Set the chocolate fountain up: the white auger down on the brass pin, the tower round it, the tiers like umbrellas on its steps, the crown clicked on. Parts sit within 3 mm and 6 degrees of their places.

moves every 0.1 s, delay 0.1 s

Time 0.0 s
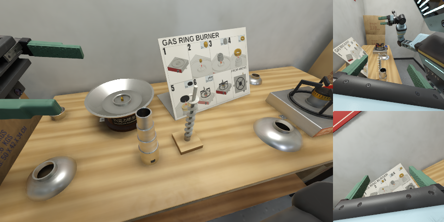C543 R586493338483510598595529514110e635553274 L462526297598511514512520403110e382574242

hold
R500498500 L500498500
R500493499e503491495 L500493499e501493500
R501486499e503484493 L500486499e502486499
R501480498e503478493 L500480499e502480499
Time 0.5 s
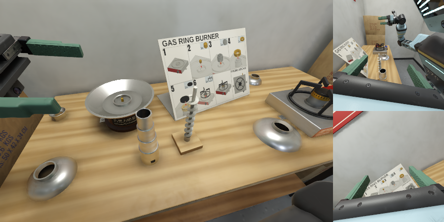C543 R586492338483509598595528514110e636553274 L462525297598511514512520403110e382575243

R500476499e505472491 L500476500e502477501
R500474500501500500500e505470490 L500474500501500500500e502476502
R500477500e504474493 L501477500e502478501
R500480499e502478495 L501480500e502480500
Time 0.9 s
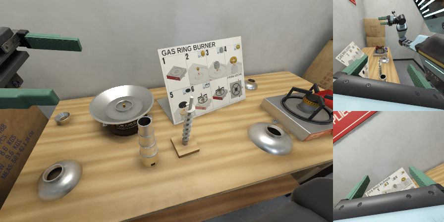C543 R585490340483509598595528514110e637550272 L462523299598511515512521403110e382574245

R500481500e501479496 L500482500e502481498
R500479500e502477496 L499479499e502478498
R500478500e502477496 L500478500e502477498
R500478499e502476495 L500477500e502476499
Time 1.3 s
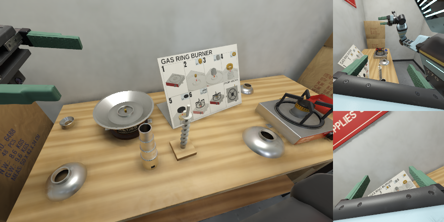C543 R585490342483508598595528514110e637549272 L461523301598511515512521403110e382574247

R501479499e502477495 L500479500e502478498
R500479500e502477495 L500480500e503478498
R500479500e502477495 L500480500e503478497
R500480500e502477495 L500480500e503478497
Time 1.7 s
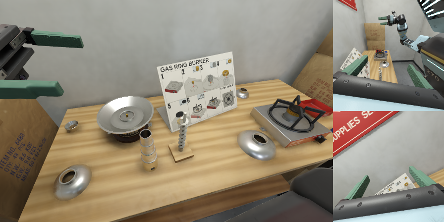C543 R584491345483508598595528514110e637548273 L460524305598511515512521403110e382574249

R500483501e501480496 L500483500e504480496
R499489502e500486498 L500489501e504483493
R499497503499500500500e500493499 L500496502499500500500e503490495
R499501502e500497500 L499501502e502498498
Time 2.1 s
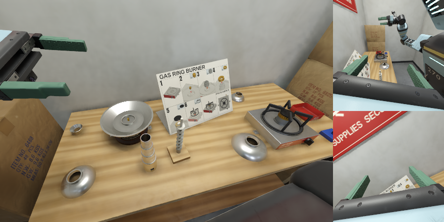C543 R582495350483509598595528514110e636550276 L458528309598511515512521403110e382576252

R499502501 L500502501
hold
hold
hold
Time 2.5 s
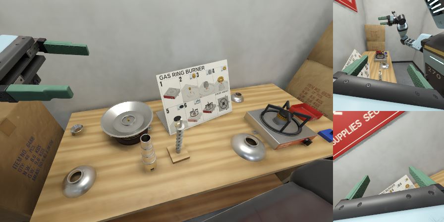C543 R582496351483509598595528514110e636550276 L458529310598511514512520403110e383576251

R493506501499498500474 L497500502498498502500
R485516503497496499500 L493502505497496505500
R475527504496494497500 L488505508495494509500
R466535505495491496500 L484506510493493512500
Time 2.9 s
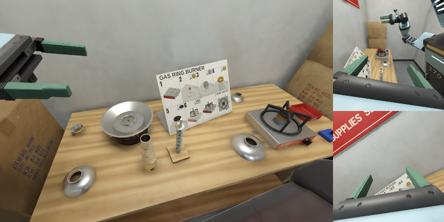C543 R577501352479512597595528517086e636551277 L456530311597517518515517403110e381574251

R461540504493490496500 L482506511492491513500
R459541502492489496500 L482507511492490514500
R458540500492489495500 L481507511491490514500
R459540498492488494500 L480507510491491514500
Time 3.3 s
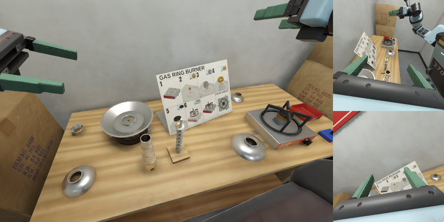C543 R560518353466524591593524529084e636550276 L448533316588538527525509404110e377565249

R460540494491488493500 L480507510492491514500
R459541491490487491500 L480507511492491514500
R459540488490487490500 L480506511492490514500
R462538486490487490500 L480507511491490514500
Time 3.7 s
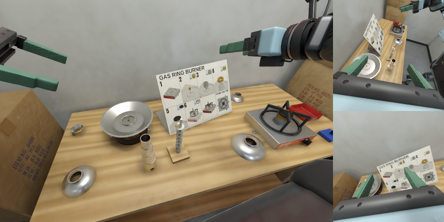C543 R542536351454541579589518542084e635524270 L439536321574559531537503407110e375555250

R466535484490487490500e477465513 L480507510491491514500
R471533484491487489500e476469514 L481506509492491513500
R475531483491487488500e474470514 L483505508493492512500
R477529481491487487500e473472513 L486503507494493511500
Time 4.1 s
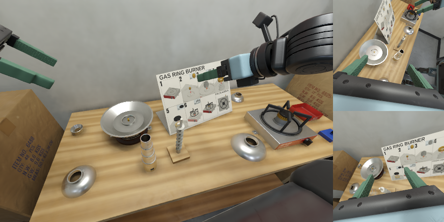C543 R528552344449559563582511556084e625507275 L431539325556577532550500413110e376546252

R480529481491488487500 L489503505496495508500
R482528481492488488500 L493502503498497504500
R483526482493488488500 L497500501499498502500
R486525483493489488500
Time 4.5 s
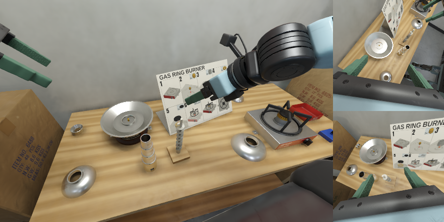C543 R520564335453576545572504569084e613496281 L427540326546583530555500416110e378541253

R489520486494491490500e482498517
R492515489495494493500e491506516
R496509493497496496500e496505510
R499503497499498498500e498502504
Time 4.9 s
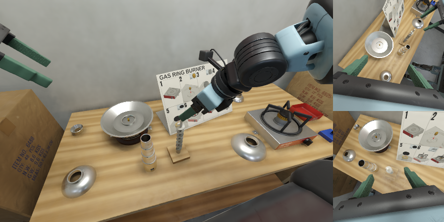C543 R515573330459585533564501577084e605495288 L427540326546584530556500417110e378541254

R500501499
hold
hold
hold
R497506501500500500460
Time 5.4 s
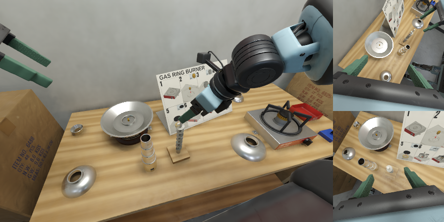C543 R515573329460586532563500578084e604495289 L427540327546584530555500417110e378541254

R495512503500500500460e494506511
R493518505500500499460e493512517
R492521506500500500468e491511518
R492522506e490512518
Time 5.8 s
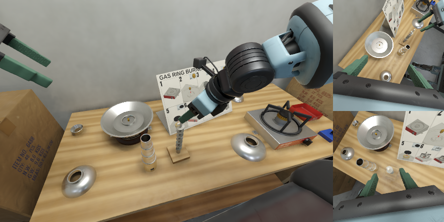C543 R513578331460586532563500578053e602498294 L427540326546584530555500417110e378541254

R492520505500500500500e493515517
R494517504e494513514
R496510503
R498504502
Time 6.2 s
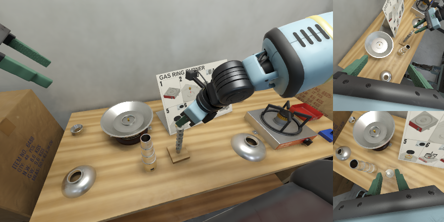C543 R510587333460586532563500578035e598503301 L427540327546584530555500417110e378541254

hold
hold
hold
R500500500500500500465
hold
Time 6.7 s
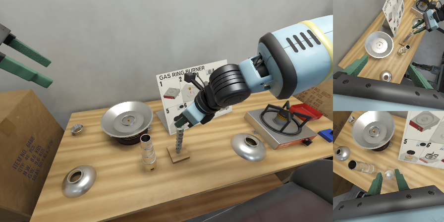C543 R509588333460586532563500578035e597504302 L427540327546584530555500417110e378541254

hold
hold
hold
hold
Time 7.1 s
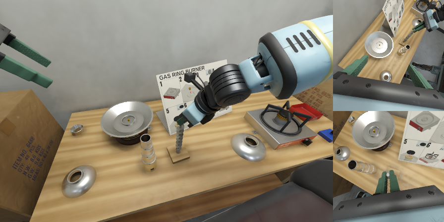C543 R509588333460586532563500578008e597504302 L427540327546584530555500417110e378541254

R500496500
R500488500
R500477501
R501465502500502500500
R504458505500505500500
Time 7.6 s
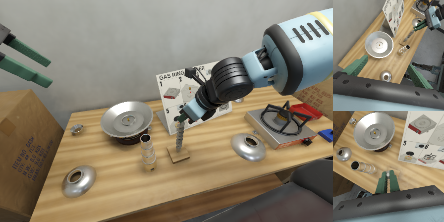C543 R509583333460586532563500578009e599501299 L427540327546584530555500417110e378541254

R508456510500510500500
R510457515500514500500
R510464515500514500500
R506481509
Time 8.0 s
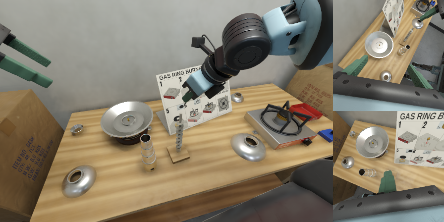C543 R512564338465586538573500568000e602496292 L427540327546584530555500417110e378541254

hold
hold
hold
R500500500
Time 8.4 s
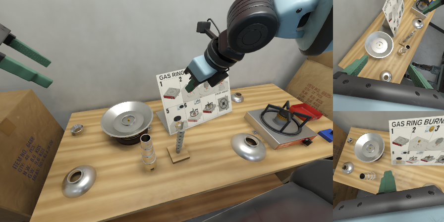C543 R514559340467586540577500564000e602494290 L427540327546584530555500417110e378541254

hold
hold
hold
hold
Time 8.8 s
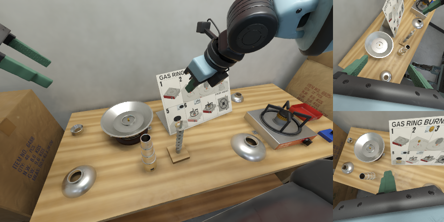C543 R514559340467586540577500564000e602494291 L427540327546584530555500417110e378541254

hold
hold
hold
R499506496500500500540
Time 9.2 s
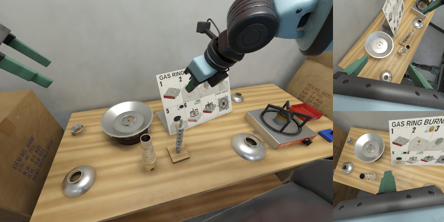C543 R514559340467586540577500564000e602494291 L427540327546584530555500417110e378541254

R498513491500500500540
R497521486500500500540e498503505
R496527484500500500540e499509510
R496525485500500500540e498509510
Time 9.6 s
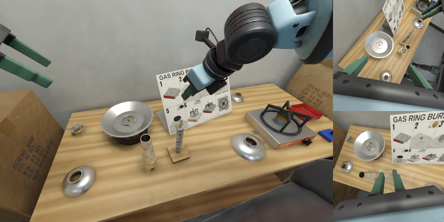C543 R513565336467586540577500564030e601495292 L427540327546584530555500417110e378541254

R497520488500500500539
R498512492
R499507495
hold
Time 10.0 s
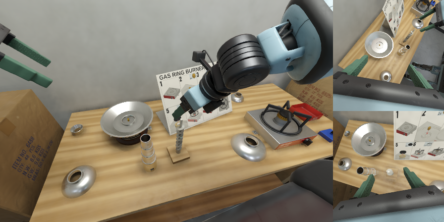C543 R512573331467586540577500564084e600497295 L427540327546584530555500417110e378541254

R500501499
hold
R500500500
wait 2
R499509502500500500460e500509508
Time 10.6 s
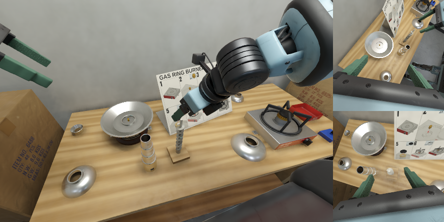C543 R512574330467586540577500564084e600497295 L427540327546584530555500417110e378541254

R497518504500500500460e499516515
R496524505499500500460e494516517
R495526506500500500472
R496522505
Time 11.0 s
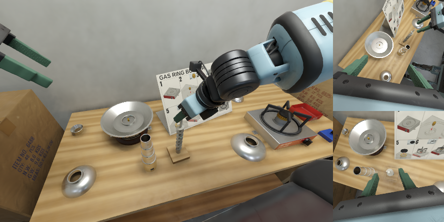C543 R511581332467586539577500564048e598502300 L427540327546584530555500417110e378541254

R497516503
R499508501
hold
hold
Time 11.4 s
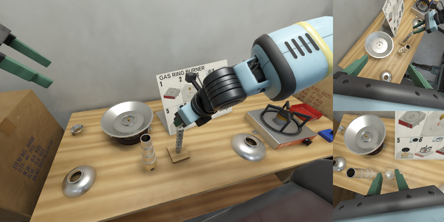C543 R509588334467586540577500564035e595505304 L427540327546584530555500417110e378541254

hold
R500500500499500500465
hold
hold
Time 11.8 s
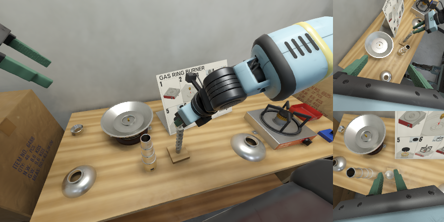C543 R509588333467586539577501564022e595505304 L427540327546584530555500417110e378541254

hold
R500500500
hold
R500495500
R500486500
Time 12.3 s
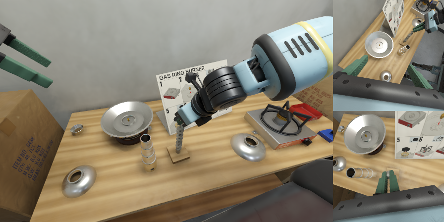C543 R509588334467586539577501564007e595505304 L427540327546584530555500417110e378541254

R501473502501501500500
R502459504500502500500e510487484
R506451508500504500500
R511450515500508500500
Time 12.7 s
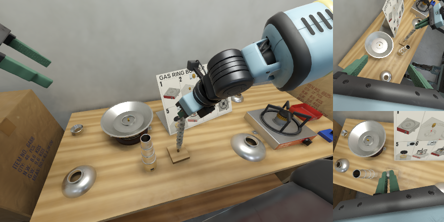C543 R510577334468586540578500563007e598500299 L427540327546584530555500417110e378541254

R514451520500511500500
R515452522500511500500
R515456521500511500500
R513462519500510500500
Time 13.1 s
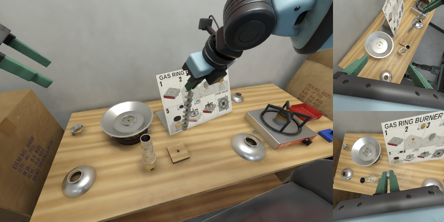C543 R515555342473586544586501551007e602495292 L427540327546584530555500417110e378541254

R510471515501508500500
R507480510501505500500
R504488505500503500500
hold
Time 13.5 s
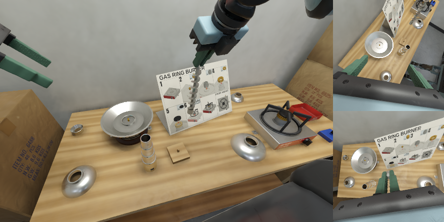C543 R520542348479586547591501541007e601493289 L427540327546584530555500417110e378541254

R500500501
hold
R500500500
B501501504
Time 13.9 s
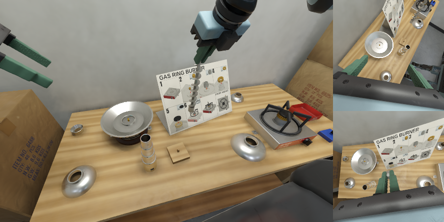C543 R520541349479586547592501539007e601492289 L427540327546584530555500417110e378541254

B504503516
B507506533
R498501501500500499500 B510509549
B513511560
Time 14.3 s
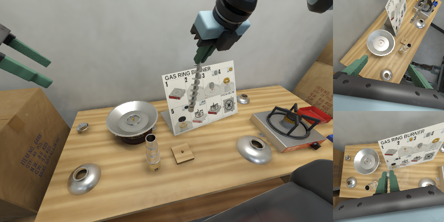C543 R520541349479586547592501540007e601492289 L426540327545584531555500417110e377541254

B514512565
B514512565
B513511560
B511509550
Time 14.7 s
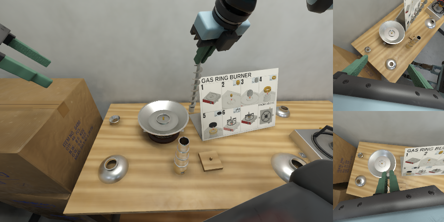C543 R520541349480586547592500539007e601492289 L427540327546584530556500417110e378541253

B508506536
B504503518
hold
hold
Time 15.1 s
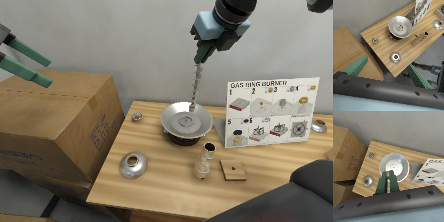C543 R521541349480586547592500539007e601492289 L427540327546583530555500417110e379541253

hold
hold
hold
hold
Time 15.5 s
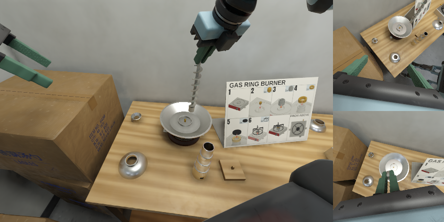C543 R520541349480586547592500539007e601492289 L427540327546584530555500417110e378541254

hold
R500501501
R500506505500502500500
R499512511500504500500
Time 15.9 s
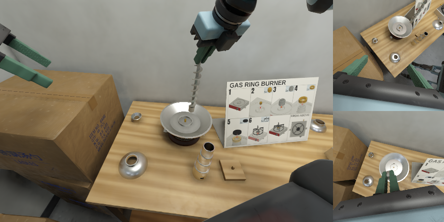C543 R520541349480586547592500539007e601492289 L427540327546584530555500417110e378541254

R499521520500507500500e490507515
R499529527501509500500e488513521
R499534527501510500500e488517524
R499534524501509500500e489518523
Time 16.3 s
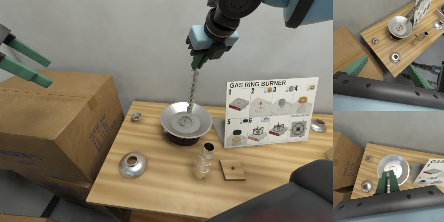C543 R520550357484586549595500530007e597495295 L427540327546584530555500417110e378541254

R499529515501505500500e492514516
R500524507500503500500
R500515502
R500506501e502507504
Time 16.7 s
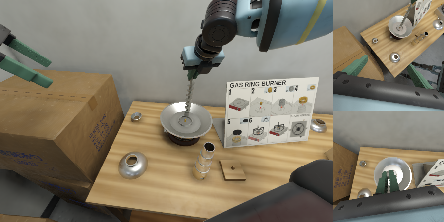C543 R520563364489586550598500521007e593501302 L427540327546584530555500417110e378541254

R500503500e504509504
R501502500e504507503
Re502504502
hold
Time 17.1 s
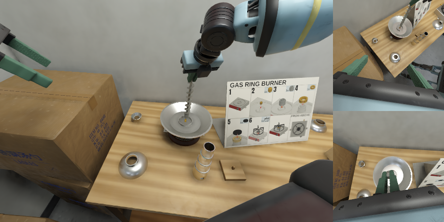C543 R520565365489586550598500521007e594504304 L427540327546584530555500417110e378541254

hold
hold
R499502500
R498504499
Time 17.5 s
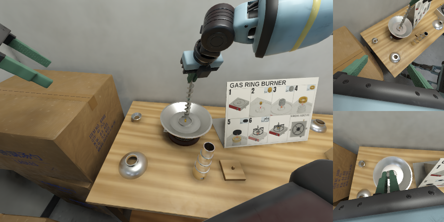C543 R520565365489586550598500521007e594504304 L427540327546584530555500417110e378541254

R498505499
R499505499
hold
hold
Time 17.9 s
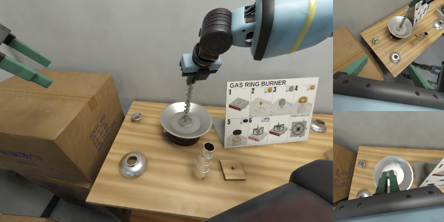C543 R519567364489586550598500521007e594505305 L427540327546584530555500417110e378541254

hold
R500502500499499500500
R499505500
R499507500
R500508500
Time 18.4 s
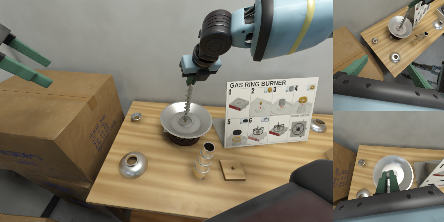C543 R519568364489586549598500522007e594505305 L427540327546584530555500417110e378541254

R500509499
R500508499
R500505500
hold
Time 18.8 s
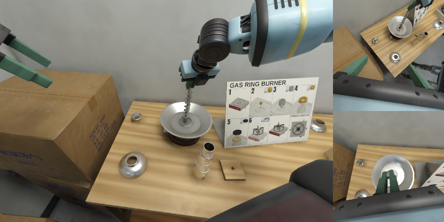C543 R519572364489586550598500522007e593506306 L427540327546584530555500417110e378541254

hold
R500499499499500500500
hold
hold
R500500500500500500540
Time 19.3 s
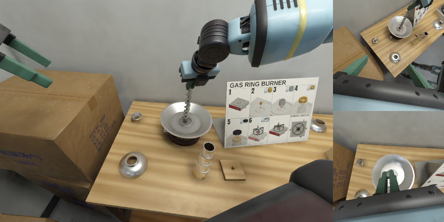C543 R519572364489586550598500522007e593506306 L427540327546584530555500417110e378541254

R500500500500500500540
R500500500499500500540
R500500500499500500540
R500500500500500500540
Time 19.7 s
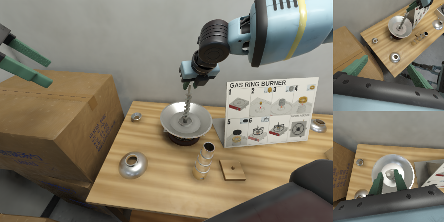C543 R519572364489586549598500522037e593506306 L427540327546584530555500417110e378541254

R500500500500500500532
hold
hold
R500499499
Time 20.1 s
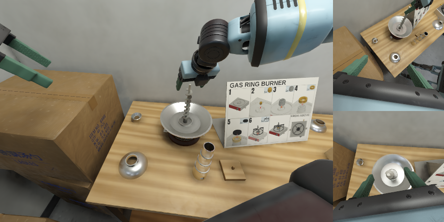C543 R519572364489586549598500522083e593506306 L427540327546584530555500417110e378541254

R501493494
R503484487
R508473478
R515467472501500500500
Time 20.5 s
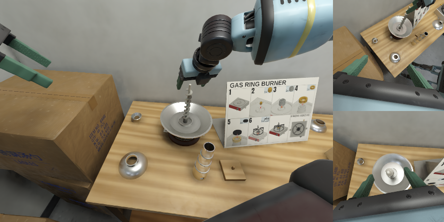C543 R519569361489586549598500522083e595505304 L427540327546584530555500417110e378541253

R529472474502501501500
R542483480503501501500
R545491486503500500500e545523476
R540494489503500500500
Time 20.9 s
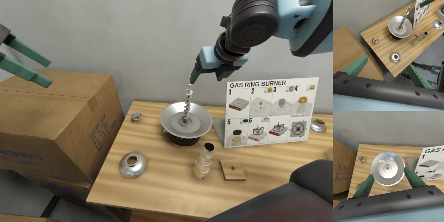C543 R531557351488584552598501521083e610505294 L427540327546583530555500417110e378541254

R529497493
R518499496501501500500
R508500498
hold
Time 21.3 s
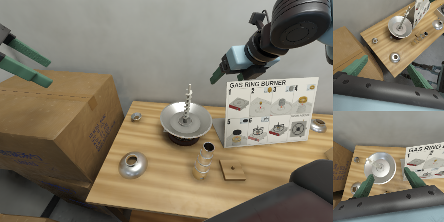C543 R544555348488582555598501521083e622514286 L427540327546584530555500417110e378541254

hold
hold
R501499500
R503499501
R506499501500501500500
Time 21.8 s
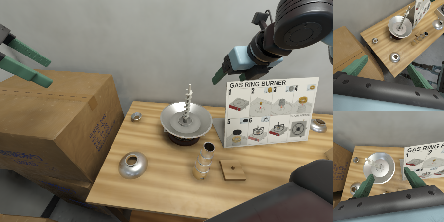C543 R545555347488582555598500520083e622514286 L427540327546584530555500417110e378541254

R509498501501502500500
R511497501501503500500e505501494
R513498501501504500500e505500492
R516497501501504500500e507503491
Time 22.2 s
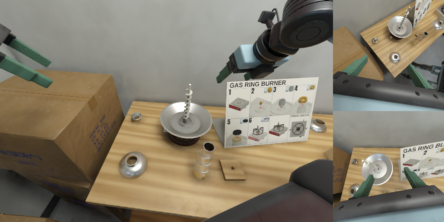C543 R549554348490582557599500517083e624515284 L427540327546584530555500417110e378541254

R518498501501504500500e508505490
R520497501501505500500e509504489
R521498500500505500500e509507490
R521497500500505500500e510508489
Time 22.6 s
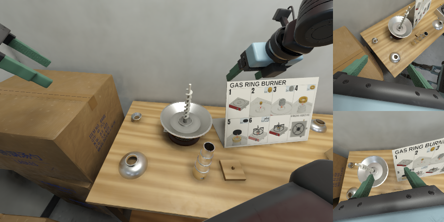C543 R558553348494581558599500510083e628517280 L427540327546584530555500417110e378541254

R522500499500505501500e509510489
R521500498501505501500e510512489
R520501498501505501500e510514490
R519503498500505502500e509514490
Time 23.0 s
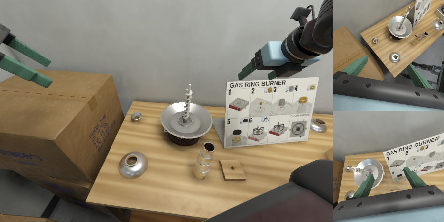C543 R567553348497580559600502503083e632522275 L427540327546584531555500417110e378541254

R517504498499504502500e508516492
R515504497499504502500e507517494
R511506497499503503500e506519496
R508506497499502503500e504518498
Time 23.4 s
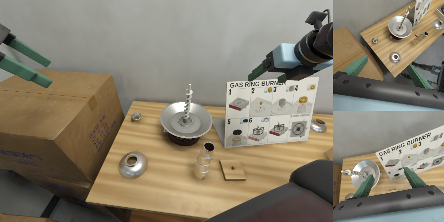C543 R574554347498581559600506496083e636529272 L427540327546584530555500417110e378541254

R505507498498501502500e504519500
R502507498498500502500e501517503
R499507499499499502500e501519504
R496506499499499502500e499518507
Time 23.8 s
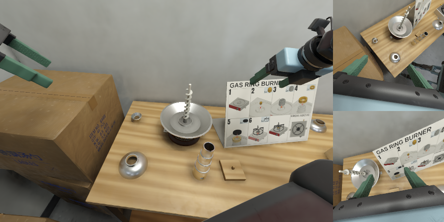C543 R576558346495582557599510495083e637538272 L427540327546584530555500417110e378541254

R492506499499498501500e498518510
R490505500499497501500e496516512
R488503500500496501500e495513512
R486502500500496500500e494511514
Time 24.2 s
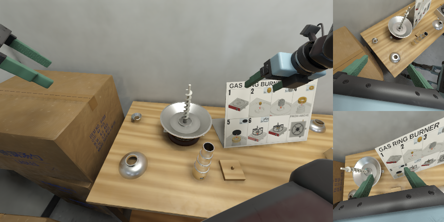C543 R572560346491583555599512499083e636546276 L426541327546584530555500417110e378541254

R485500500500496499500e493509515
R485498501500495499500e492507515
R484499501500495499500e491505515
R484498500501495498500e491504515
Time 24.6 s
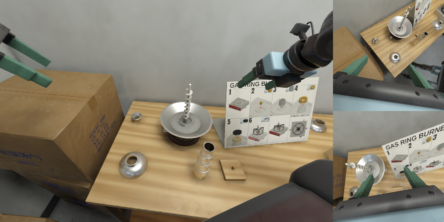C543 R566560346488583555599511506083e633549282 L427540327546584530555500417110e378541254

R485496500502495497500e491501514
R486496500501496497500e492499513
R486495500501496498500e492498512
R488496500502496498500e492497510
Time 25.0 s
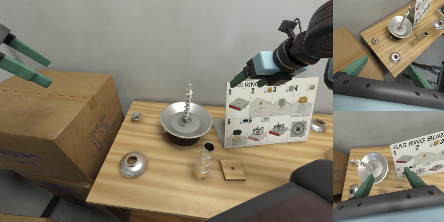C543 R560558346487582556599506513083e629550288 L427540327546584531555500417110e378541254

R489496500502496497500e494498509
R491495499501497498500e494496508
R492496499501498498500e495497507
R494496500501498498500e495496506
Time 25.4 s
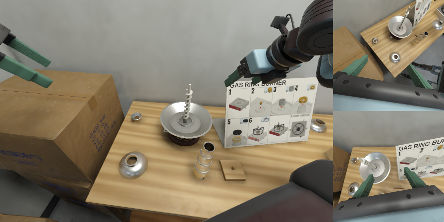C543 R555556345487581557598503518083e626549292 L427540327546584530555500417110e378541254

R495497500501498498500
R496499500
R498499500
hold
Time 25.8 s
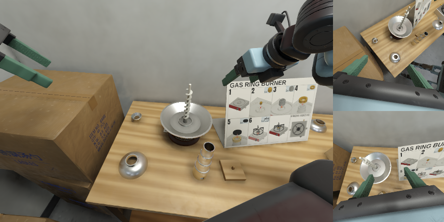C543 R553555345488581557598500520083e624548295 L427540327546584530555500417110e378541254

hold
hold
B499498495
B496493484
R501500500 B493488470
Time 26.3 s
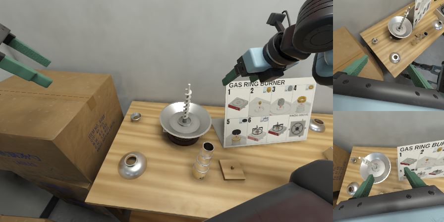C543 R553555345488581557598500520083e624548295 L427540327546583530555500417110e378541253

B490483457
B487479446
B484475438
B482473432
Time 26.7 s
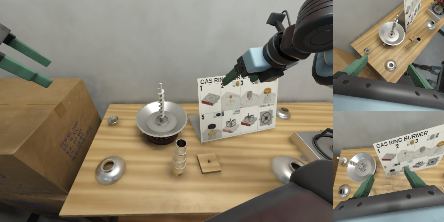C543 R553555345488581557598500520083e621548298 L427540327546584530555500417110e376541251

B481472427
B481471425
B482472427
B483473430
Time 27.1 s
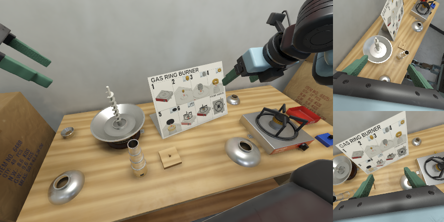C543 R553555345488581557598500520083e620548298 L427540327546584530555500417110e375541250

B484475436
B486478444
B489482455
B492487466
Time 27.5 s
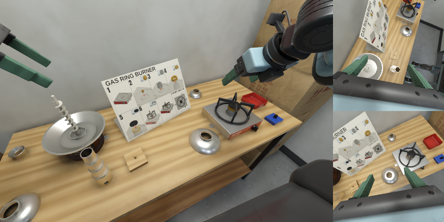C543 R553555346488581557598501520083e621548297 L427540327546584530555500417110e376541252

B495492479
hold
hold
hold
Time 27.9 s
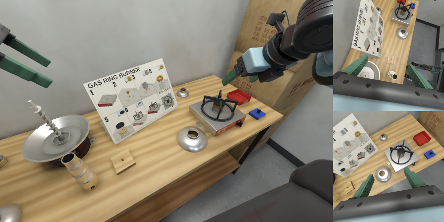C543 R553555346488581557598500520083e624548295 L427540327545584530555500417110e378541254

hold
hold
hold
hold
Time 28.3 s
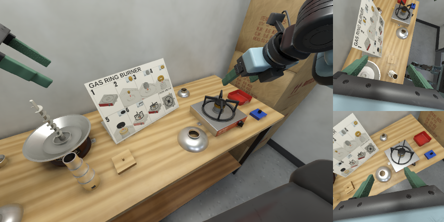C543 R553555346488581557598500520083e624548295 L427540327546584530555500417110e378541254

hold
L499507496500501500474
L499515491500502500500
L498526484500503501500
L497535479499504501500
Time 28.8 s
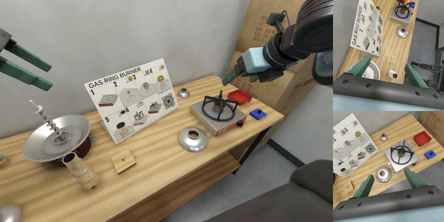C543 R553555346488581557598500520083e624548295 L426543325546584530554500416087e376543252

L496541476499505501500
L496542474499506501500
L496542474499505501500
L497542475499505500500
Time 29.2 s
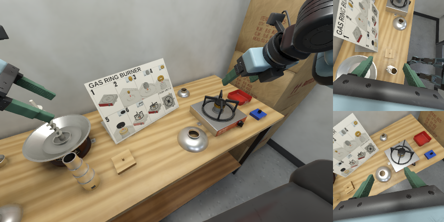C543 R553555345488581557598500520083e624548295 L425560314546585526548500412084e370554242

L497541476500505500500
L497537477500505501500
L497530482499504501500e493508478
L498522487499503501500
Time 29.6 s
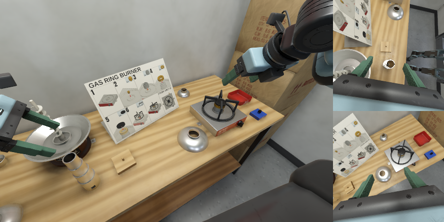C543 R553555345488581557598500520083e624548295 L424578304547585522542501409084e365563230

L499513492
L500507496
hold
L500501500
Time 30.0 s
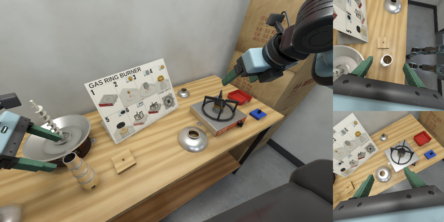C543 R553555346488581557598500520083e624548295 L423585300547586520539500408084e364564225

L499500500500501500500
hold
L500500500
hold
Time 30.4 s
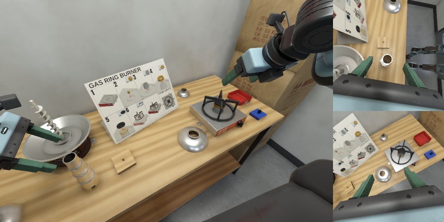C543 R553555346488581557598500520083e624548295 L423585300547586520538500408084e364564225

L501501500500500500478
L502506501
L504512502
L505518503
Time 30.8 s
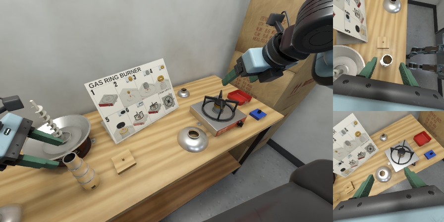C543 R553555346488581557598500520083e624548295 L424587300547586520538500408062e364565225

L506521503
L506522504500499500500
L506521503
L505517503
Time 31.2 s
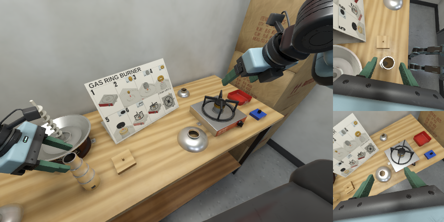C543 R553555346488581557598500520083e624548295 L426596302547586520539500408062e365569225

L503511502
L502505501
hold
hold
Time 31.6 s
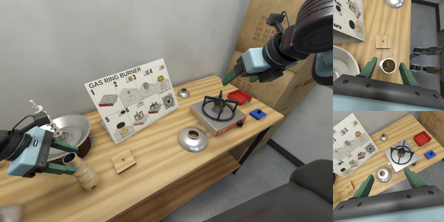C543 R553555346488581557598500520083e624548295 L428600302547586520539500408062e366571226

hold
L499500500500500500460
L499500500500500500460
L500500500500500500460
L500500500500500500460
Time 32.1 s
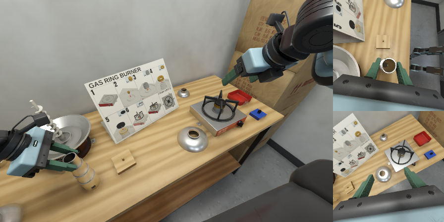C543 R553555346488581557598500520083e624548295 L428600302547586520539500408036e366571226

L500500500500500500490
L500500500500500500490
L500495500500500500490
L500487500
L499473503500499500500
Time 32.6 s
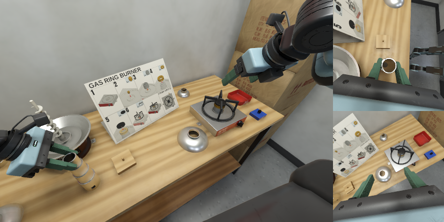C543 R553555346488581557598500520083e624548295 L427599302547586520539500408036e366571226

L497460506500498500500
L493452512500495500500
L490451519501493500500
L488453523501492499500e503477518
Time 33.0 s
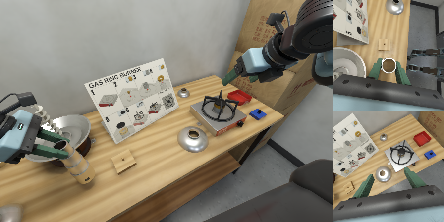C543 R553555346488581557598500520083e624548295 L426584305546586521543499410036e366565231

L487454524501491499500
L487453524500490500500
L487453524501490500500
L487454524501491500500
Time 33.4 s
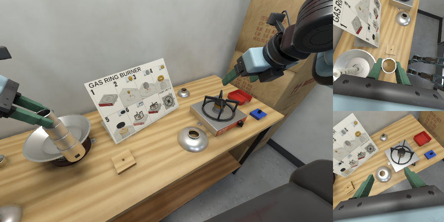C543 R553555345488581557598500520083e624548295 L420563315543586527554499416036e369554240

L487454524501491500500
L486454524501490500500
L483455524501490500500
L478457523500490500500
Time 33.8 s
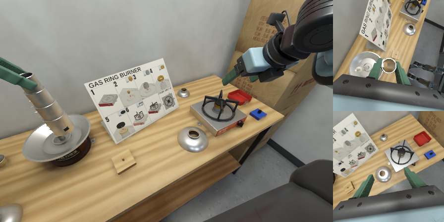C543 R553555345488581557598500520083e624548295 L414543326539586533566499425036e374542249

L472460523500489500500
L466468521501489500500
L460479518501490500500
L460489513501492500500
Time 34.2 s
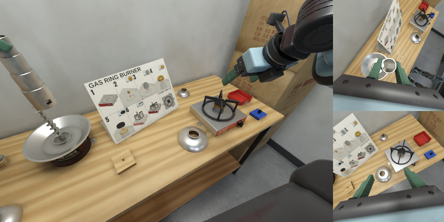C543 R553555345488581557598500520083e624548295 L402527336534586538576499436036e382528255

L466496509501494501500
L477501506500496501500
L490502503500498500500
L497503501
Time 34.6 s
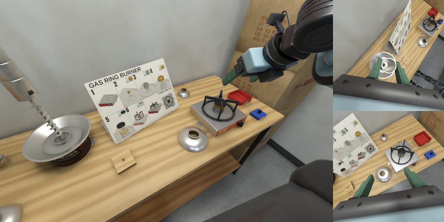C543 R553555345488581557598500520083e624548295 L388524340530586542582499443035e386523257

hold
hold
L500499500
hold
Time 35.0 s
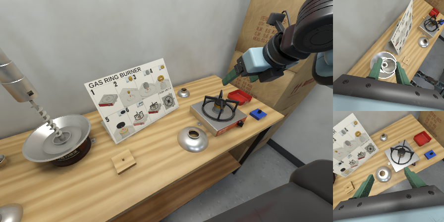C543 R553555345488581557598500520083e624548295 L387525340529586542583499444035e385523256

hold
hold
L501506498
L501515496501500500500e485514490
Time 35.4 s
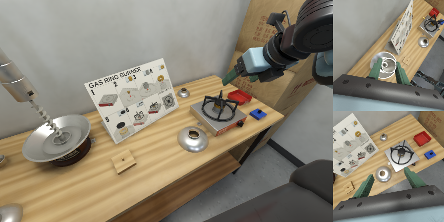C543 R553555345488581557598500520083e624548295 L387525340529586542583500444035e385523257

L500523497
L500528498
L501532499500500500500
L500536499
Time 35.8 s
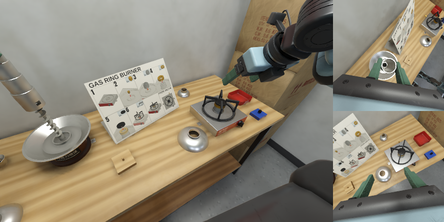C543 R553555345488581557598500520083e624548295 L388536339529586543583500444035e379531253

L500537499
L500536500
L500536500
L500536500
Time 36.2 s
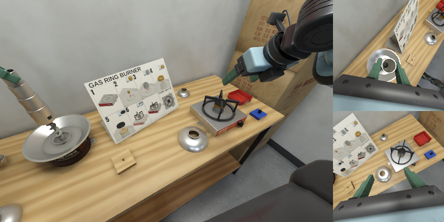C543 R553555345488581557598500520083e624548295 L388553339529586543583501444035e375542249

L500536499e494518490
L500535499e495516491
L500531499e496515493
L500528499e497513495
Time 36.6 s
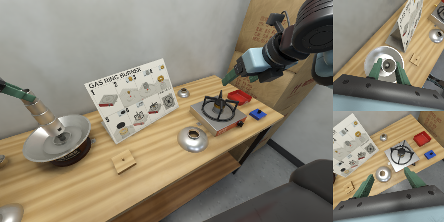C543 R553555346488581557598500520083e624548295 L388569339529586543583501444035e372551245

L500516500
L500506500
L500501500
L500500500
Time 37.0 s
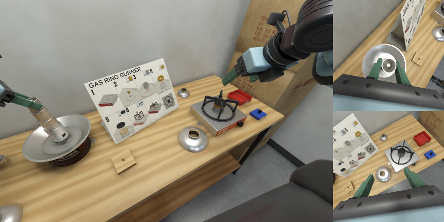C543 R553555345488581557598500520083e624548295 L388576339529586543583500444035e371555244

hold
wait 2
L500500499
L500502499
L500505499
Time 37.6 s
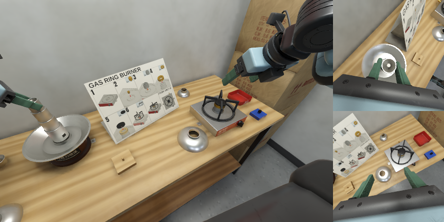C543 R553555345488581557598500520083e624548295 L388576339529586543583500444035e371555244

L500506499
L500506500
L500506500
hold
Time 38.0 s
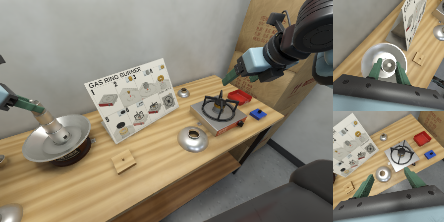C543 R553555345488581557598500520083e624548295 L388579339529586543583500444035e371557243

hold
L500501500500500500540
L500502500500500500540
L500501500500500500540
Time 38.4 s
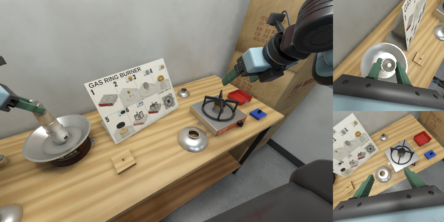C543 R553555345488581557598500520083e624548295 L388580339529586543583500444045e371557243

L500500500500500500532
hold
hold
R499501500 L499499499
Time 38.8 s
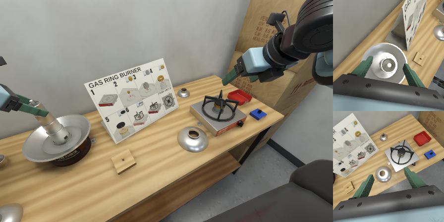C543 R553555345488581557598500520083e624548295 L388580339529585543583500444084e371557243

R497508500500501500500 L497494495
R493517501500502500500 L493486491
R488530501501503500500 L488475485
R485540501502505500500 L482468482500498500500
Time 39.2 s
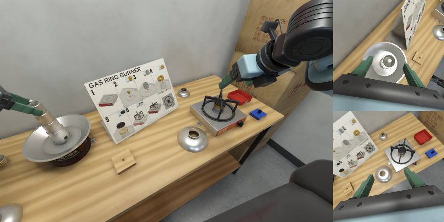C543 R551560346489581558598500518083e624549295 L386576336529586543583500444084e370556241

R483546501502505500500 L475467491502493499500
R482548502501505500500 L469470503504488497500
R481548502501506500500 L471477510504488497500
R481548502501506500500 L476483512504489498500
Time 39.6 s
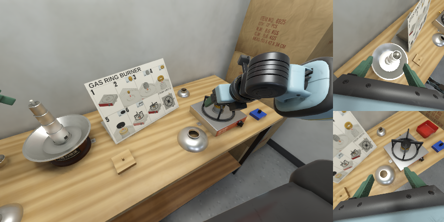C543 R543581347494580560600500510083e620557298 L374562334525583550589500455084e367551238

R481548501501505500500 L484490510503492498500
R482548501502505500500 L490494506502495499500
R483546501502505500500 L495497503501497500500
R484542501501505501500
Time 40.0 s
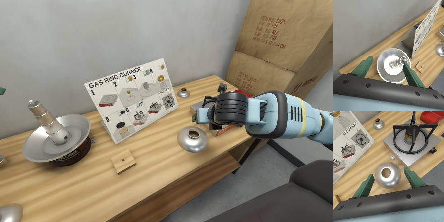C543 R535602347500578562600499501083e612568303 L368558338522581555593500464084e368549240

R487533501501504501500e486516504
R491524501501502500500
R495513500
R498507500500501500500
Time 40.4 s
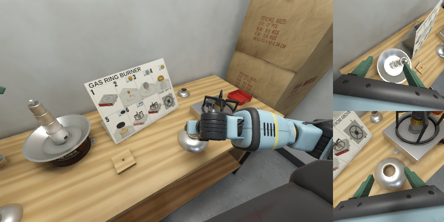C543 R530615348502578563600500497083e606576304 L368558338521580555594500465084e368548240

hold
R499501500
hold
hold
hold
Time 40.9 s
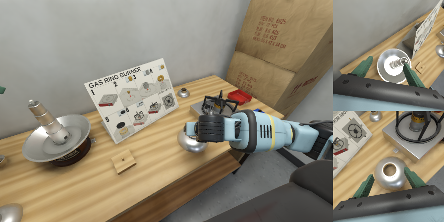C543 R530616348503578563600500496083e605577304 L368558338521580556594500465084e368548240

R500506503
R501512507
R501517509
R501520510
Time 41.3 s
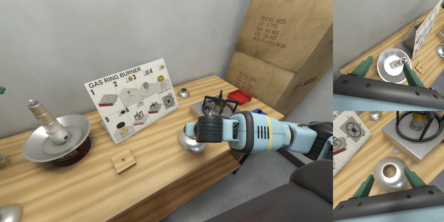C543 R530620350503578563600500496083e605578304 L368558338521580556594500465084e368548240

R501521511
R500519511
R500515508
R500510505
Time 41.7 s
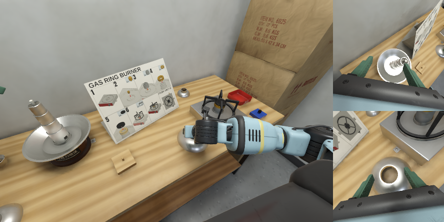C543 R530628354503578563600500496083e604581303 L368558338521580555594500465084e368548240

R500505503
R500502501
hold
hold
R500500500500500500460
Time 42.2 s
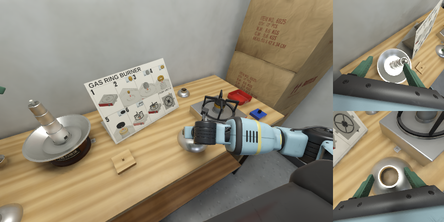C543 R530630356503578563600500496083e603582303 L368558338521580556594500465084e368548240

R500500500500500500460
R500500500500500500460
R500500500500500500460
R500500500500500500490
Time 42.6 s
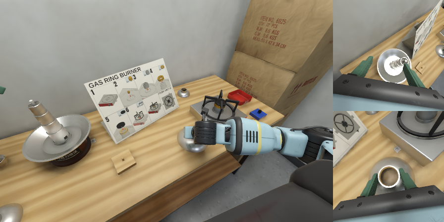C543 R530630356503578563600500496057e603582303 L368558338521580556594500465084e368548240

R500500500500500500490
R500495500500500500490
R500487500
R498473499500498500500
R495460496500496500500
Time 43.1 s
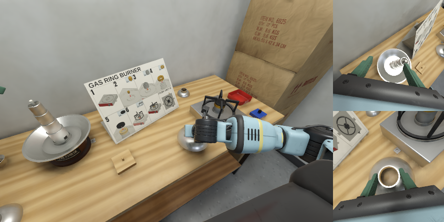C543 R530627355502578563600500496057e604581303 L368558338521580555594500465084e368548240

R490453491500492500500
R485452487500487500500
R481453485500484500500
R478454483500483500500
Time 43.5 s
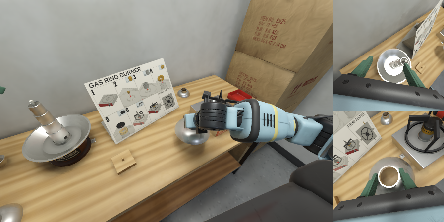C543 R525607351493578562599500512057e605574306 L368558338521580556594500465084e368548240

R474457480500482500500
R470462477500482500500
R466468474500482500500
R461475472500482500500
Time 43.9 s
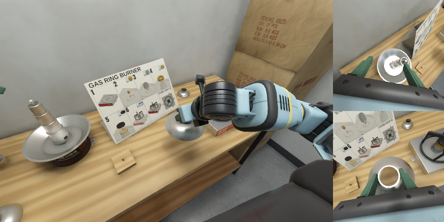C543 R513589342477578558593500538057e601567310 L368558338521580555594500465084e368548240

R458479471500483500500
R457480472500483500500
R459482475500484501500
R465485480500487501500
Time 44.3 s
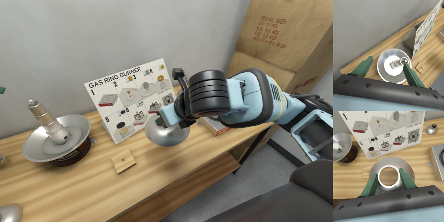C543 R495580329463578550580500561057e588564318 L368558338521580555594500465084e368548240

R473488485500490500500
R482491490500493500500
R490494494500496501500
hold
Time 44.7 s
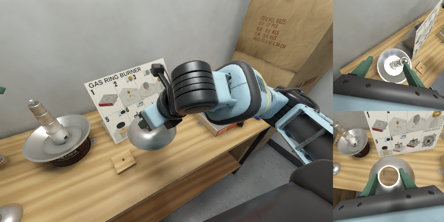C543 R485575323456578544571500571057e577562321 L368558338521580555594500465084e368548240

hold
R500500500
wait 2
B500500501
B504499509
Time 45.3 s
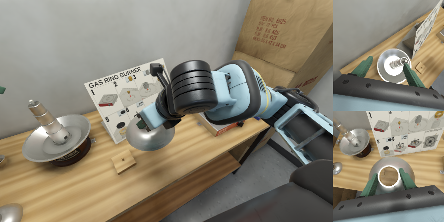C543 R484575323455578544570500571057e576562321 L368558338521580556594500465084e368548240

B510498524
B517497541
L499502502 B523496554
B527496563
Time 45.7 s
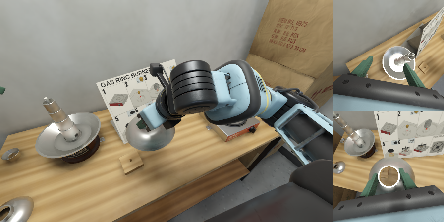C543 R484575323455578544570500571057e578562319 L368558338521580556594500465084e369548242

B529495567
B528495565
B524496557
B519497546
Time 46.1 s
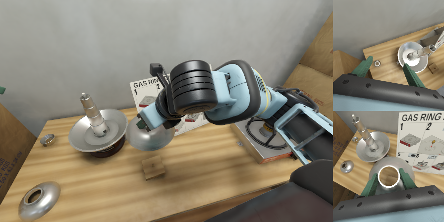C543 R484575323455578544570500571057e578562318 L368558338521580556594500465084e369548241

B513498532
B506499515
hold
hold
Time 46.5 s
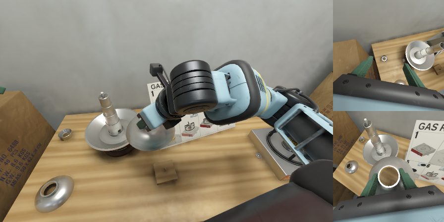C543 R484575323455578544570500571057e576562321 L368558338521580555593500465084e369548239

hold
hold
hold
hold
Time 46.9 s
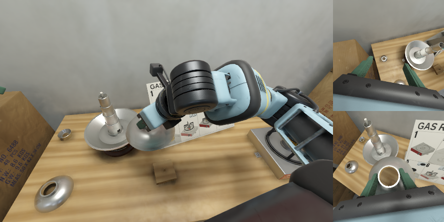C543 R484575323455578544570500571057e576562321 L368558338521580555594500465084e368548240

hold
R494494502
R487489506500499500500
R478481510
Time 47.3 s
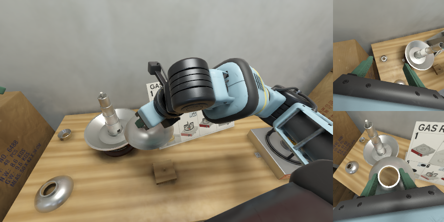C543 R482573324455578544570500571057e575562321 L368558338521580556594500465084e368548240

R471475513500499500500
R466470515501498500500
R464470516501498501500
R463470517500498501500
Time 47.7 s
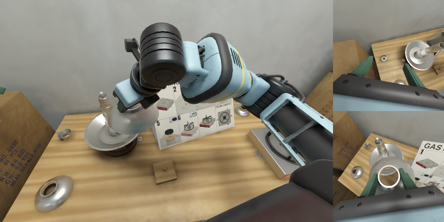C543 R469563330454578543568500573057e563555324 L368558338521580555594500465084e368548240

R463472518500498500500
R463481522501498500500
R462491527501498501500
R462501530501498501500
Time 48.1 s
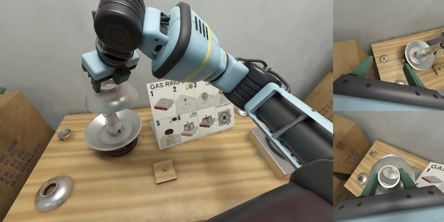C543 R453553339453578541566500575057e548546323 L368558338521580556594500465084e368548240

R464507529501498501500
R474518522
R485527514
R493529506
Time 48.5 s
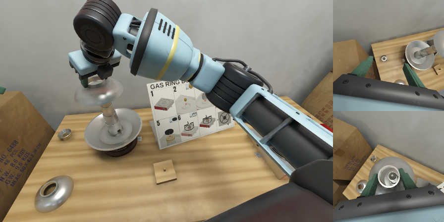C543 R439558349452578540564500577057e536546320 L368558338521580555594500465084e369548240

R499524502500499500500
R501516500
R501508500
R500503500
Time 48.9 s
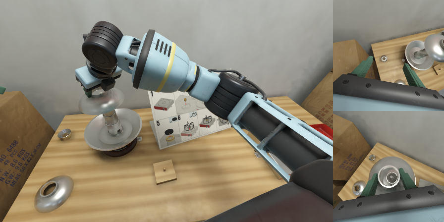C543 R438567350451578540563500577057e536552320 L368558338521580555594500465084e368548240

hold
hold
hold
R503506501
R506514502
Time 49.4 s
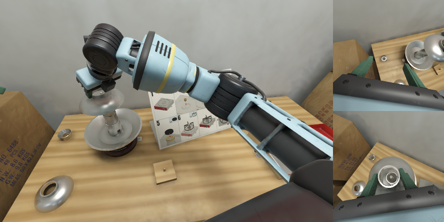C543 R438568351451578540564500577057e536552320 L368558338521580556594500465084e368548240

R505523501
R501530500
R500533500
R500532499
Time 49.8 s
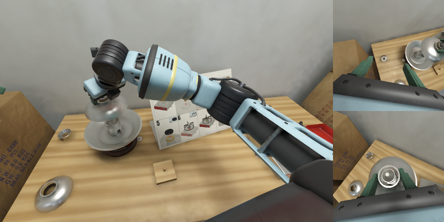C543 R440578351452578540564500577057e539558320 L368558338521580555594500465084e368548240

R500526499
R500520500
R500514500
R501513500
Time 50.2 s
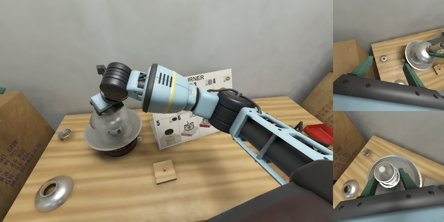C543 R440589351451578540564500577057e540564320 L368558338521580556594500465084e368548240

R501517500
R500523500
R500522500
R500515500
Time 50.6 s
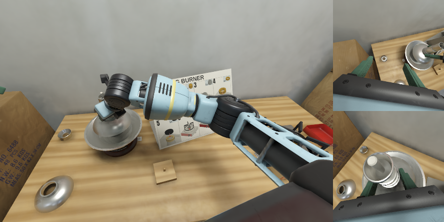C543 R440598351452578540564500577057e541569319 L368558338521580556594500465084e368548240

R500508499
hold
hold
hold
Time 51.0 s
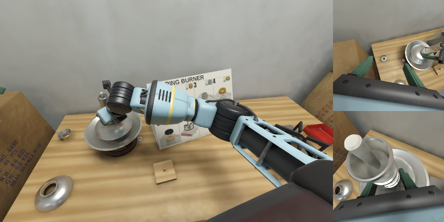C543 R440602351451578540564500577057e541571318 L368558338521580556594500465084e368548240

R500501500500500500527
hold
hold
hold
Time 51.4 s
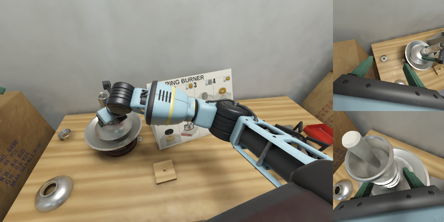C543 R440602351451578540564500577084e542571318 L368558338521580555594500465084e368548240

hold
hold
R502496498 L502503497500501500500
R506490495 L506509492500502500500
R513481490 L511518484499504501500
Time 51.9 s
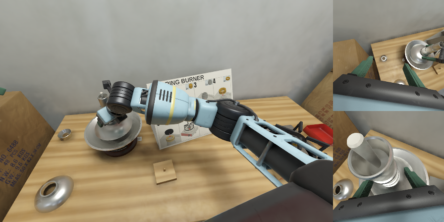C543 R440601350451578540564500577084e542571318 L368559337522580555593500464084e368549239

R520472484 L516527476498507501500
R530473482499502499500 L520533470498509501500
R540484482498503497500 L522535467498509501500
R547496483497504496500 L522536467498509501500
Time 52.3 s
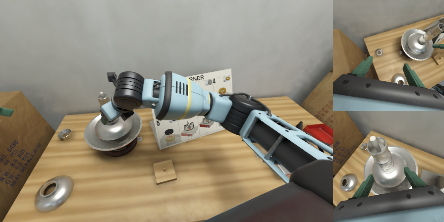C543 R451590344453578540565500576084e550567321 L376571326526582551589501454084e364556229

R550504484496505496500 L522537467498510500500
R547508486496505496500 L523537466498510500500e493506466
R540507488497505497500 L522537466498509501500e495504468
R531506490497504497500 L521537467498509501500e497504471
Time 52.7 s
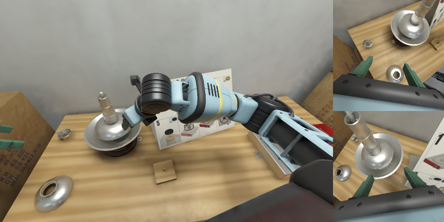C543 R471592337459582540570500571084e565568321 L386587311531584545582501442084e360561214

R521504494 L521537468498509501500
R512504497499501498500 L519540471498508501500
L515542478498507500500
L510539485499505500500
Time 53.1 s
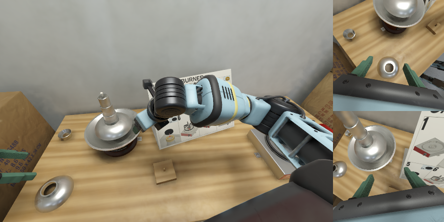C543 R479593335463584539572500569084e573569320 L394604298535586539574501433084e359563203

L505532493
R500500500 L501522497
L500512499
L500505500
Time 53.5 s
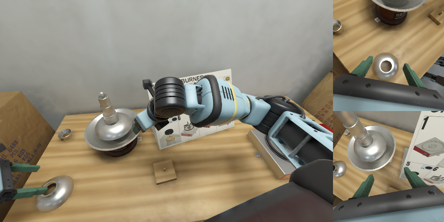C543 R479593335463584539572499569084e573569320 L396617295536586537572500430084e360566200

hold
L500501500
hold
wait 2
L500506500
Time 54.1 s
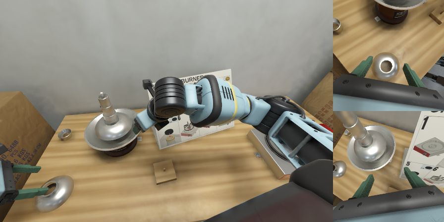C543 R479593335463584539572499569084e573569320 L396618295536586537572500430084e360566200

L500513500
L500518500
L500521501
L501523500
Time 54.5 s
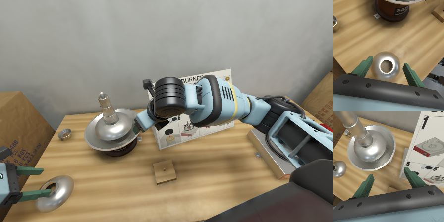C543 R479593335463584539572499569084e573569320 L396622295536586537572500430084e361568200

L501521500
L500516500
L500511500500500500500
hold
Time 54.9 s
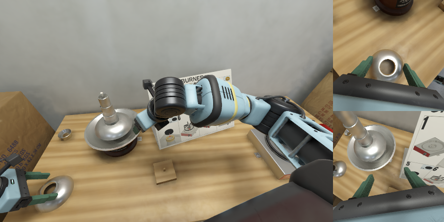C543 R479593335463584539572499569084e573569320 L397631295536586537572500430084e362571200

hold
L500500500
hold
L500500500500500500460
L500500500500500500460
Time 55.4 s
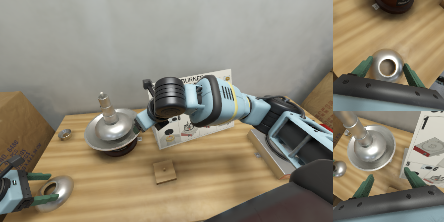C543 R479593335463584539572499569084e573569320 L397633295536586537572500430084e362572201

L500500500500500500460
L500500500500500500460
L500500500500500500460
L500500500500500500490
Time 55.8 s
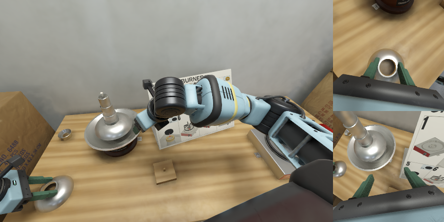C543 R479593335463584539572499569084e573569320 L397633295536586537572500430050e362572201

L500499500500500500490
L500491500500500500490
L501481501
L504467505500501500500e496488504
L507457509
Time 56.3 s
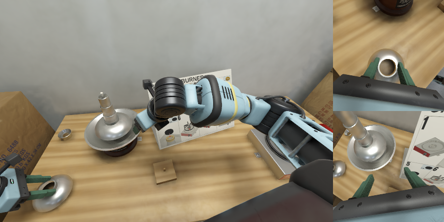C543 R479593335463584539572499569084e573568320 L397629295536586537572500430050e361571200

L512454516500502500500
L517456521500503500500
L520457524500503500500
L520457525500503500500
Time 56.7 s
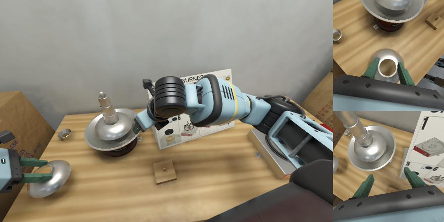C543 R479593335463584539572499569084e573568320 L402610301537586536570500428050e361567208

L520458525500503500500
L520458524500502500500
L520457524500502500500
L520457524500503500500e512484538
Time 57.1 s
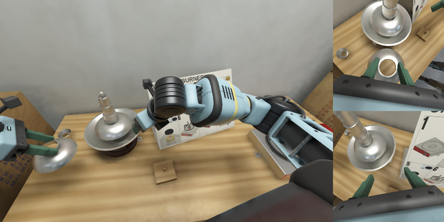C543 R479593335463584539572499569084e573568320 L411591312538586534567500425050e364566225

L520458525500503500500e514481538
L520458525501503500500e516480537
L521460526501503500500e519479537
L523461528
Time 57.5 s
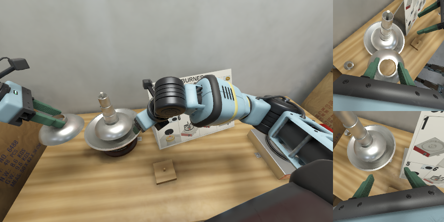C543 R479593335463584539572499569084e573568320 L419573323540586532563500422050e370558242

L526466530500502500500
L528472533500503500500
L531483536501503500500
L532495537501503500500
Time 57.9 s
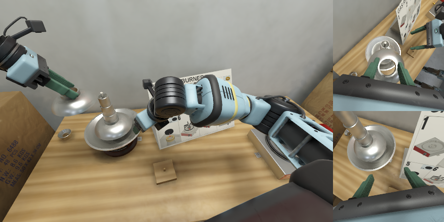C543 R479593335463584539572499569084e573568320 L430558337541586530560499420050e382548258

L526511532
L518523523501501500500
L508529511
L502527503
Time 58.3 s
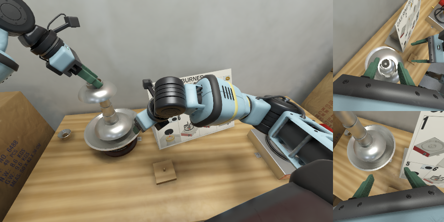C543 R479593335463584539572499569084e573568320 L442561350542586529557500418050e395547269

L499517500
L500508500
hold
L500501500
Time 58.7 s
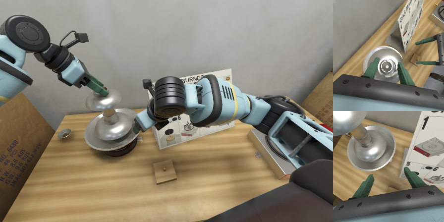C543 R479593335463584539572499569084e573568320 L442569351542586530557500418050e395552268

hold
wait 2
L500500500
L500501500
L500507500e498500499
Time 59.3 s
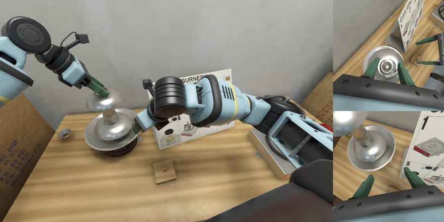C543 R479593335463584539572499569084e573568320 L442570351542586530557500418050e395552268

L499514500
L499520499
L500523500
L500518500499500500500
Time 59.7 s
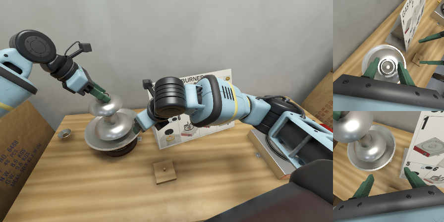C543 R479593335463584539572499569084e573568320 L442577351542586530557500418050e393555267

L500512500
L500511500
L500513500
L500516500
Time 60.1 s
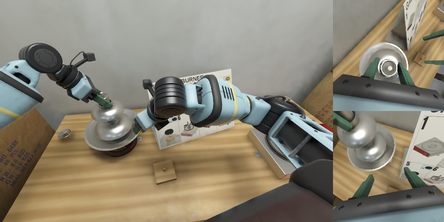C543 R479593335463584539572499569084e573568320 L442583351542586529557499418050e393558267

L500520499
L500518499
L500513500
L500506500
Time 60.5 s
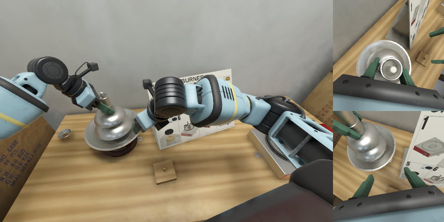C543 R479593335463584539572499569084e573568320 L442591351542586529557499418050e393563266

L500501500
L500500500
hold
L500500500500500500534
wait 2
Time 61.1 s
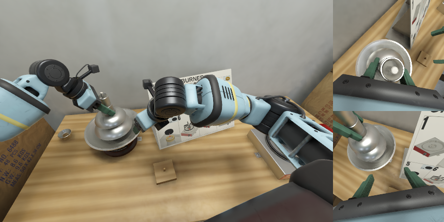C543 R479593335463584539572499569084e573568320 L442592351542586529557499418055e393564266

hold
hold
hold
R502500500 L499499499
R509501502500502500500 L496494497
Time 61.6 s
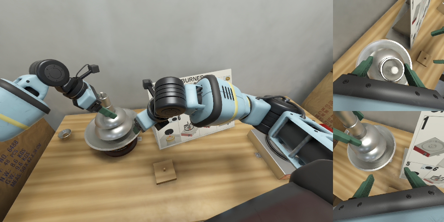C543 R479593335463584539572499569084e573568320 L442592351542586529557499418084e393564265

R519502506500503500500 L491487494
R533504510500505501500 L485478490
R545505515500508501500 L477473487501499500500e482487488
R551504519500509500500 L467481490501495499500e478491483
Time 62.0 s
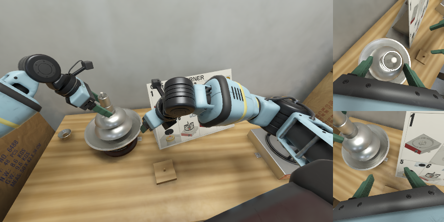C543 R488594337465584541575500566084e581569318 L438586348542586529557499418084e390562264

R552503520500508500500 L458495494501490498500
R551503522500508500500 L453508499502487498500
R550501524501509500500 L453514502503486498500
R550501526500509500500 L455518503502486497500
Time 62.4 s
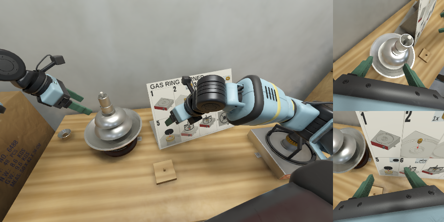C543 R510595346470584545583500555084e601567311 L421582345540584537567500426084e381560255

R551501526500509500500 L456517503502486498500
R550500526501509500500 L462515503503488498500
R550500526500509499500 L469513502502490498500
R550500526500509500500 L478509501501493499500e494501491
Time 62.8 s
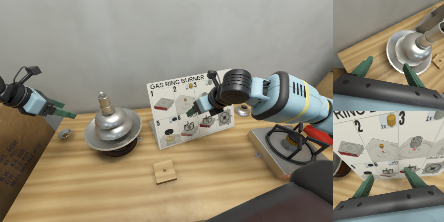C543 R532596357476583550590500543084e616563301 L403590347534581547581500441084e375565247

R550500527501509500500 L486505501501495500500
R550500526501508500500 L494502501
R550500526500508500500
R550500526500509500500
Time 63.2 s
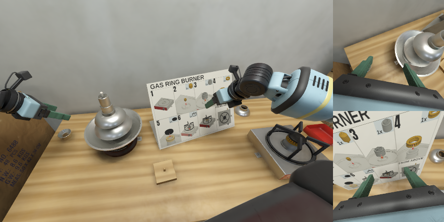C543 R554596369483583553595500531084e624558293 L396592347531580551585500448084e374566244

R549500526500509500500 L500500500
R550500526501509500500
R550500525501509500500
R550502525501509500500
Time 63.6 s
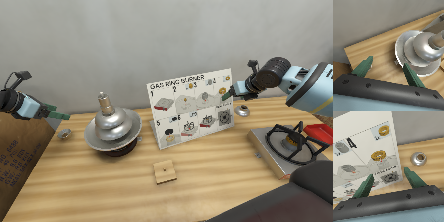C543 R576596380490583555598500518084e628556289 L396592347531580551585500448084e374566244

R549505525500509500500e499497502
R547513525500510500500
R543521523501511499500
R535533518501511499500
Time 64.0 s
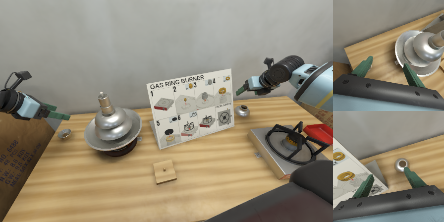C543 R598598391497583556600501504084e628556289 L396592347531580551585500448084e374566244

R526538513501510500500
R515537508501508500500
R507530504501506500500
R502519501
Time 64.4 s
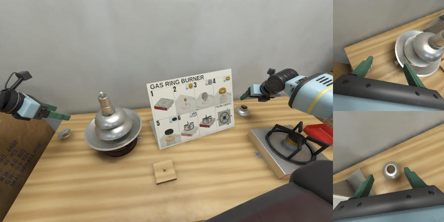C543 R610613398505582557599500490084e625561292 L396593347531580551585500448084e374566244

R501508500500502499500
R500503500
R499502500500500500500
hold
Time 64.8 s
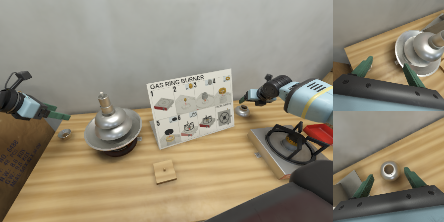C543 R611618398508582557599500486084e624563293 L396593347531580551585500448084e374566244

hold
hold
R501505503
R501511506
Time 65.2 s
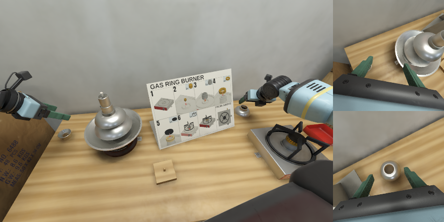C543 R611619398508582557599500487084e624563293 L396593347531580551585500448084e374566244

R501517508
R501520510
R501520511
R500518510
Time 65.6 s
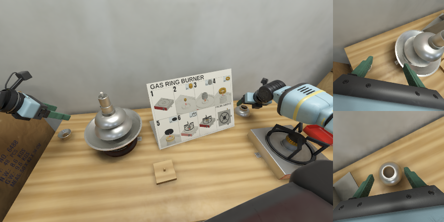C543 R611626402507582556599500487084e620566296 L396593347531580551585500448084e374566244

R500514507
R501510505
R501505503
hold
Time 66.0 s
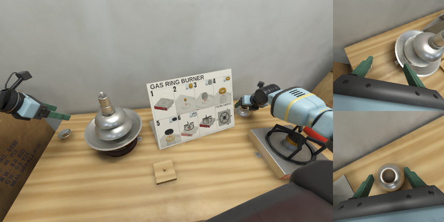C543 R612632405507582557599500487084e615570299 L396593347531580551585500448084e374566244

hold
hold
R500500499500500500460
R500500500500500500460
R501500500500500500460
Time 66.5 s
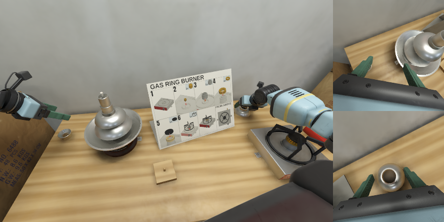C543 R611632405508582557599500487076e615570299 L396593347531580551585500448084e374566244

R500500500500500500460
R500500500500500500460
R500500500500500500490
R500495500500500500490
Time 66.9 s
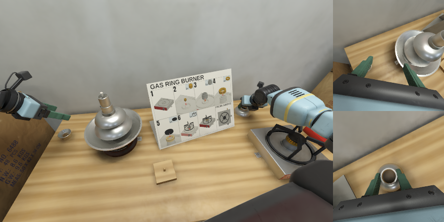C543 R612632405508582557599500487043e615570299 L396593347531580551585500448084e374566244

R500486500500500500490
R498472500
R495459499500498500500
R493451498500496500500
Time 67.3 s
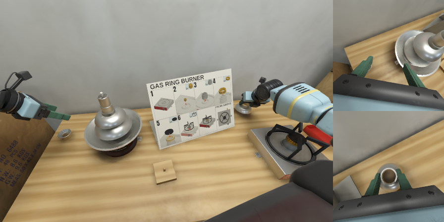C543 R611624405507582557599500487043e617568298 L396593347531580551585500448084e374566244

R489448497500495500500
R486448496500494500500e507481498
R485448496500493500500e505481499
R484448496500493500500
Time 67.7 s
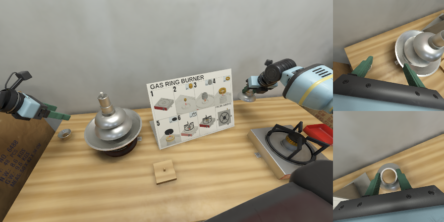C543 R606601403503582557600500495043e621560297 L396593347531580551585500448084e374566244

R485448496500493500500
R485448496500493500500
R484448496500493500500
R483448495500493500500
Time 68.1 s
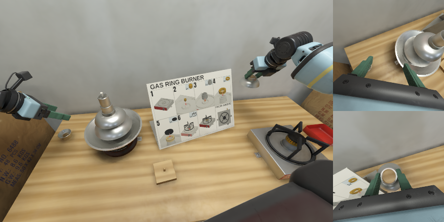C543 R599578401497582557600500506043e621554298 L396593347531580551585500448084e374566244

R481449495500493500500
R475453493500493500500
R468458491500492500500
R461466488500492500500e489488510
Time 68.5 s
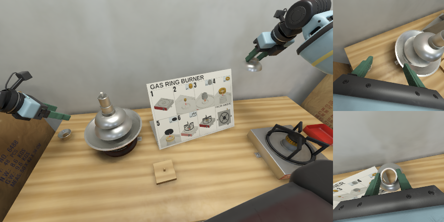C543 R589557398491582557599500517043e617548302 L396593347531580551585500448084e374566244

R455476486500492500500e489490510
R451486485500492500500e489495509
R448494484500492501500e489499509
R447500484500493501500e488501509
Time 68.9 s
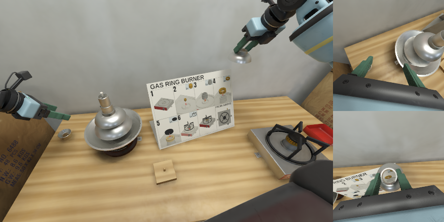C543 R569548392484582555596499529043e612545306 L396592347531580551585500448084e374566244

R447504484499493500500
R447503484500493500500
R448505484500493500500
R448503484500493500500
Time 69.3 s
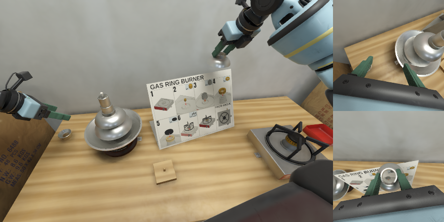C543 R546549385478582553592500539043e606546311 L396593347531580551585500448084e374566244

R448503483500493500500
R447503483500493500500
R448503484500493501500
R448503484500493501500e472497512
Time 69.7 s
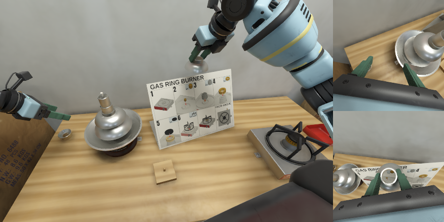C543 R523551378473582550588500548043e595546316 L396593347531580551585500448084e374566244

R448503483500493500500
R448503483500493500500
R448503483500494500500
R448503483500494500500
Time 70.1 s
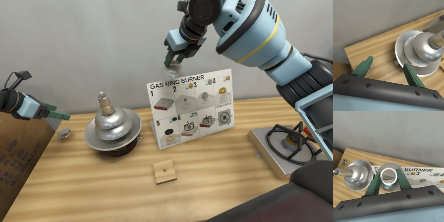C543 R500552371468582547582500557043e582545321 L396592347531580551585500448084e374565244

R448503483500493500500
R448503484500493500500
R448503484500493501500
R448504483500493501500
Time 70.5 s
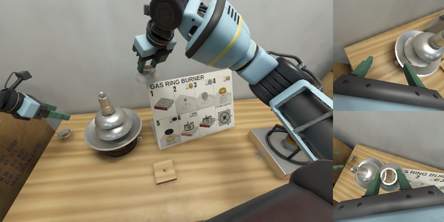C543 R477553363463582543576500565043e565545324 L396592347531580551585500448084e374565244

R448504483500493500500
R448503483501493500500
R448503483501493500500
R453508484500494500500
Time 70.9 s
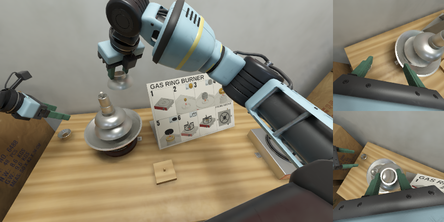C543 R454555356459582539569500573043e547544323 L396592347531580551585500448084e374565244

R462517487500495501500
R475525492500497501500
R489527497e497512499
R498521499
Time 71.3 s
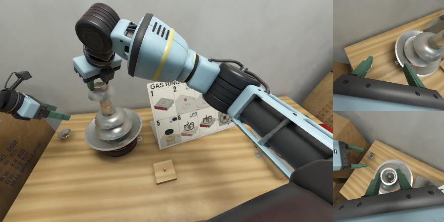C543 R439564351456582536564500577043e534546320 L396592347531580551585500448084e374566244

R501512500
R500505500
R500502500
hold
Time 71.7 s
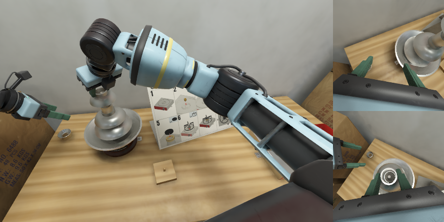C543 R439568351456582537564500577043e535549320 L396592347531580551585500448084e374565244

hold
R501502500
R501504499
R501505499
R501505500
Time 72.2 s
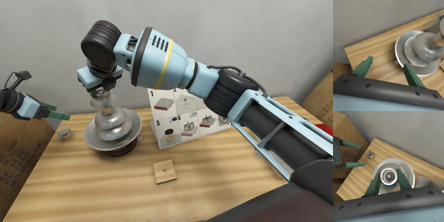C543 R439570351456582536564500577043e535549320 L396592347531580551585500448084e374566244

R501507500
R500510500
R500515500
R500519500
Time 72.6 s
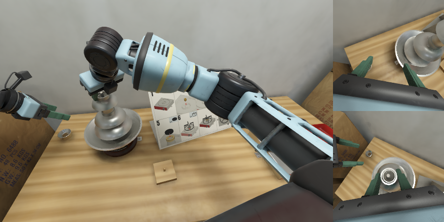C543 R440573351456582537564500577043e536551320 L396592347531580551585500448084e374566244

R500517500
R500512500
hold
R500502499
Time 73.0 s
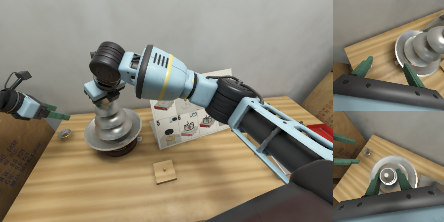C543 R440580351456582537564500577043e537555320 L396592347531580551585500448084e374565244

hold
hold
R500502500500499500540
R500502500500499500540
R500502500500500500539
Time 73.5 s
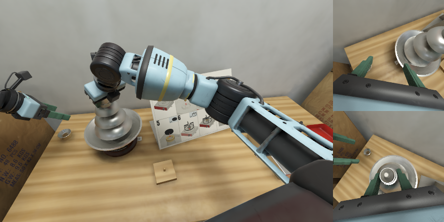C543 R440580351456582536564500577052e537555320 L396592347531580551585500448084e374566244

hold
hold
hold
R502496498 L497502502500499500500
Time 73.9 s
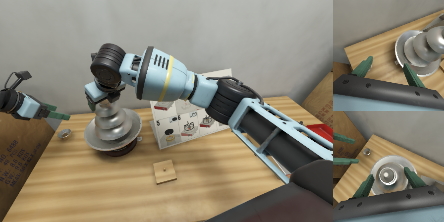C543 R440580351456582537564500577084e537556320 L396592347531580551585500448084e374565244

R507490494 L491507505500496500500
R514480490 L483513509499493500500
R521470485 L474520513499489500500
R529468482499501499500 L468525517499486500500
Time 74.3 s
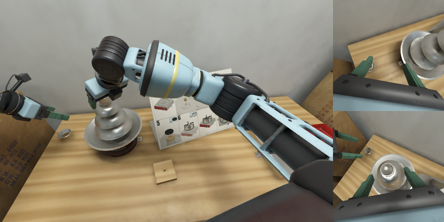C543 R444574348456582537564500577084e540554321 L390596350527581552589500454084e374566245

R539474482499503499500 L465530517499485500500
R546479484499504499500 L468533515499487501500
R549484485498505498500 L476536512499490501500
R546487486498505498500 L485535508500493501500
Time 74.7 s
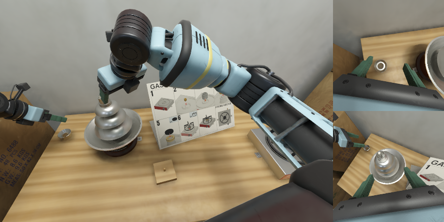C543 R462563340458583538567500574084e552550323 L376610356516582555596499473084e379569250

R540489488498504498500 L492530504500496501500
R531492491499503498500 L496520502500498500500
R521495494499503499500 L499510501
R512498497 L500505500
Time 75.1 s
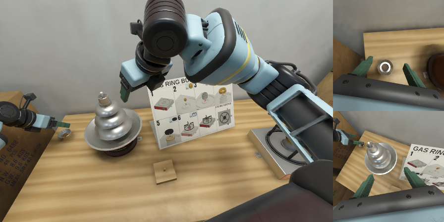C543 R477559335462584539571500570084e565548324 L373621358513582556598499478084e383573253

R505499499 L500503500
hold
R500500500
hold
hold
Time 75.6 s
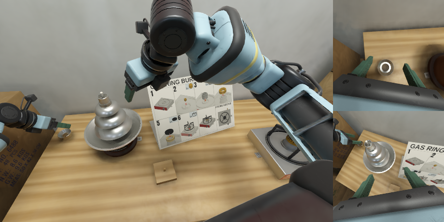C543 R479558335463584539572500569084e567548324 L373622358513582556598500478084e383574253

L500506500
L500513499
L500518499e503504500
L499520500501500501500
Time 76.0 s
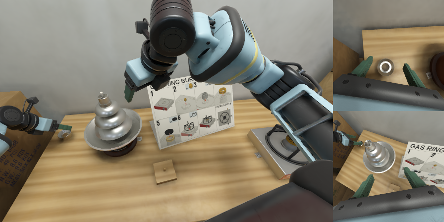C543 R479558335463584539572500569084e567548324 L373626358513582556598500478084e383575253

L500521500
L500522499
L499516500
L500510500
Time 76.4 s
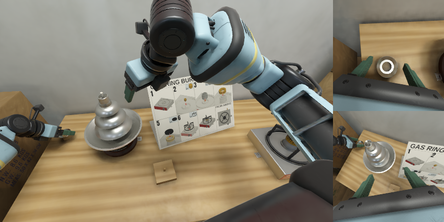C543 R479558335463584539572500569084e567548324 L373635358512582556598500478084e386578253

L501505500
hold
hold
L500500500500500500460
L500500500500500500460
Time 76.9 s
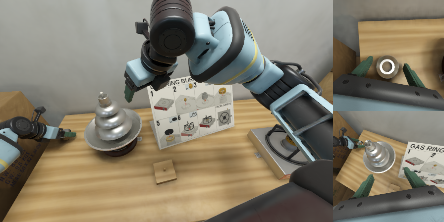C543 R479558335463584539572500569084e567548324 L373637358512582556598501478084e387579254

L500500500500500500460
L500500500500500500460
L500500500500500500460
L500500500500500500490
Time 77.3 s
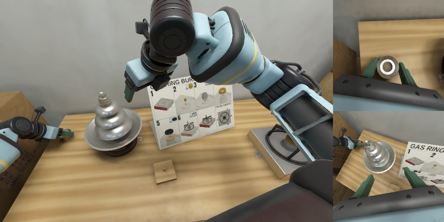C543 R479558335463584539572500569084e567548324 L373637358512582556598501478055e387579254

L500498500500500500490
L500491500500500500490
L501481500
L506468500500502500500
L513458500500505500500
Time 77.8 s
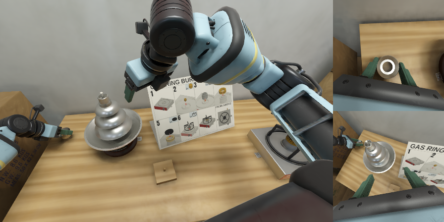C543 R479558335463584539572500569084e567548324 L373633358512582556598501478055e385578253

L523455501500507500500e490483498
L531458501500510500500e494483502
L534459502500511499500e498485505
L535459502500511499500e500485507
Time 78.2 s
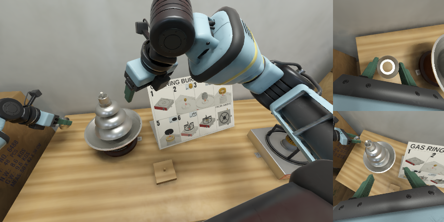C543 R479559335463584539572500569084e567548324 L382615358517582555595501468055e381571252

L536460501499511500500
L535458501500512500500
L535459501500512500500
L535460501500511500500
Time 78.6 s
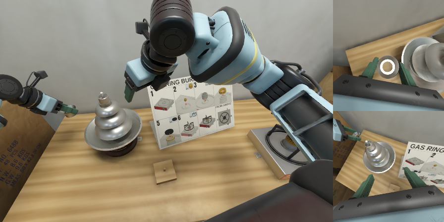C543 R479558335463584539572500569084e567548324 L398596359527582551588501453055e382565255

L535459502500511500500
L534459501500511500500
L535460500500511500500
L536461499500511500500e515477516
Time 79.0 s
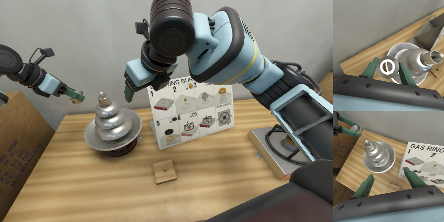C543 R479558335463584539572500569084e567548324 L413578360535582546579501438055e387557262

L538462497500512500500e515475514
L540467493500512500500
L540481486500512500500
L537496480500511500500
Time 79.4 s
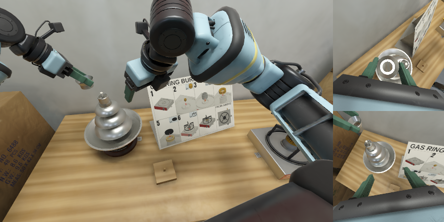C543 R479558335463584539572500569084e567548324 L429562358542582539567501425055e393547267

L526510483500508499500
L514517489499504499500
L505514495
L501507499
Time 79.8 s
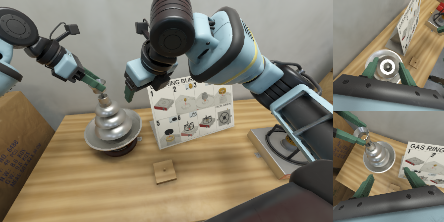C543 R479558335463584539572500569084e567548324 L442565351547582533557500418055e393552267

L500503500
hold
hold
L500503500501500500500
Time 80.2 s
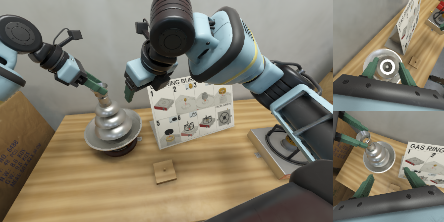C543 R479558335463584539572500569084e567548324 L442567351547582533557500418055e393553267

L500505500
L500506500
L501506500
L501508500
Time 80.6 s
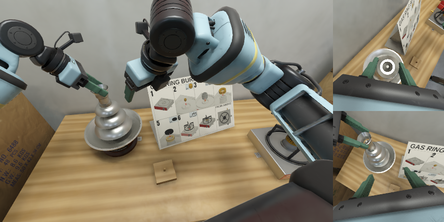C543 R479558335463584539572500569084e567548324 L442569351547581534557501418055e392554266

L500508500
L499509500
L500509500
L500508500
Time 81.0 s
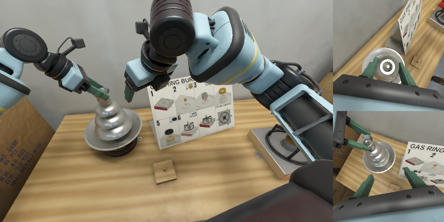C543 R479558335463584539572500569084e567548324 L442572351547581534557501418055e392556266

L500509500
L500509500
L500510500
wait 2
L500505500
L500500500
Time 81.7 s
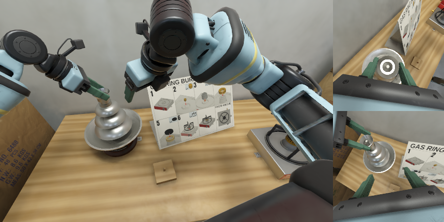C543 R479559335463584539572500569084e567548324 L442572351548581535557501418055e391557266

L500498501
L500496500
hold
L500495500
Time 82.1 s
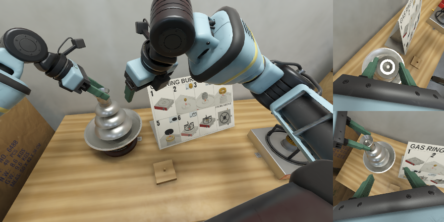C543 R479558335463584539572500569084e567548324 L442572351547581533557500418055e392556266

hold
hold
hold
L500499499
L500501499
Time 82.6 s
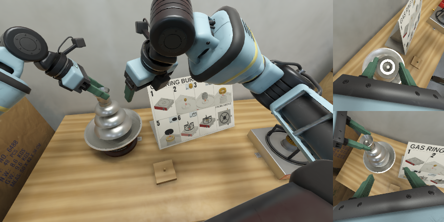C543 R479558335463584539572500569084e567548324 L442572351547582533557501418055e392556266

hold
hold
L500499499500500500529
hold
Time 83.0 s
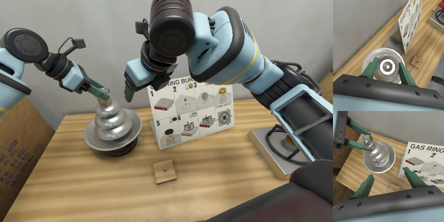C543 R479558335463584539572500569084e567548324 L442572351547582534557501418055e392557266

hold
hold
hold
hold
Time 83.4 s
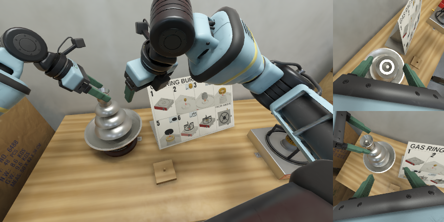C543 R479558335463584539572500569084e567548324 L442572351547581534557501418084e392556266

L497498499
L493493495
L486486490
L478478485
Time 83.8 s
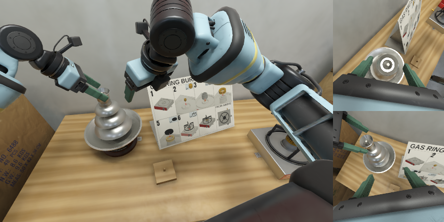C543 R479558335463584539572500569084e567548324 L440570350547581534557501418084e391556265

L473473481e482486486
L472471480e481484484
L474473481
L478477484
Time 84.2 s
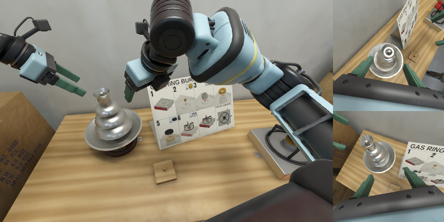C543 R479559335463584539572500569084e567548324 L429558342547581534557501418084e384551260

L483482488
L488488492
L494494496
L498498499
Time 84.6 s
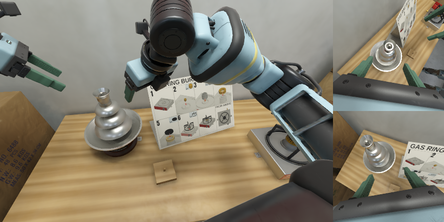C543 R479558335463584539572500569084e567548324 L422551337547581534557501418084e380547256

hold
hold
hold
hold
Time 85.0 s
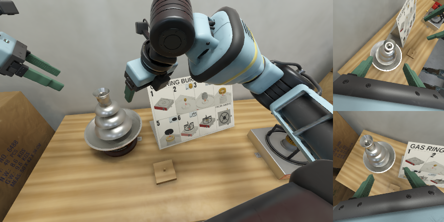C543 R479558335463584539572500569084e567548324 L422551337547581534557501418084e380547256

hold
hold
hold
hold
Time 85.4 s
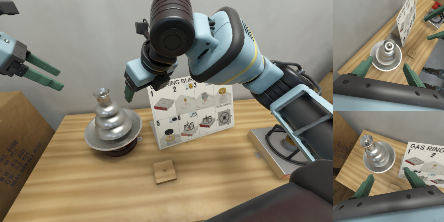C543 R479558335463584539572500569084e567548324 L422551337547582534557501418084e380547256

done
